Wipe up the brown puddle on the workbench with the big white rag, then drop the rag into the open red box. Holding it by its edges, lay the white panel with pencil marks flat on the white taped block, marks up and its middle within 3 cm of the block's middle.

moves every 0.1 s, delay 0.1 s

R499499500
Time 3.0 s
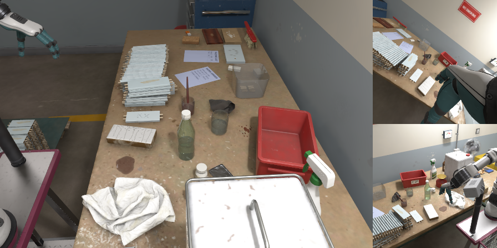C542 R378608465500600500600500506096t515488623i521606624m504606625r487607622e358543366

R505504493503502503500
R514512482506504507500
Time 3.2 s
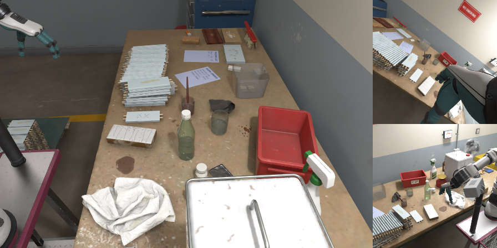C542 R379609464498600501600502505096t515488623i521606624m504606625r487607622e359543365

R522518471509506511500
R526522467511507513500
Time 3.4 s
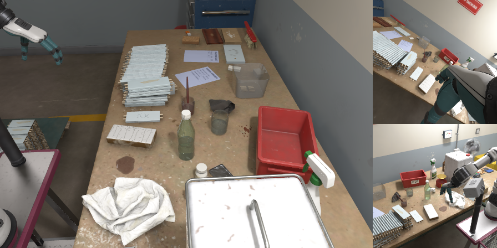C542 R382612460493600506600507502096t515488623i521606624m504606625r487607622e360542361

R529524465511508514500
R529525464510508514500
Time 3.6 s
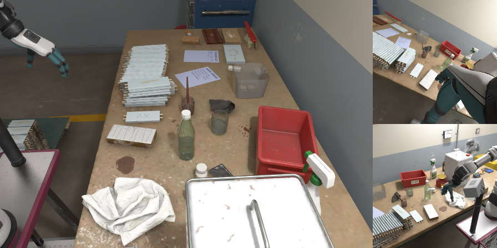C542 R390619451481597517598520496096t515488623i521606624m504606625r487607622e361540349

R530526464509508514500
R532527462507508513500
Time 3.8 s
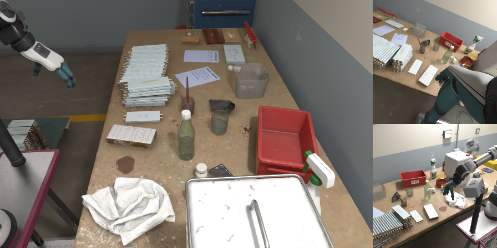C542 R396625444472593525595531493096t515488623i521606624m504606625r487607622e362540342

R532528461506508512500
R531528462504508511500
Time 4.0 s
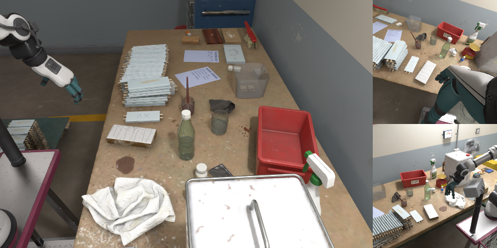C542 R403631436465588531591540489096t515488623i521606624m504606625r487607622e362540337

R531528462502508509500
R531527463500508507500
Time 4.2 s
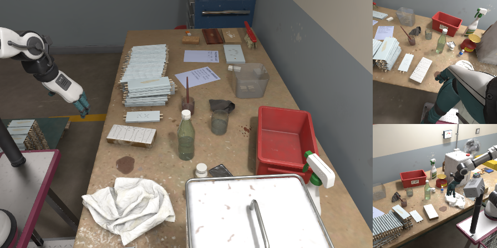C542 R410637427460585535587547484096t515488623i521606624m504606625r487607622e362540336

R530527463498508505500
R531528463496508504500
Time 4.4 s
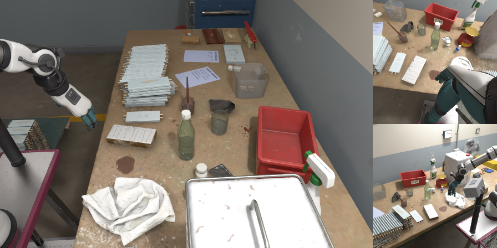C542 R415641421459583537584551480096t515488623i521606624m504606625r487607622e363540336

R530527464494508501500
R530527464492508499500
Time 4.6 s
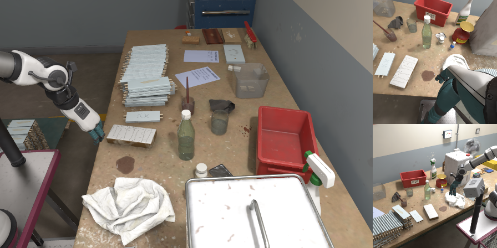C542 R424649411459584536581552472096t515488623i521606624m504606625r487607622e365540341

R528526465491507496500
R529527465489508494500
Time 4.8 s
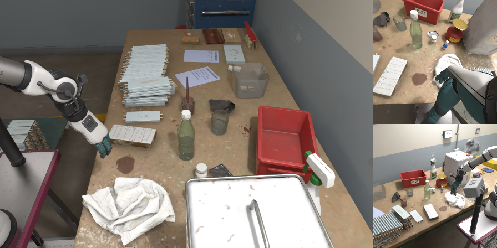C542 R431655403463587533580548464096t515488623i521606624m504606625r487607622e367540345

R528526465488508492500
R528526465487508491500
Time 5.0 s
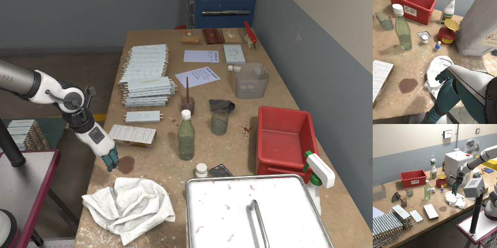C542 R436660397467590529580543458096t515488623i521606624m504606625r487607622e368541347

R527525467486508489500e514506536
R526524470486508488500
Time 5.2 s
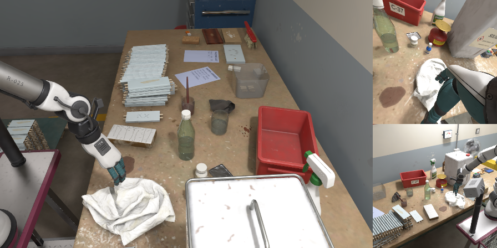C542 R444668387477595520579530447096t515488623i521606624m504606625r487607622e373542357

R524522473487508488500
R524522473487508487500
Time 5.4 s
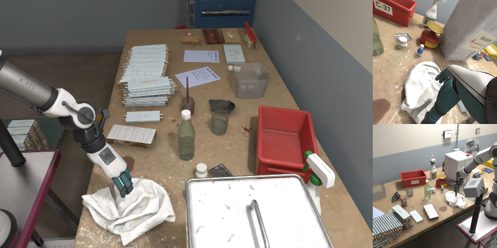C542 R448672382484598514579521442096t515488623i521606624m504606625r487607622e374543362

R519518478489506488500
R513513484492504491500
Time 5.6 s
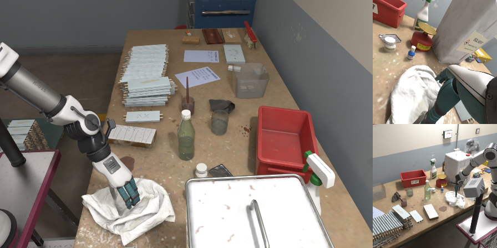C542 R454677376493600506577509436096t515488623i521606624m504606625r487607622e377546372

R508506491495502495500
R503502497498501497500
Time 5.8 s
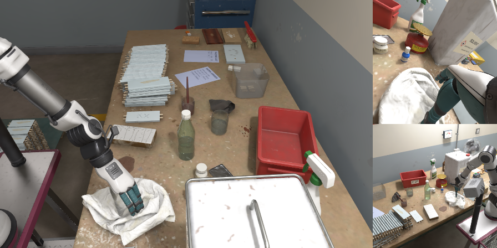C542 R457679373499600500575501434096t515488623i521606624m504606625r487607622e378550384

R500499500
hold
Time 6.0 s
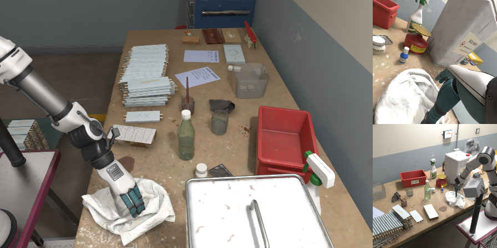C542 R457680372500600500575500434096t515488623i521606624m504606625r487607622e378551385

hold
hold
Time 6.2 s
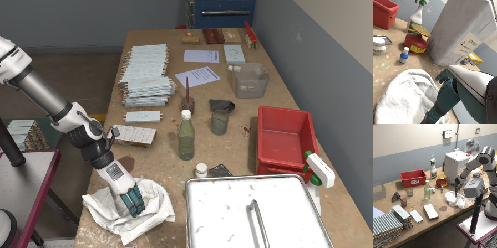C542 R457679373500600500575500434096t515488623i521606624m504606625r487607622e378551385

hold
hold
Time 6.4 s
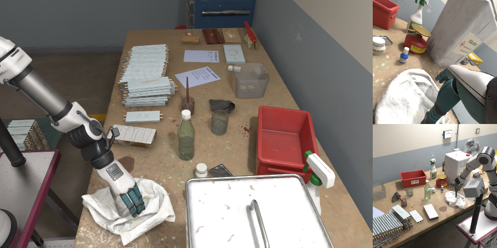C542 R457679373500600500575500434096t515488623i521606624m504606625r487607622e378551385

R498498500
hold
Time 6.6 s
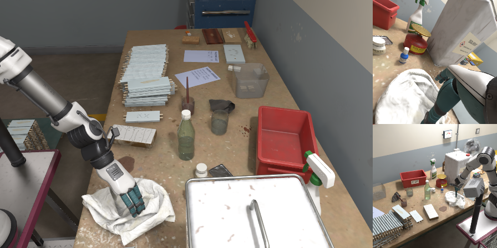C542 R457679373500600500575500434096t515488623i521606624m504606625r487607622e378551385

hold
hold
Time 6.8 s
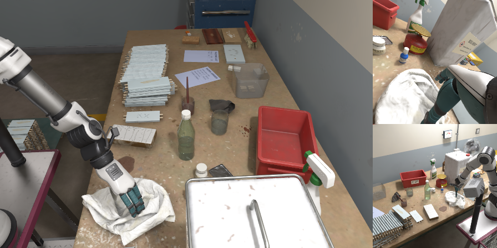C542 R457679373500600500575500434096t515488623i521606624m504606625r487607622e378551385

hold
Re505498493
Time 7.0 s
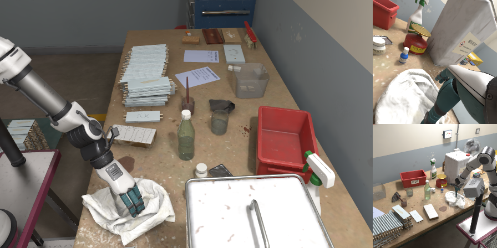C542 R457679373500600500575500434096t515488623i521606624m504606625r487607622e378551385

Re508497489
R500504500t500505501i500495501m500495500r500495500
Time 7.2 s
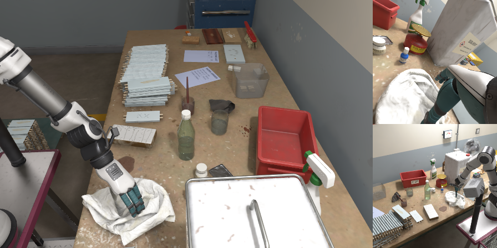C542 R457679372500600500575500434096t515488623i521606624m504606625r487607622e379550382

R499516500e511510518
R499526500t500505501i500493501m500495500r500495500e513520535
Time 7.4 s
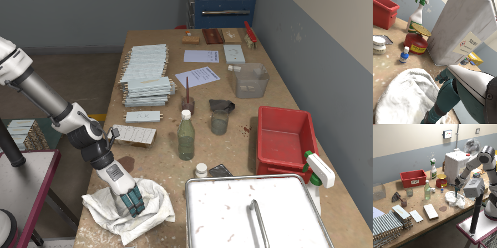C542 R457683373500600500575500434095t515492624i521601625m504602625r488602622e381552386

R499531500t500506500i500494500m500495500r500495500
R499530501t500506500m500495500r500495500
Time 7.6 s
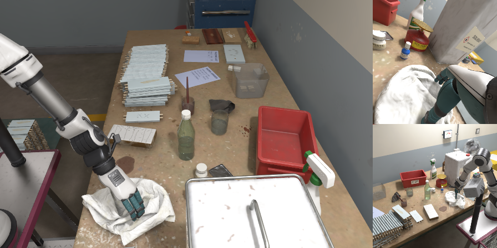C542 R457688373500600500575500434091t515494624i521598626m504601625r488601622e382554390

R499525500t500505500i500496500m500495500r500495500
R499517500t500505500i500495500m500495500r500495500e503523529
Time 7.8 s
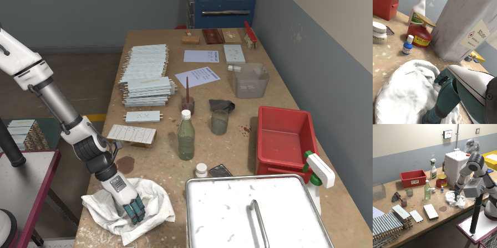C542 R457696373500600500575500434082t515499624i521595625m504597625r488596622e384565406

Rt500506500i500495500m500495500r500495500e503511512
R499501500500500500500t500506500i500496500m500495500r500495500
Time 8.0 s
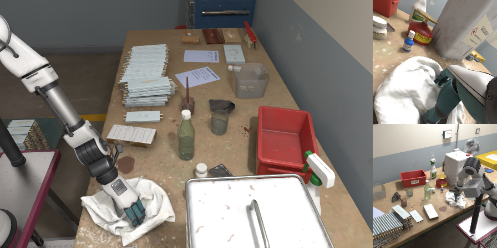C542 R457698373500600500575500434078t515500624i521592625m504594625r488594622e384567408

Rt500506500i500495500m500495500r500495500
Rt500506500i500494500m500495500r500495500
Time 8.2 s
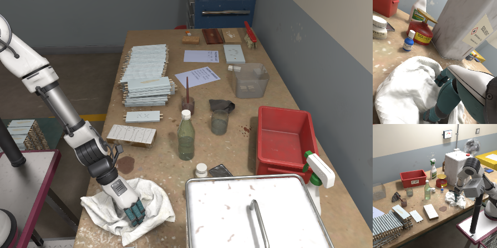C542 R457698373500600500575500434073t515503624i521591625m504591625r488591622e384567409

Rt500506500m500495500r500495500
Rt500506500i500494500m500495500r500495500
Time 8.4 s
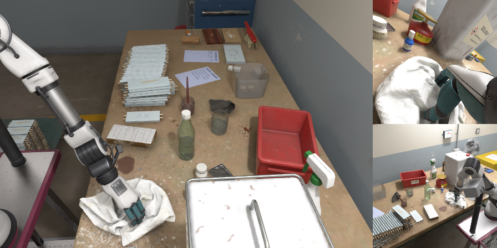C542 R457698373500600500575500434066t515507624i521588625m504587625r488587622e384567409

Rt500506500i500494500m500495500r500495500
Rt500505500i500494500m500495500r500495500
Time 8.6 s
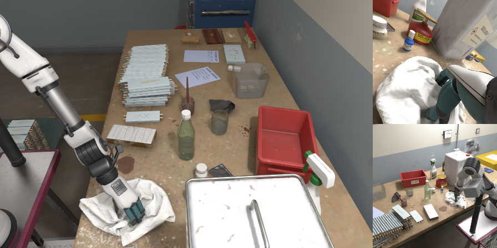C542 R457698373500600500575500434061t515509624i521585625m504584625r488584622e384567409

Rt500505500i500494500m500495500r500495500
Rt500505500i500494500m500495500r500495500
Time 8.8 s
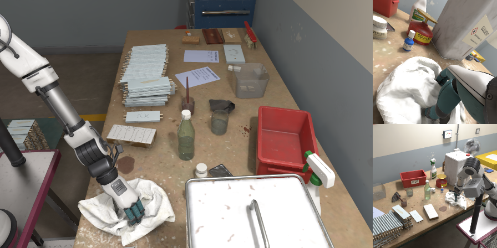C542 R457698373500600500575500434056t515511624i521583625m504581625r488580622e384567409

Rt500505500m500495500r500495500
Ri500495500m500495500r500495500
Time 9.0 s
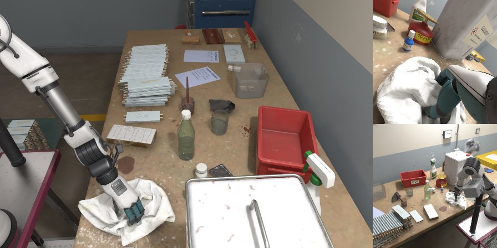C542 R457698373500600500575500434052t515512624i521580625m504579625r488578622e384567409

Rt500505500i500495500m500495500r500495500
Rm500495500r500495500
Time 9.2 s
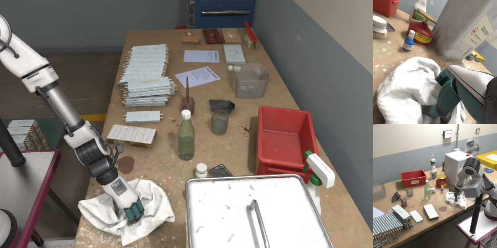C542 R457698373500600500575500434048t515514624i521578625m504576625r488575622e384567409

Rt500499500i500495500m500495500r500495500
Rm500495500r500495500
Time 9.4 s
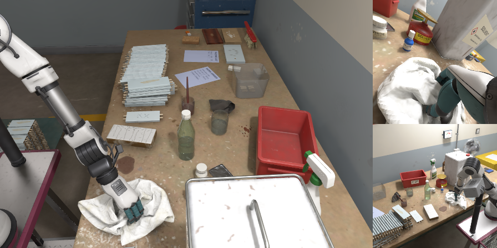C542 R457698373500600500575500434044t515515624i521576625m504572626r488571622e385567409

Ri500496500m500495500r500495500
Ri500496500m500494499r500495500
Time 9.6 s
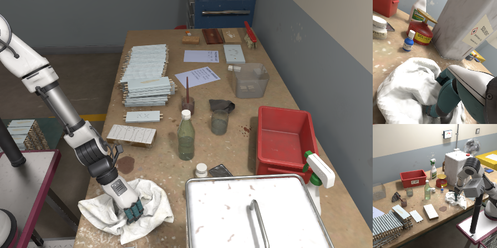C542 R457698373500600500575500434043t515514624i521574625m504570626r488568622e385567409

Ri500496500m500494499r500495500
Ri500496500m500495500r500495500
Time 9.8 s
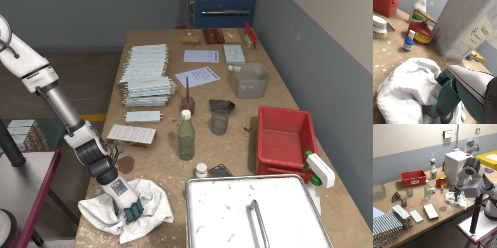C542 R457698373500600500575500434040t515514624i521572625m504566625r488565622e385567409

Ri500496500m500495500r500495500
Rm500495500r500495500
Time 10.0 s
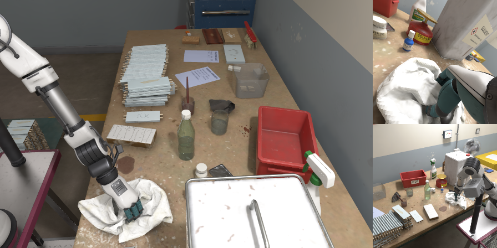C542 R457698373500600500575500434038t515514624i521570625m504563625r488562622e385567409

Ri500496500m500495500r500495500
Rm500495500r500495500
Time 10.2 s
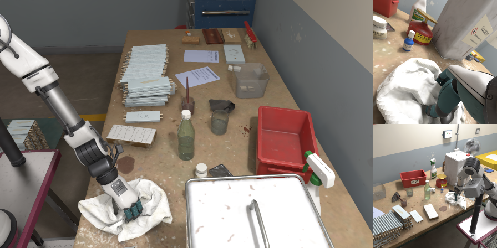C542 R457698373500600500575500434035t515514624i521568625m504561626r488558622e385567409

Ri500497501m500494500r500494500
Ri500497500m500494499r500494500
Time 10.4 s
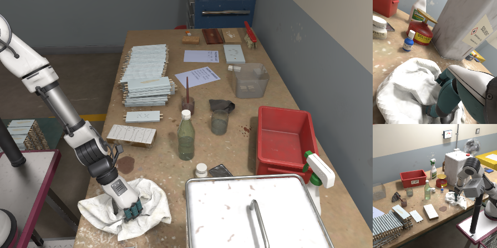C542 R457698372500600500575500434033t515514624i521566625m504559626r488556622e385567409

Ri500496500m500494499r500494500
Ri500495500m500494499r500494499
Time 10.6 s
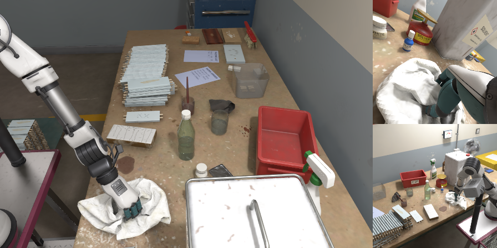C542 R457698373500600500575500434030t515514624i521563625m504554625r488551622e384567409

Rm500495500
Ri500496500m500495500
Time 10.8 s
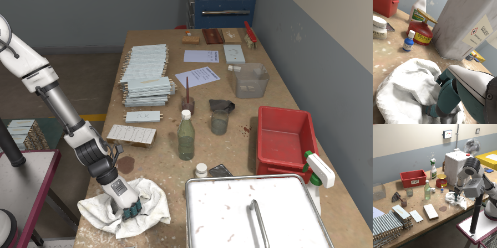C542 R457698372500600500575500434027t515514624i520560625m504551626r488548621e384567409

Ri501495500m500495500r500499500
hold
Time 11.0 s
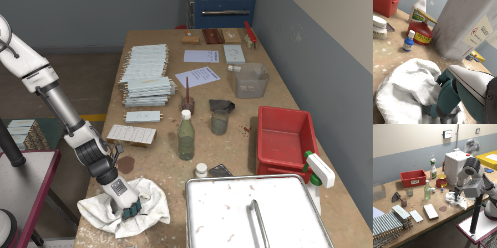C542 R457698372500600500575500434025t515514624i521558625m504549626r488547621e384567409

Ri500496500
R499494503i500496500
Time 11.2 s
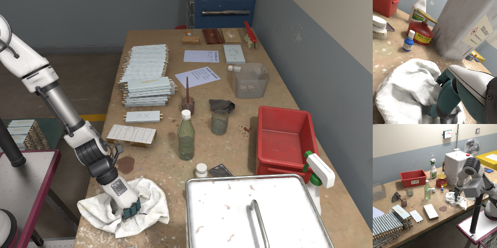C542 R457698372500600500575500434023t515513624i521555625m504547626r488547621e385567409

R499479509i500496500
R500466518i500495500
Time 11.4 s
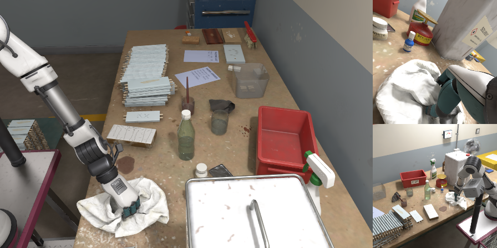C542 R457696373500600500575500434022t515513624i521553625m504547626r488547622e385565407

R501460528i500495499
R501466538t500505500
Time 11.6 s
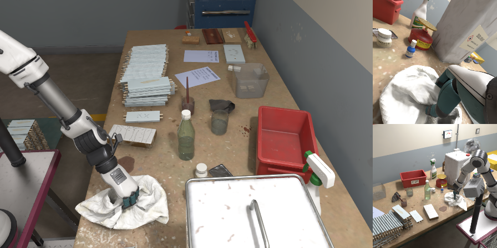C542 R457686380500600500575500434020t515513624i521550625m504547626r488547622e383554389

R501477548t501522497i499493497m500496497
R501489553t503536492i498487494m501492495
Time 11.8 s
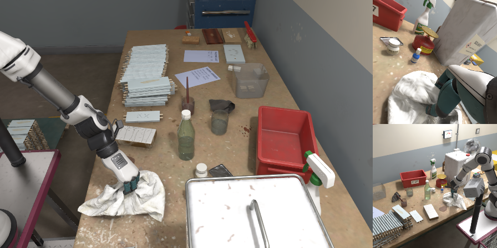C542 R458681387500600500575500434016t515516624i521548624m504546625r488547622e382552386

R501497554t505542485i498481490m501490494
R501500554t504535485i497482490
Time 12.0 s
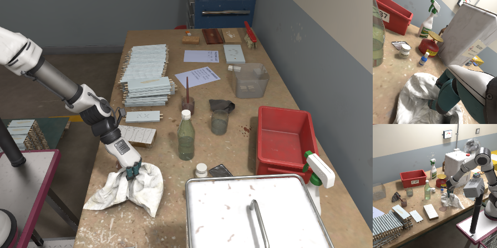C542 R458680402500600500575500434001t515529623i522545623m505546625r488547622e382554390

R502502555t504535485i496482490
R502506551t505536484i497480489
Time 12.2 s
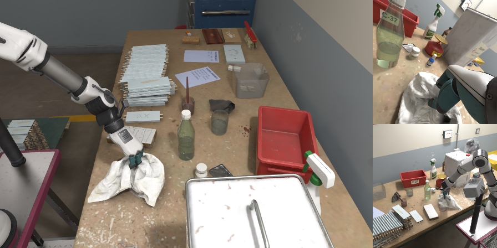C542 R458681414500600500575500434001t515529623i521545624m505546625r488547622e382557396

R501513546
R501521536t505537483
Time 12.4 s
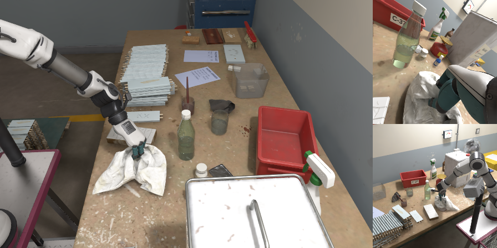C542 R459682422500600500575500434001t515530623i521545624m505546625r488547622e383559399

R501528527
R500529517e513521520
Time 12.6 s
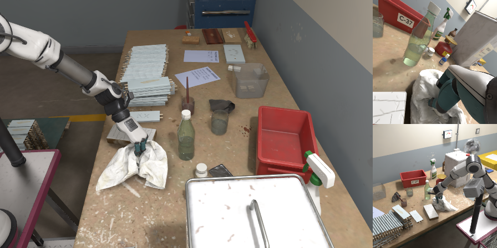C542 R459690430500600500575500434001t515529623i521544624m505547625r488547622e385567408

R499523510e514515512
R500516505
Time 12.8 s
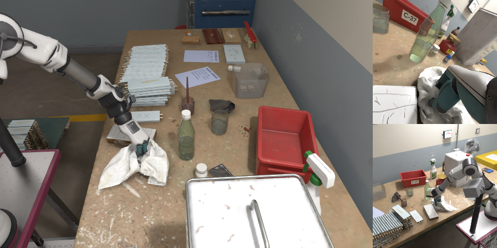C542 R459695433500600500575500434001t515530623i521544624m505547625r488547622e388570411

R499507502
hold
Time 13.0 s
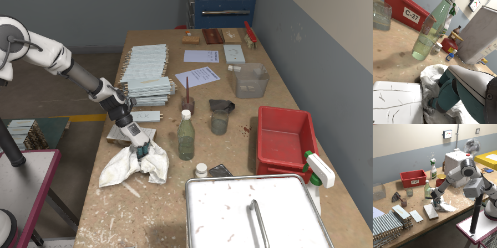C542 R459697433500600500575500434001t515530623i521544624m505546625r488547622e389571412

hold
hold
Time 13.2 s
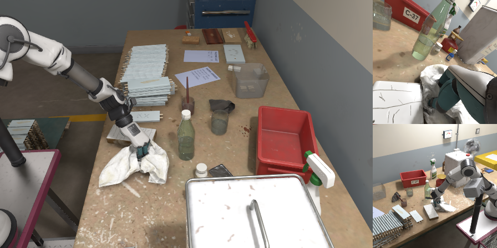C542 R459697433500600500575500434001t515530623i521544624m505546625r488547622e389571412

hold
hold
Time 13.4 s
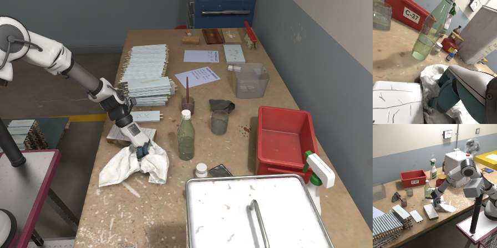C542 R459697433500600500575500434001t515530623i521544624m505546625r488547622e389571412

R486500502e498497498
R471500505e494494496
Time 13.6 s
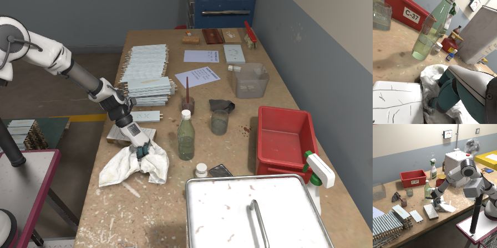C542 R457697434500600500575500434001t515530623i521544624m505547625r488547622e389571411

R457500507e488492495
R450500508e487492496
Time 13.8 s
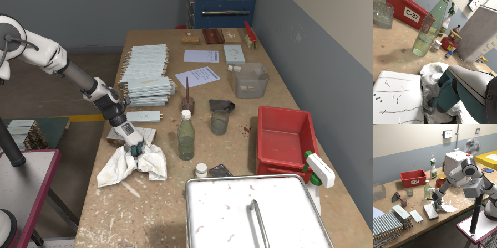C542 R449697435500600500575500434001t515530623i521544624m505547625r488547622e386569410

R453500507e489493496
R466500504e493496498
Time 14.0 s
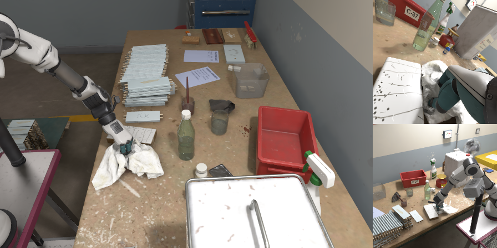C542 R439697437500600500575500434001t515530623i521544624m505547625r488547622e383567409

R495500497
R520500490
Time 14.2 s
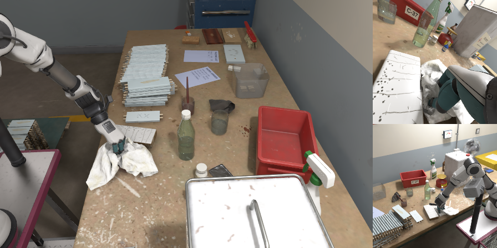C542 R437697437500600500575500434001t515530623i521544624m505546625r488547622e383566409

R535500485
R540500483
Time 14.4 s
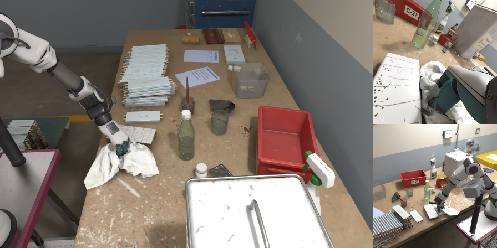C542 R444697434500600500575500434001t515530623i521544624m505547625r488547622e387567408

R540500483
R534499484
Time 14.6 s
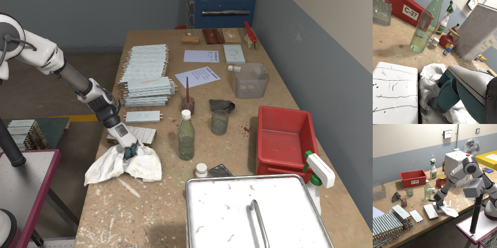C542 R453697431500600500575500434001t515530623i521544624m505547625r488547622e391568407

R505499490
R476499496
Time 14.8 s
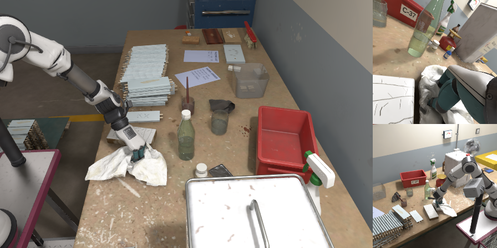C542 R455697429500600500575501434001t515530623i521544624m505547625r488547622e392568406

R460500498
R456500498
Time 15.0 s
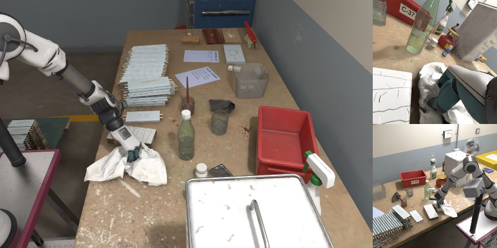C542 R447697428500600500575500434001t515530623i521544624m505547625r488547622e388566406

R456499498
R463499498
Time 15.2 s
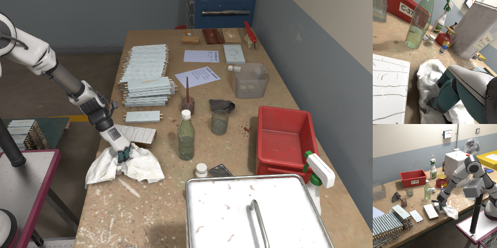C542 R438697428500600500575500434001t515530623i521544624m505547625r488547622e383564406

R489500494
R519500488
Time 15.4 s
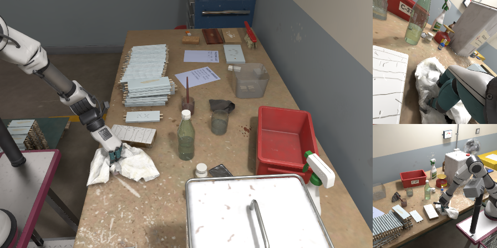C542 R434697428500600500575500434001t515530623i521544624m505547625r488547622e381563406

R536500484e522503495
R539499483
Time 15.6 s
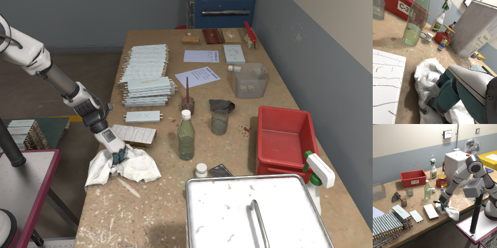C542 R440697425500600500575500434001t515530623i521544624m505547625r488547622e383564405

R540499483
R532499485
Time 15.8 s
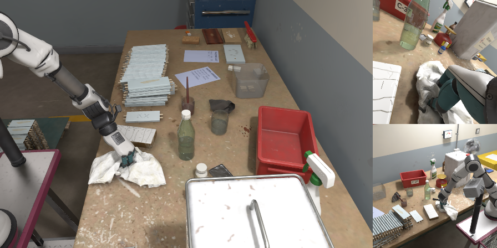C542 R449697422500600500575500434001t515530623i521544624m505547625r488547622e388564404

R505499490
R476499495
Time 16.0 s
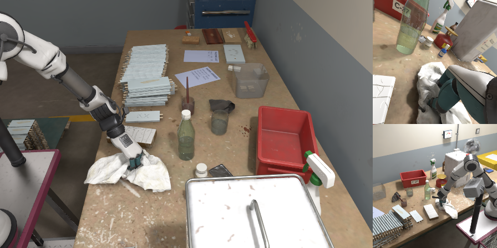C542 R455697419500600500575500434001t515530623i521544624m505547625r488547622e392565403

R460499498
R456500499
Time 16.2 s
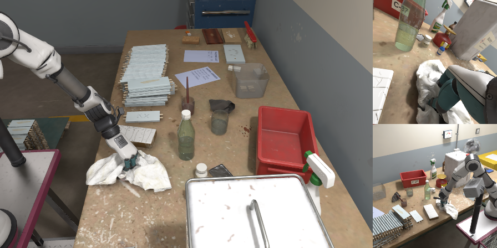C542 R448697419500600500575500434001t515530623i521544624m505547625r488547622e389564403

R456500498
R463499497
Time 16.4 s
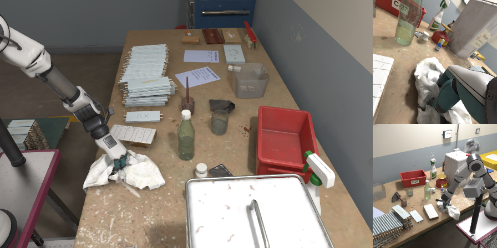C542 R437697419500600500575500434001t515530623i521544624m505547625r488547622e382561402

R489500493
R519500488
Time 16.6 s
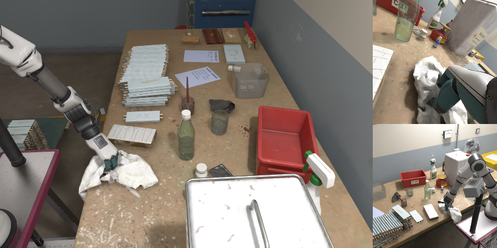C542 R433697418500600500575500434001t515530623i521544624m505547625r488547622e380561402

R535500484
R540499483
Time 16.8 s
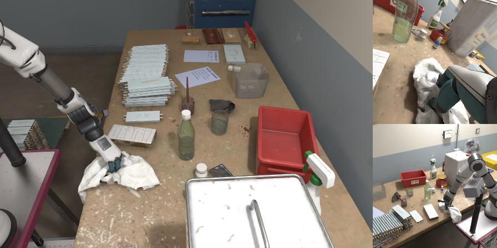C542 R438697415500600500575500434001t515530623i521544624m505547625r488547622e382561402

R540499484
R536497485
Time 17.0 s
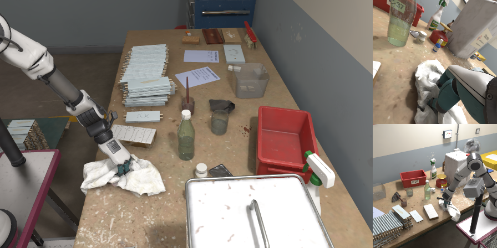C542 R449697412500600500575500434001t515530623i521544624m505547625r488547622e388562401

R526483487500499498500
R515467490500497496500
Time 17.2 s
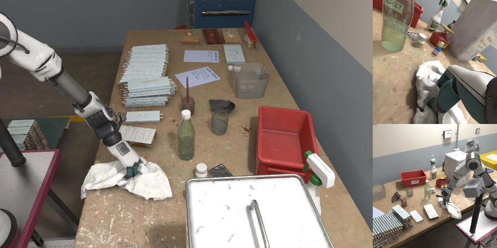C542 R454696409500600500575500434001t515530623i521544624m505547625r488547622e390562400

R512454490500495495500
R512448490499495495500
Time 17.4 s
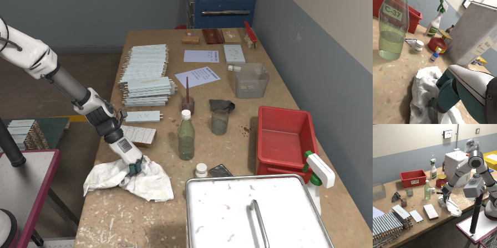C542 R458685407504600500577497437001t515530623i521544624m505547625r488547622e387556392

R512445490499495495500
R512446490500495495500
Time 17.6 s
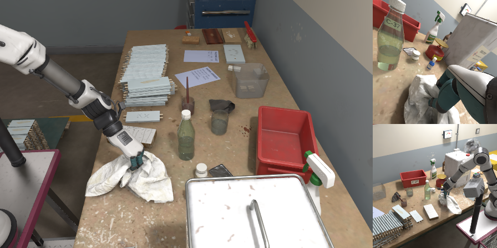C542 R460677405506600500579495439001t515530623i521544624m505547625r488547622e385553388

R513446490500495495500
R512447490499495494500t505537483
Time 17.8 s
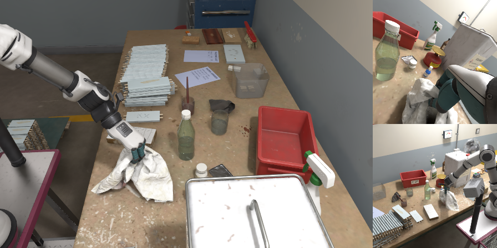C542 R464662403511599500582491443001t515530623i521544624m505547625r488547622e380547374

R510454492499495495500
R508463494500496496500
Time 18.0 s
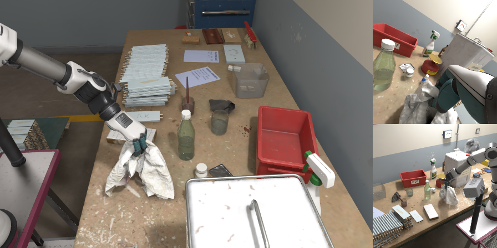C542 R467652401515599500583488446001t515530623i521545624m505547625r488547622e377544367

R504479496
hold
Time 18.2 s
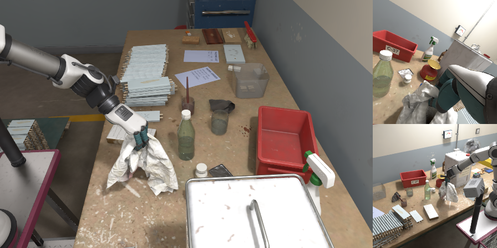C542 R468647400516599501584487447001t515530623i521545624m505547625r488547622e375543363

R499498500
hold
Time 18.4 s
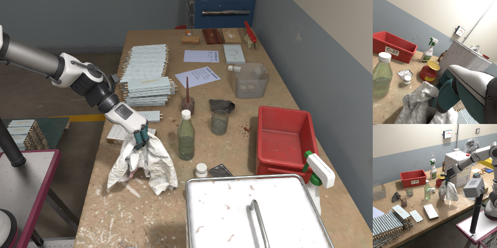C542 R468647400516599501584487447001t515530623i521545624m505547625r488547622e375543363

hold
hold
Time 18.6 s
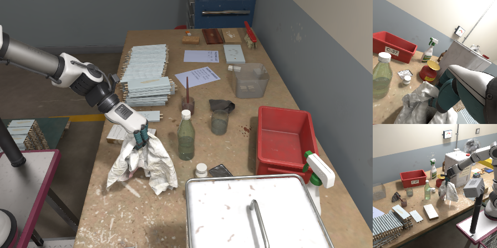C542 R468647400516599501584486447001t515530623i521545624m505547625r488547622e375543363

hold
hold
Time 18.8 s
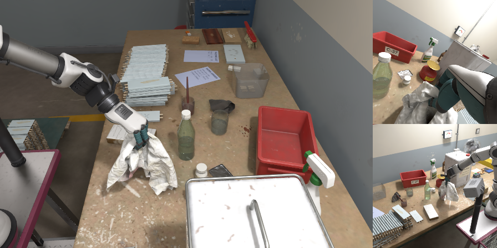C542 R468647400516599501584486447001t515530623i521545624m505547625r488547622e375543363

hold
hold
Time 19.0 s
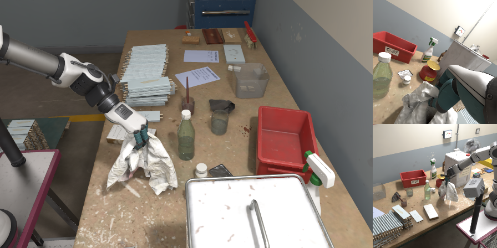C542 R468647400516599501584486447001t515530623i521545624m505547625r488547622e375543363

hold
hold
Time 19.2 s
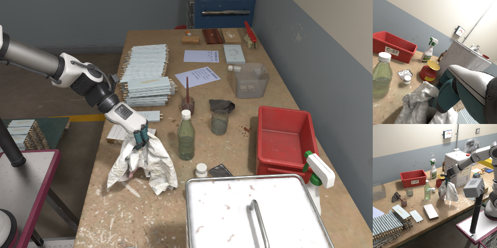C542 R468647400516599501584486447001t515530623i521545624m505547625r488547622e375543363

hold
hold
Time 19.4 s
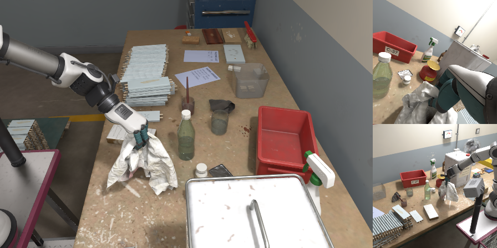C542 R468647400516599501584486447001t515530623i521545624m505547625r488547622e375543363

hold
hold
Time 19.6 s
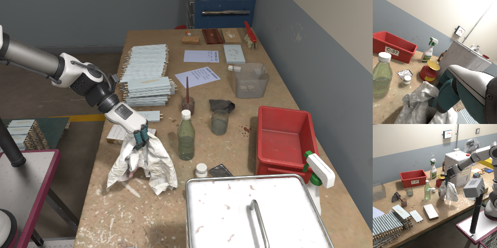C542 R468647400516599501584486447001t515530623i521545624m505547625r488547622e375543363

R501497500
R512489499500498498500
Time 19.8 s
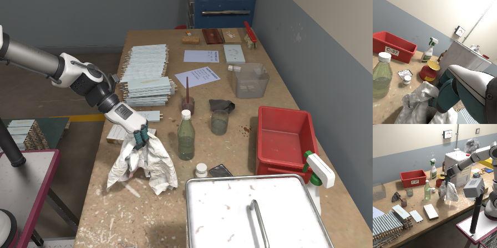C542 R468647400516599501584486447001t515530623i521545624m505547625r488547622e375543363

R524481498500496497500
R534473496500495495500
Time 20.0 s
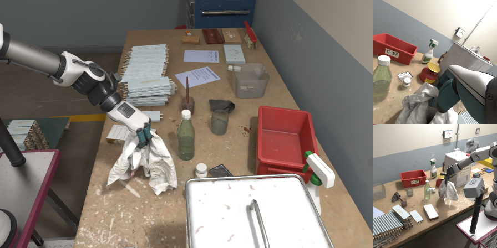C542 R474643399518598501585485450001t515530623i521545624m505547625r488547622e376543363

R539469496500494494500
R540468495499494494500
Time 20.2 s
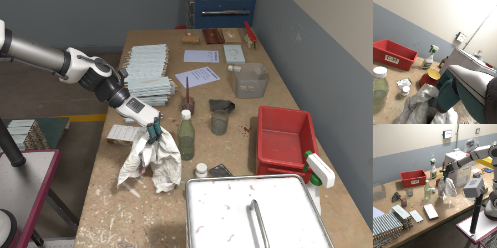C542 R482637399522597502586481453001t515530623i521545624m505547625r488547622e377543362

R542467495499494494500
R542467495500494494500
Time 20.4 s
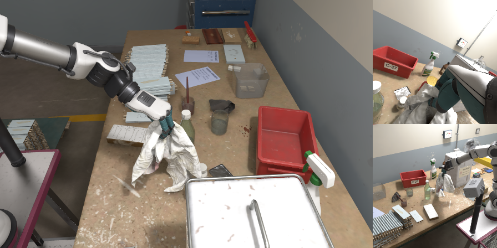C542 R490632398525597502587478456001t515530623i521545624m505547625r488547622e378543362

R542467495500494493500
R540469496500494493500
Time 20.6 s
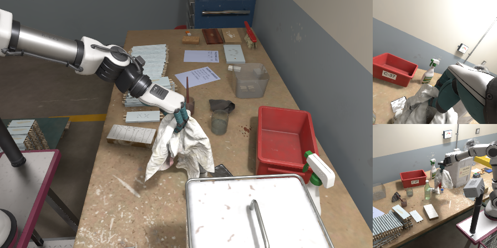C542 R502623396530595503588474461001t515530623i521545624m505547625r488547622e381544363

R542469497500494494500
R545474499500494494500
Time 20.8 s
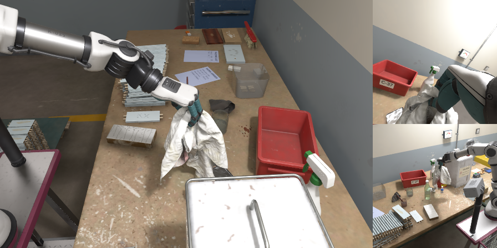C542 R508618396533594505589471464001t515530623i521545624m505547625r488547622e383545364

R547480503500493493500
R548489509500493493500
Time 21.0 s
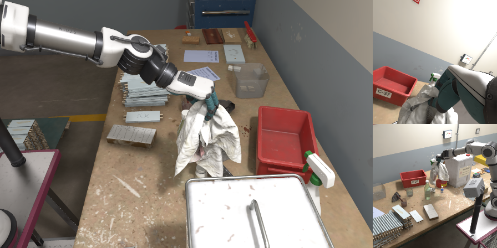C542 R521613396538592506589466470001t515530623i521545624m505547625r488547622e390547367

R549495513500494493500
R549498517500494493500
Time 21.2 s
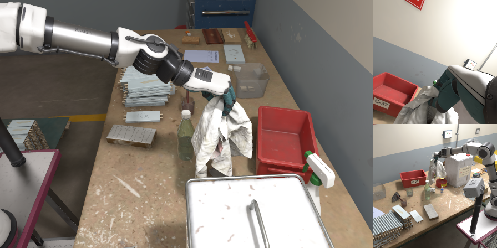C542 R533611399541591508589462474001t515530623i521545624m505547626r488547622e398551371

R548499520500494493500
R548500522500494494500
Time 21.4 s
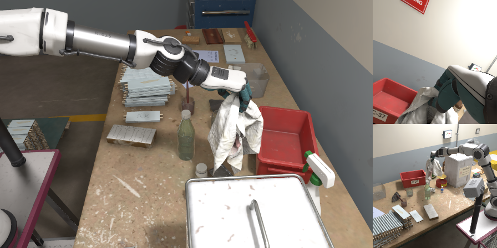C542 R543611403545589510588458478001t515530623i521545624m505547626r488547622e406556374

R547499523500494494500
R547499524500494493500
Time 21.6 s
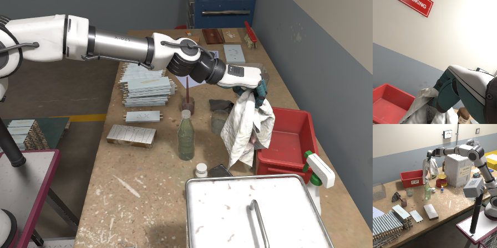C542 R551611407547587511587455481001t515531623i521545624m505547626r488547622e410558375

R546501524500494493500
R546506525500493493500
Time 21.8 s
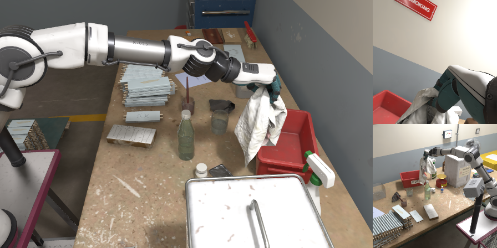C542 R564612413551585513586450486001t515531623i521545624m505547626r488547622e423569378

R544510523500493493500
R540517523500493493500
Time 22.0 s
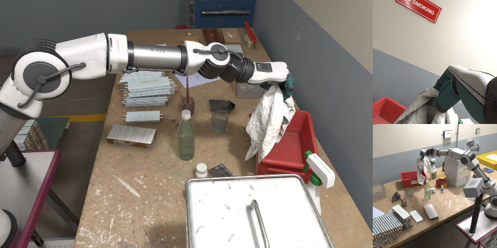C542 R574614419554582516584446490001t515531623i521545624m505547626r488547622e432577379

R535522521501493493500
R529527519501494493500
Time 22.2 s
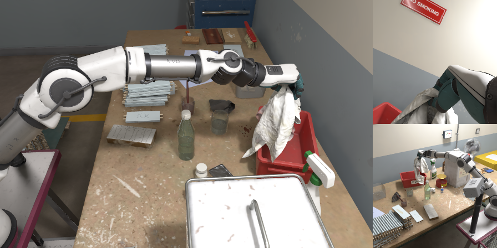C542 R582619423557580519582443495001t515531623i521545624m505547626r488547622e440587381

R525530516500494494500
R520533517500494494500
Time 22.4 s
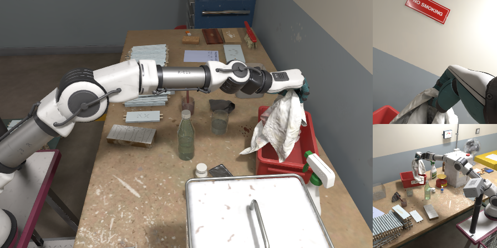C542 R588626427560577522579439498001t516531623i521545624m505547626r488547622e445596383

R518535512500495494500
R514536513500495495500
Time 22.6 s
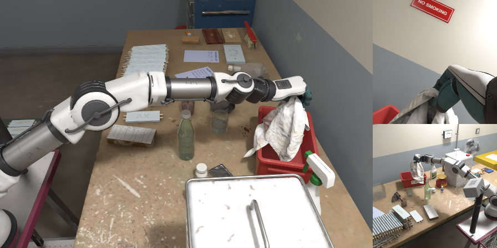C542 R592634430562575524577436501000t516531623i521546624m505547626r488547622e448605386

R511533510500496495500
R507527508500497496500
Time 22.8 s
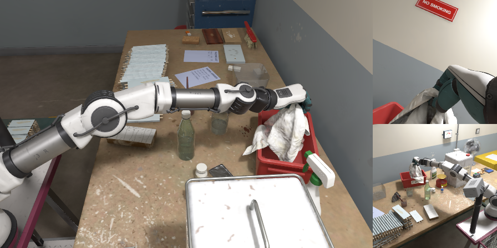C542 R595641432564573526575434504000t516531623i521546624m505547626r488547622e450614389

R505519507500497497500
R503508502
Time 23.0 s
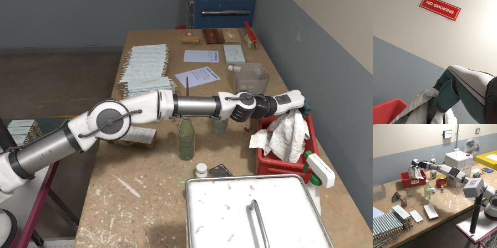C542 R596646434564572527573432506000t516531623i521546624m505547626r488547622e451619391

hold
hold
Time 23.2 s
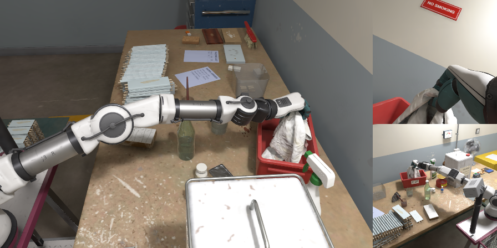C542 R597647434565571528573432506000t516531623i521546624m505547626r488547622e452621391

hold
hold
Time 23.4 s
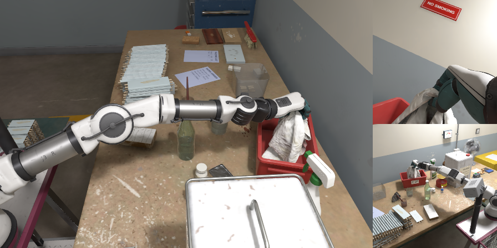C542 R597647434565571528573432506000t516531623i521546624m505547626r488547622e452621391

R498498500
hold
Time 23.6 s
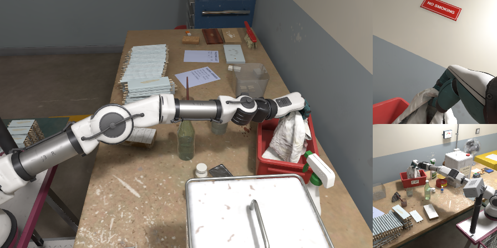C542 R597647434565571527573432506000t516531623i521546624m505547626r488547622e452621391

hold
hold
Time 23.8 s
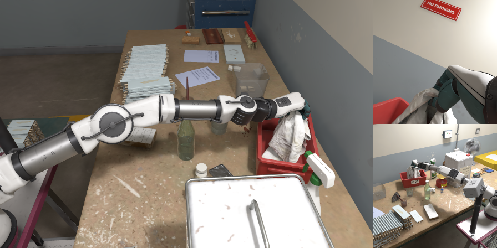C542 R597647434565571527573432506000t516531623i521546624m505547626r488547622e452621391

hold
hold
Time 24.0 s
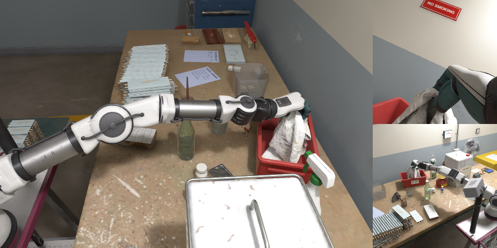C542 R597647434565571527573432506000t516531623i521546624m505547626r488547622e452621391

hold
hold
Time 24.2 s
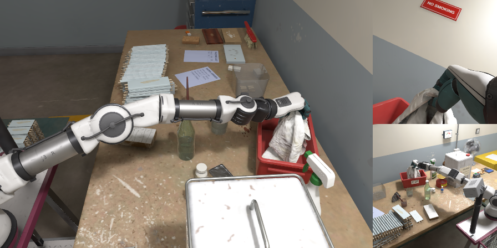C542 R597647434565571527573432506000t516531623i521546624m505547626r488547622e452621391

hold
hold
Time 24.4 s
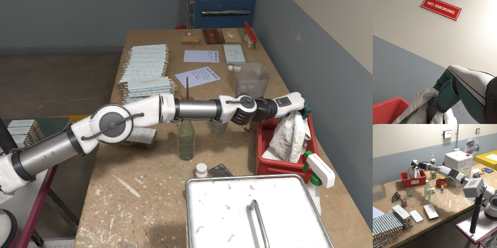C542 R597647434565571527573432506000t516531623i521546624m505547626r488547622e452621391

hold
hold
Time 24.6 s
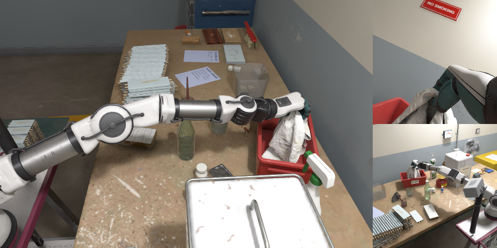C542 R597647434565571527573432506000t516531623i521546624m505547626r488547622e452621391

hold
hold
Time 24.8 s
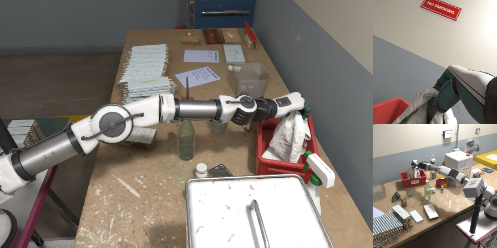C542 R597647434565571527573432506000t516531623i521546624m505547626r488547622e452621391

R499499499
Rt503528489i498488494m500496496r499507502
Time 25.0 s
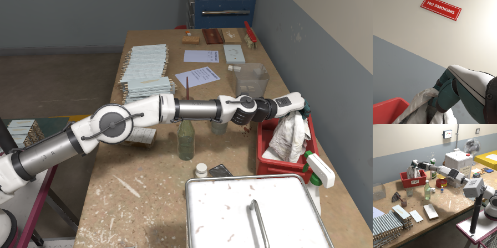C542 R597647434565571527573432506000t516531623i521546624m505547626r488547622e452621391

Rt500501500i501517504m498521502r498524504
Rt499474502i501541504m499542501r498539501
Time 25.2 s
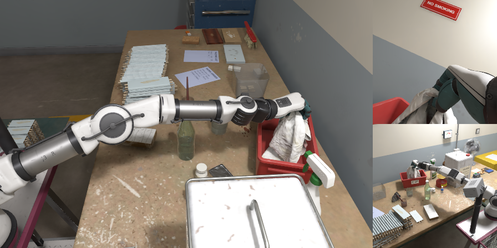C542 R597647434565571527573432506001t516532623i522547625m505549625r487552623e452621391

R498498500t499465501i500547500m500544499r500537498
Rt500469500i498531497m501527498r502523497
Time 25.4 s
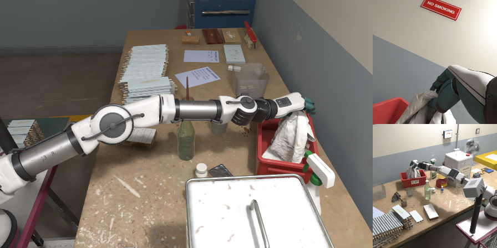C542 R597647434565571527573432506042t515519625i523574629m503578628r485578625e452621391

Rt500486499i499513497m500510498r502511498
Rt500496500
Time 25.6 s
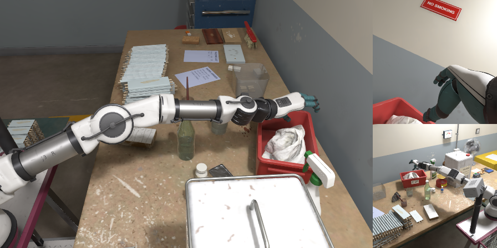C542 R597647434565571527573432506081t515498625i521594626m504595625r487594622e452621391

Ri500501500
Rt500501500
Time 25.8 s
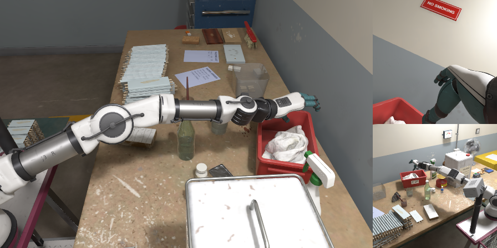C542 R597647434565571527573432506083t515498625i521595625m504595625r488595622e452621391

Rr500501500
hold
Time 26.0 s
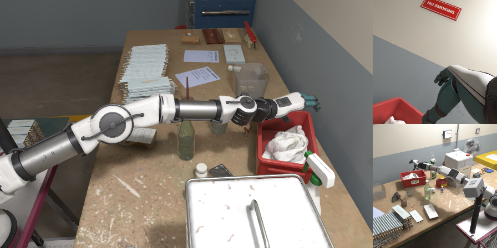C542 R597647434565571527573432506082t515498625i521595626m504595625r487595622e452621391

hold
hold
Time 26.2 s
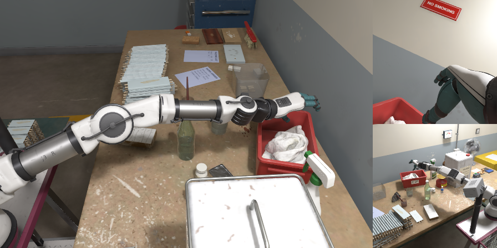C542 R597647434565571527573432506082t515499625i521595626m504595625r487596622e452621391

hold
R498498499
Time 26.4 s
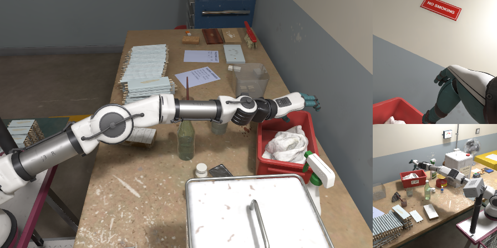C542 R597647434565571527573432506082t515499625i521595626m504595625r487596622e452621391

R498497499
hold
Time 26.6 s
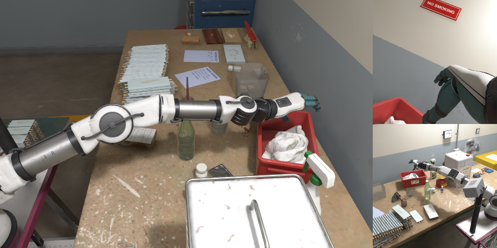C542 R597647434565571527573432506082t515499625i521595626m504595625r487596622e452621391

R498498500
hold
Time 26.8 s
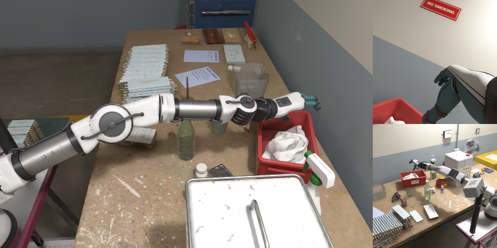C542 R597646434565571527573432506082t515499625i521595626m504595625r487596622e451621391

hold
R487499505498497501500
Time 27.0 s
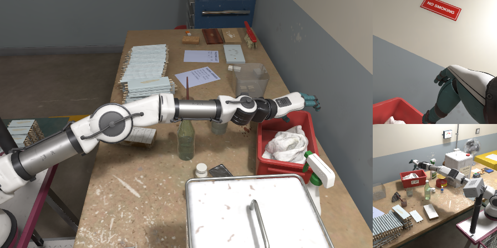C542 R596646434565571527573432506082t515499625i521595626m504595625r487596622e451620391

R473498511496493502500e477477527
R460496516495490503500e469469531
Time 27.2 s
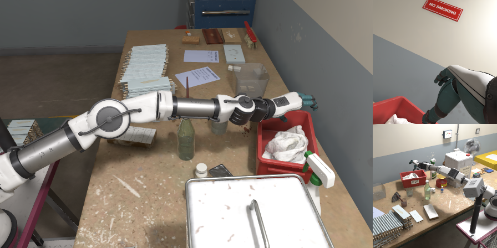C542 R593647436563572528573433509082t515499625i521595626m504595625r487596622e450618393

R452498517494488504500e466462526
R449498518494487504500
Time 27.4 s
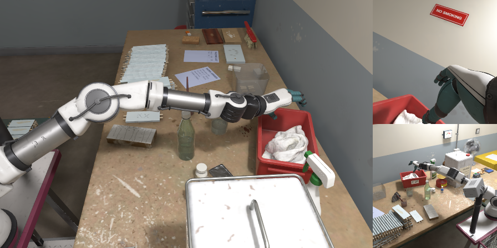C542 R581646440558576531574435520082t515498625i521595626m504595625r487596622e439608403

R448498520493487504500
R449498520492487504500
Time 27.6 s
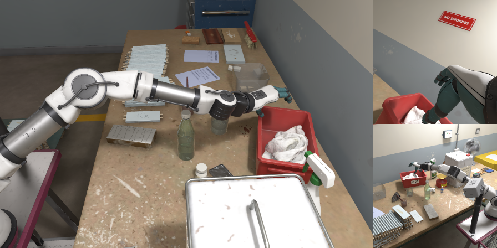C542 R570646444553578532573438530082t515498625i521595626m504595625r487596622e432600406

R448498520493486505500e473469504
R449498520493486505500e475473503
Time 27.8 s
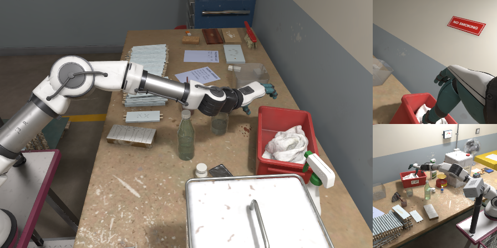C542 R559646448547582533571442541082t515498625i521595626m504595625r487596622e426593407

R448498521493486505500e475474501
R449498521493486505500e476476499
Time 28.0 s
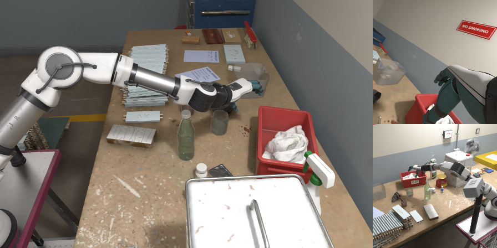C542 R550646452543584533569446549082t515498625i521595626m504595625r487596622e422590408

R450498521493486505500
R450499521493487504500
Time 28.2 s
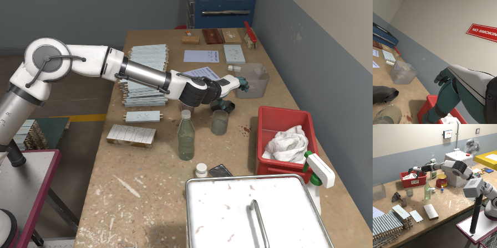C542 R536646457535588533564452560082t515498625i521595626m504595625r487596622e414582407

R449499521493487504500
R449501521492486505500e479486501
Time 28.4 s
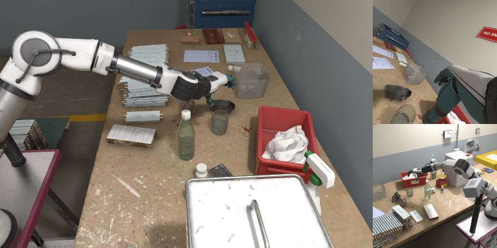C542 R525647462530590531559457569082t515498625i521595626m504595625r487596622e409577407

R450504520492486505500e480490503
R451508520493486504500e482492503
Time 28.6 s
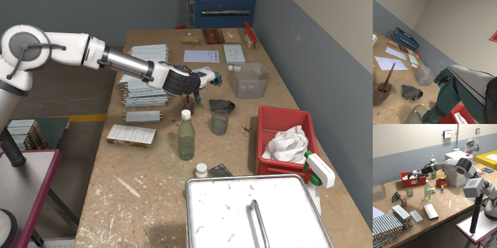C542 R514648466523593528552463577082t515498625i521595626m504595625r487596622e404575408

R450511521493486505500e484494504
R451515520493486505500e486497506
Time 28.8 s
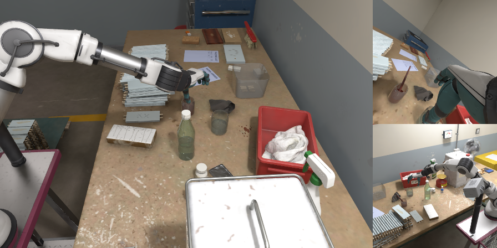C542 R506650469519594527547467582082t515498625i521595626m504595625r487596622e402574408

R454518519493486504500
R454521519493486504500
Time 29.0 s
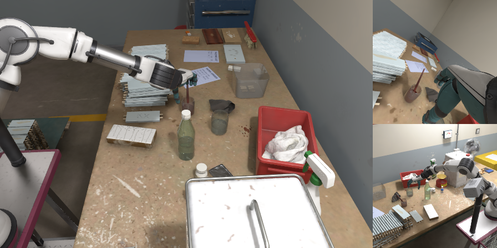C542 R493655474512597522537475589082t515498625i521595626m504595625r487596622e397573409

R455524519493486505500
R457527518493486505500
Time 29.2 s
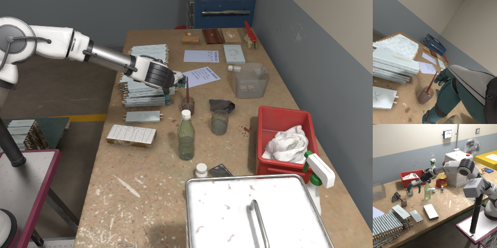C542 R486659477508598519530479593082t515498625i521595626m504595625r487596622e396573410

R457529518493486504500e497508509
R458530517493487504500e502506505
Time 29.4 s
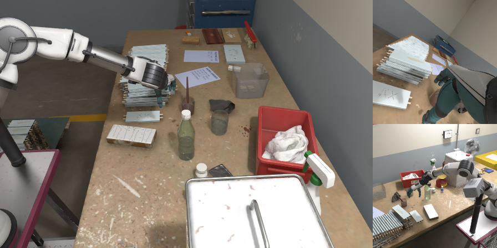C542 R476665481503599514521485597082t515498625i521595626m504595625r487596622e394574412

R458529517493487504500e505506503
R461527516494487504500e505508505
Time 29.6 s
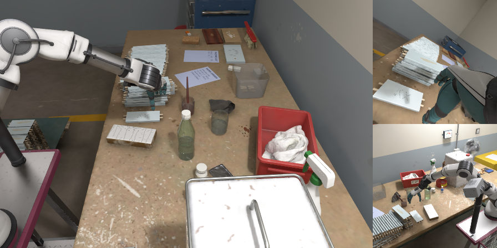C542 R464674486498600508509492599082t515498625i521595626m504595625r487596622e395576414

R465524515495489504500e506509505
R471519512495491503500e504508506
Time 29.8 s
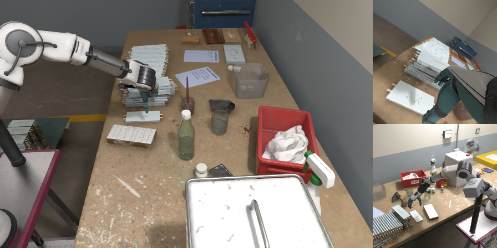C542 R459678488496600505502496600082t515498625i521595626m504595625r487596622e395577415

R479513508496493502500e503506504
R488507504e504504502
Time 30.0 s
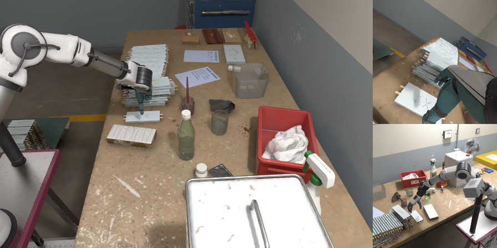C542 R452683491494600500495500600082t515498625i521595626m504595625r487596622e396579416

hold
hold
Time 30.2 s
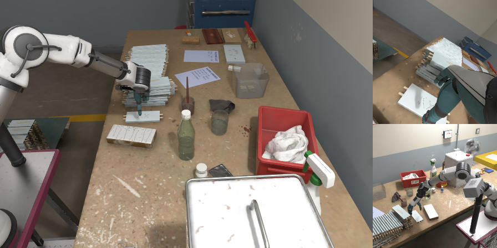C542 R451684491493600499494500600082t515498625i521595626m504595625r487596622e397579416

hold
R499498500
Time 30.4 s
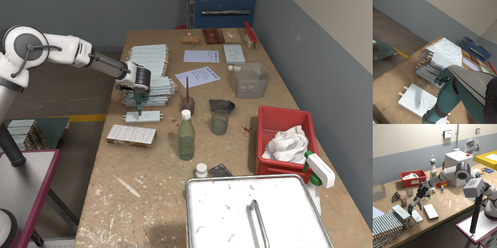C542 R451684491493600499494500600082t515498625i521595626m504595625r487596622e397579416

R498501500
R497511499
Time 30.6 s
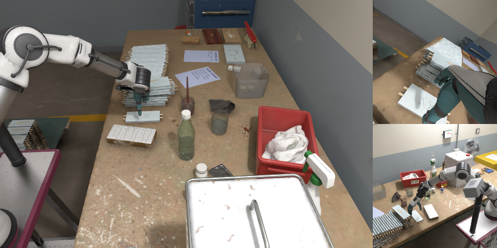C542 R451684491493600500494500600082t515498625i521595626m504595625r487596622e397579416

R497520499
R497520499
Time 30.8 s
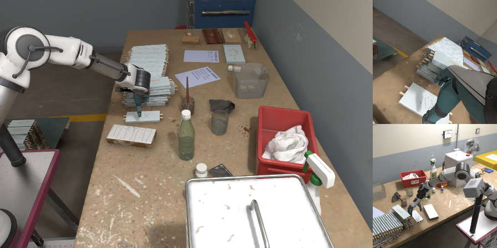C542 R450689491493600499494500600082t515498625i521595626m504595625r487596622e398581418

R497516499
R497513499
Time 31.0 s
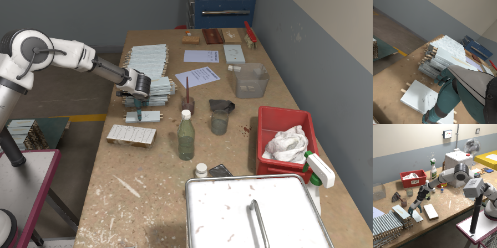C542 R450692491493600500494500600082t515498625i521595626m504595625r487596622e398582418

R499510499
R500509499
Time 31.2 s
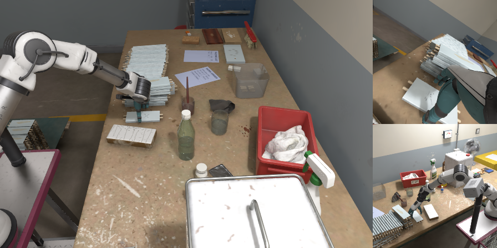C542 R450695491493600500494500600082t515498625i521595626m504595625r487596622e399583419

R500508499
R499504499
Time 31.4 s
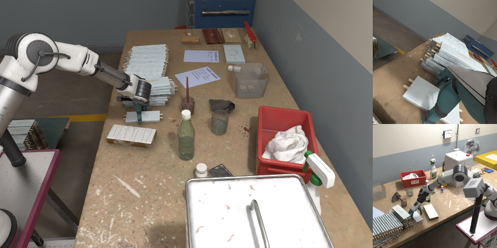C542 R450697491493600499494500600082t515498625i521595626m504595625r487596622e400585419

hold
hold
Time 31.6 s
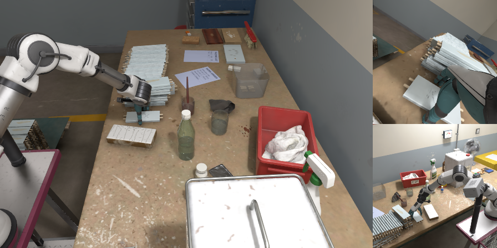C542 R450698491493600500494500600082t515498625i521595626m504596625r487596622e401585419

Rt500501500i500498500m500497501r500499500
Rt500511500i500489500m500487501r500489500
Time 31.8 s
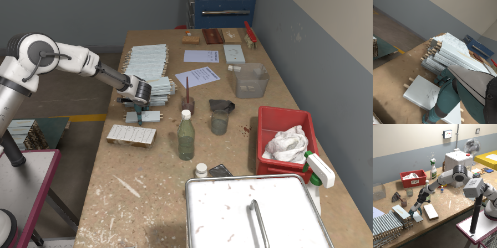C542 R450698491493600500494500600082t515499625i521595626m504596625r487596622e401585419

Ri500489500
Rt500510500i500489500m500488500r500489500
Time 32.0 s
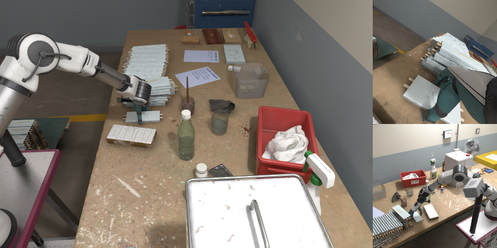C542 R450698491493600500494500600069t515505625i521588626m504590626r487589622e401585419

Rt500500499i500500499m500500499r500495500
Rt501513500i500494500m500498500r500498500
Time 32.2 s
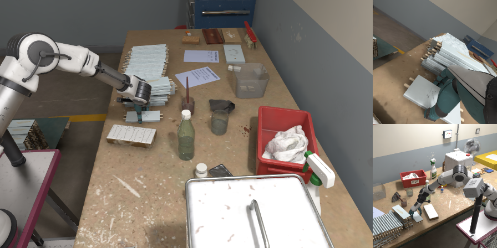C542 R450698491493600500494500600064t515506624i521585625m504585625r487584622e401585419

R499500499t501528497i499487499m500495499r500497499
Rt502535494i499482498m500492499r500496499
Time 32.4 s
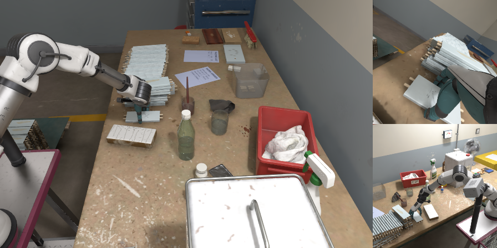C542 R450698491493600500494500600061t516509625i521585625m504586625r487585622e401585419

Rt501532494
Rt501534493i500477497m501488499r501495500
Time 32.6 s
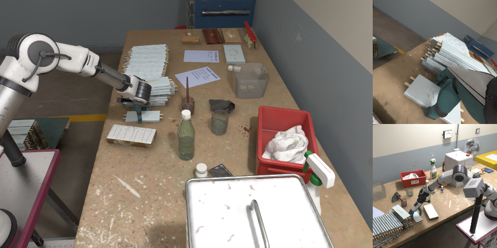C542 R450698491493600500494500600060t516510625i520585625m504586625r487585621e401585420

hold
Rt500534493
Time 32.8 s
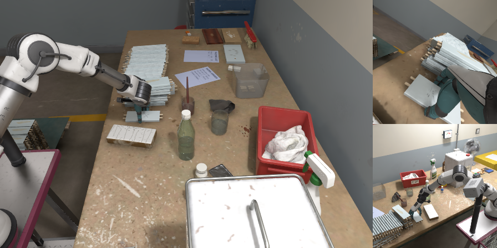C542 R450698491493600500494500600060t516510625i521585625m504585625r488585622e401585420

hold
hold
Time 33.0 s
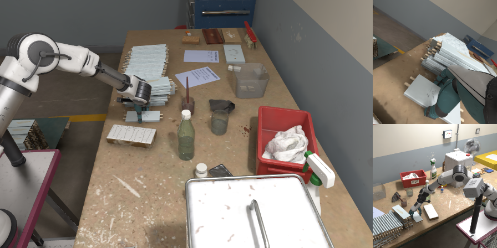C542 R450698491493600500494500600060t516510625i521585625m504585625r488585622e401585420

R499491499
R499479499
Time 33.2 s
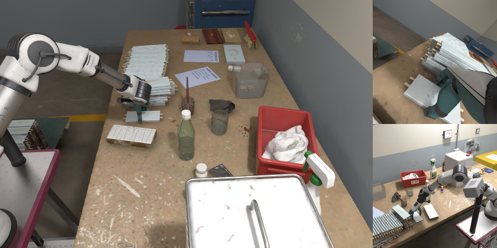C542 R450698491493600500494500600060t516510625i521585625m504585625r488585622e401585419

R499469499
R499466498
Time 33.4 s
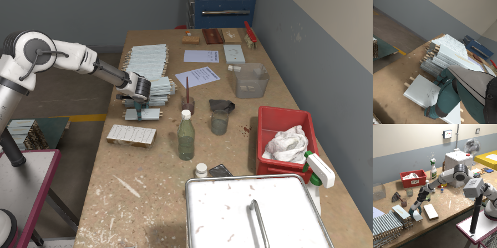C542 R450693491493600500494500600060t516510625i521584625m504585625r488585622e399583419

R497469491500501500500
R496473482500503500500
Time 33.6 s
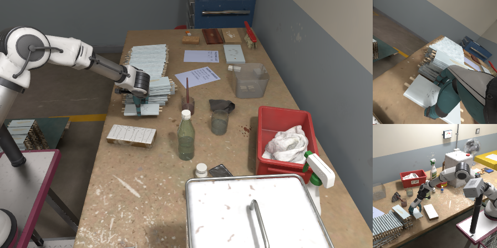C542 R449684489493600500495500600060t516510625i521584625m504585625r488585622e396577415

R495483472500505500500
R493493464500507500500
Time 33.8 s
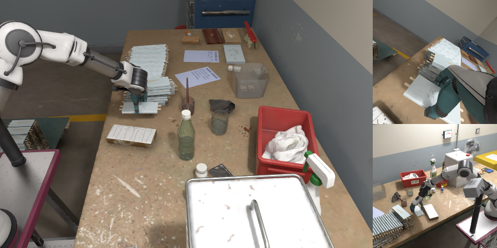C542 R449681484493600500499500600060t516510625i521584625m504585625r488585622e394572411

R492500460500508500500
R492502461500507500500
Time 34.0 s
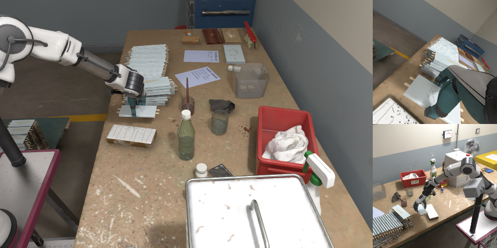C542 R447681475493600501505500600060t516510625i521584625m504585625r488585622e393568406

R492502462499507500500
R493501463499507500500
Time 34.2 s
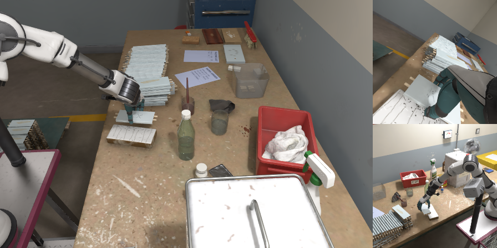C542 R446682469493600501509500600060t516510625i521584625m504585625r488585622e393566404

R494501470500505500500e495490488
R495501477500504500500
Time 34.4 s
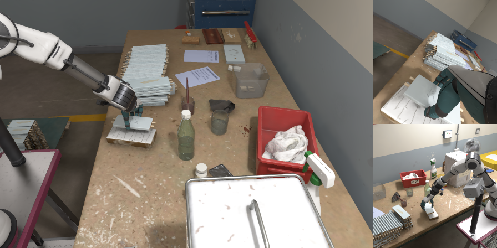C542 R445682460493600501515500599060t516510625i521584625m504585625r488585622e391561398

R496499488
hold
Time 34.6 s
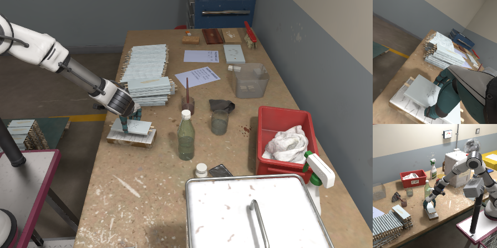C542 R444682457493600501516500599060t516510625i521584625m504585625r488585622e391560397

R499499499
hold
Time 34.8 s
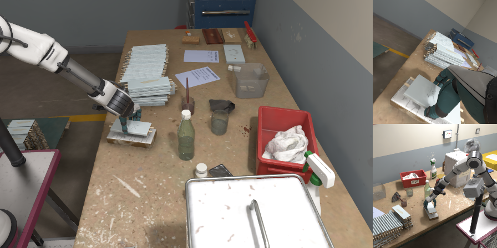C542 R444682457493600501516500599060t516510625i521584625m504585625r488585622e391560397

hold
hold
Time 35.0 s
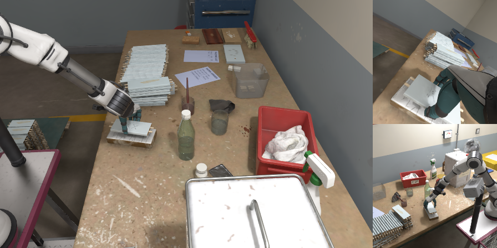C542 R444683457493600501516500599060t516510625i521584625m504585625r488585622e391560397

hold
R500498500
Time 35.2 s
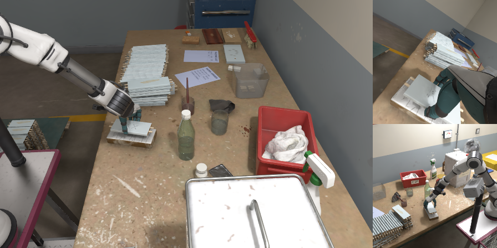C542 R444683457493600501516500599060t516510625i521584625m504585625r488585622e391560397

hold
hold
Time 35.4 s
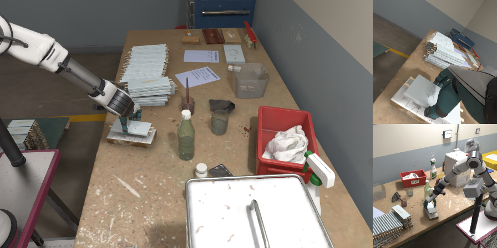C542 R444682457493600501516500599060t516510625i521584625m504585625r488585622e391560397

R499504500
R499509500
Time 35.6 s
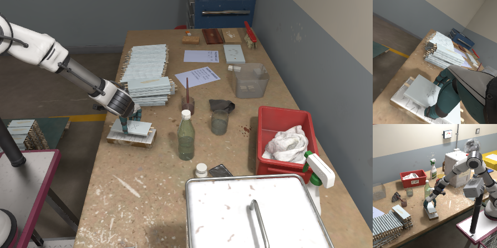C542 R444683457493600501516500599060t516510625i521584625m504585625r488585622e391561398

R499511500
R499509500
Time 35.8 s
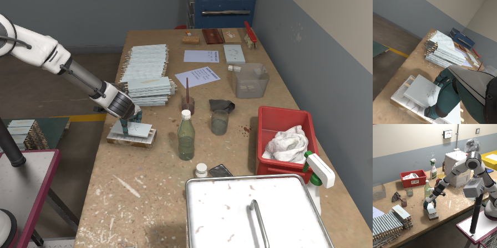C542 R444685457493600501516500599060t516510625i521584625m504585625r488585622e392562398

R499509499
R499509499
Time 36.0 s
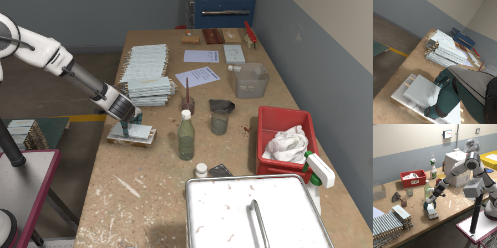C542 R444688457493600501516500599060t516510625i521584625m504585625r488585622e393563400

R499505500
hold
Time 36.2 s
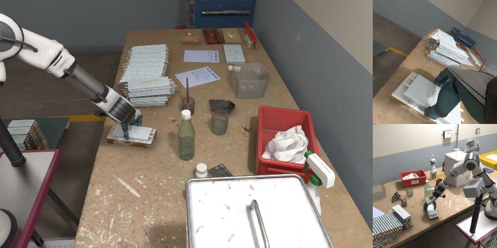C542 R444689457493600501516500599060t516509625i521584625m504584625r488584622e394564401

hold
Rt499518498i500489499m500495499r500497500
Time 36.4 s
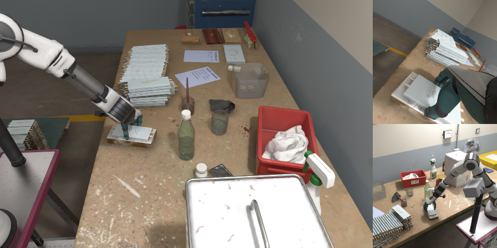C542 R444689457493600501516500599060t516509625i521584625m504584625r488584622e394564401

R499501499t501500500i500499500m500499500r500499500
Rt500498500i500502500m500502500r500502500
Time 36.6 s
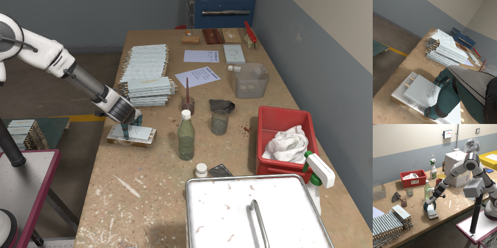C542 R444690457493600501516500599061t515508625i521584625m504584625r488584622e394564401

R499500499t500497500i500505500m500505500r500505500
Rt500491500i500511500m500511501r500511500
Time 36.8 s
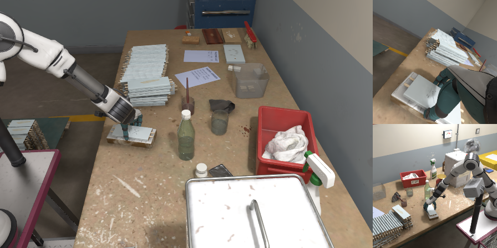C542 R444690457493600502516500599064t516506625i521586625m504585624r488585622e394564401

Rt499489500m500515501
Rt499494500i500505500m500515501
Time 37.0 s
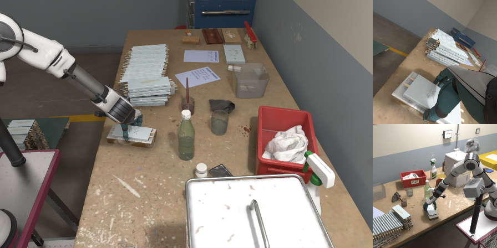C542 R444690457493600502516499599080t515498625i521595625m504592625r488594622e394564401

hold
R499492500t500502500m500498500
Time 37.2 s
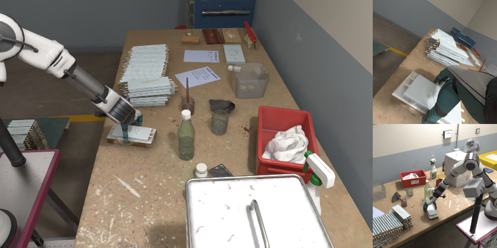C542 R444690457493600501516500599087t515497625i521595625m504602626r488595622e394564401

R499478500m500494500
R501467501
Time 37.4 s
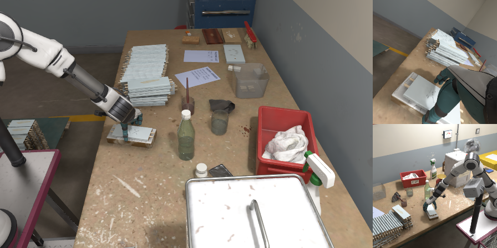C542 R444686457493600501516500599084t515498625i521595625m504598626r488596622e393562399

R502460503
R503457505
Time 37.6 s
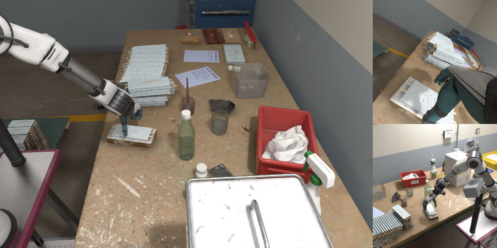C542 R445680457493600501516500599083t515498625i521595625m504596626r488596622e391560397

R504455508
R505461507
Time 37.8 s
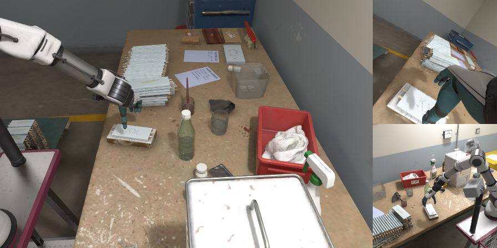C542 R446669459493600501516500599083t515498625i521595625m504596626r488596622e387556391

R503469506
R502481503
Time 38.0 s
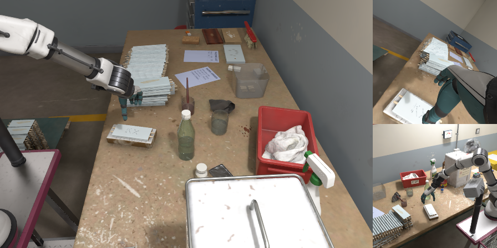C542 R447662460493600501516500599083t515498625i521595625m504596626r488596622e385554390

hold
hold
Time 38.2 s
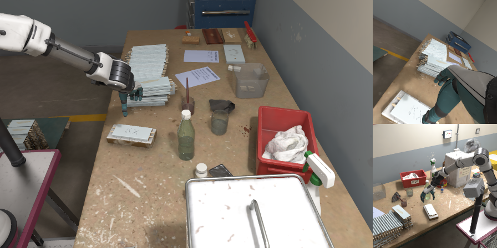C542 R447660461493600501516500599083t515498625i521595625m504596626r488596622e385554389

R499499500
hold
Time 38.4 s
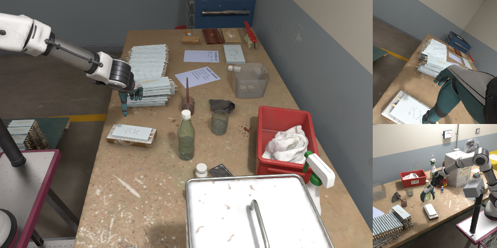C542 R447660461493600501516500599083t515498625i521595625m504596626r488596622e384554389

hold
hold
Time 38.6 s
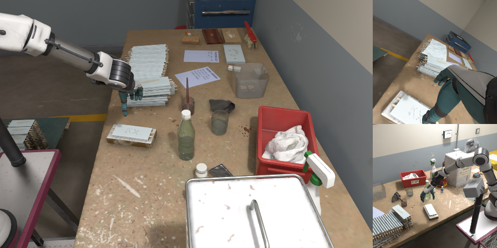C542 R447660461493600501516500599083t515498625i521595625m504596626r488596622e384554389

hold
hold
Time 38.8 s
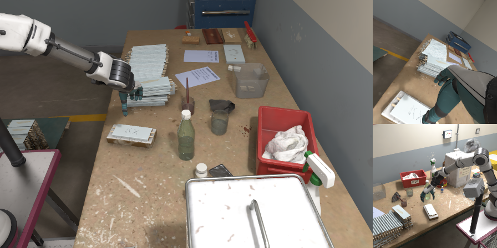C542 R447660461493600501516500599083t515498625i521595625m504596626r488596622e384554389

hold
hold
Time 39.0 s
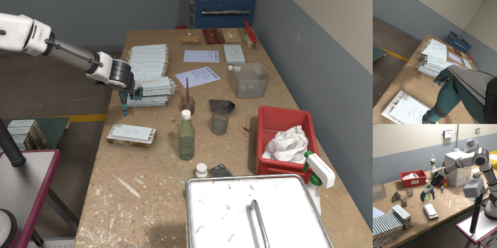C542 R447660461493600501516500599083t515498625i521595625m504596626r488596622e384554389

hold
hold
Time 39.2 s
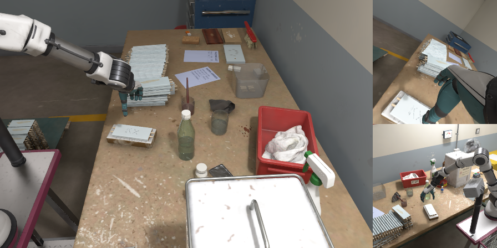C542 R447660461493600501516500599083t515498625i521595625m504596626r488596622e384554389

hold
hold
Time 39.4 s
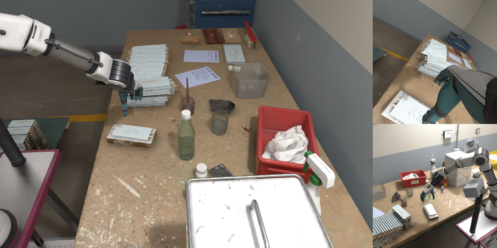C542 R447660461493600501516500599083t515498625i521595625m504596626r488596622e384554389

hold
hold
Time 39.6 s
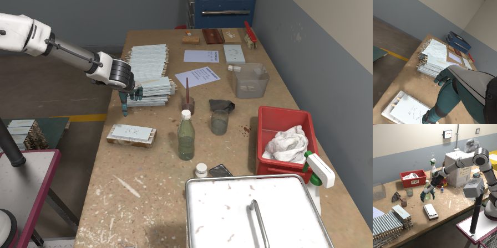C542 R447660461493600501516500599083t515498625i521595625m504596626r488596622e384554389

done
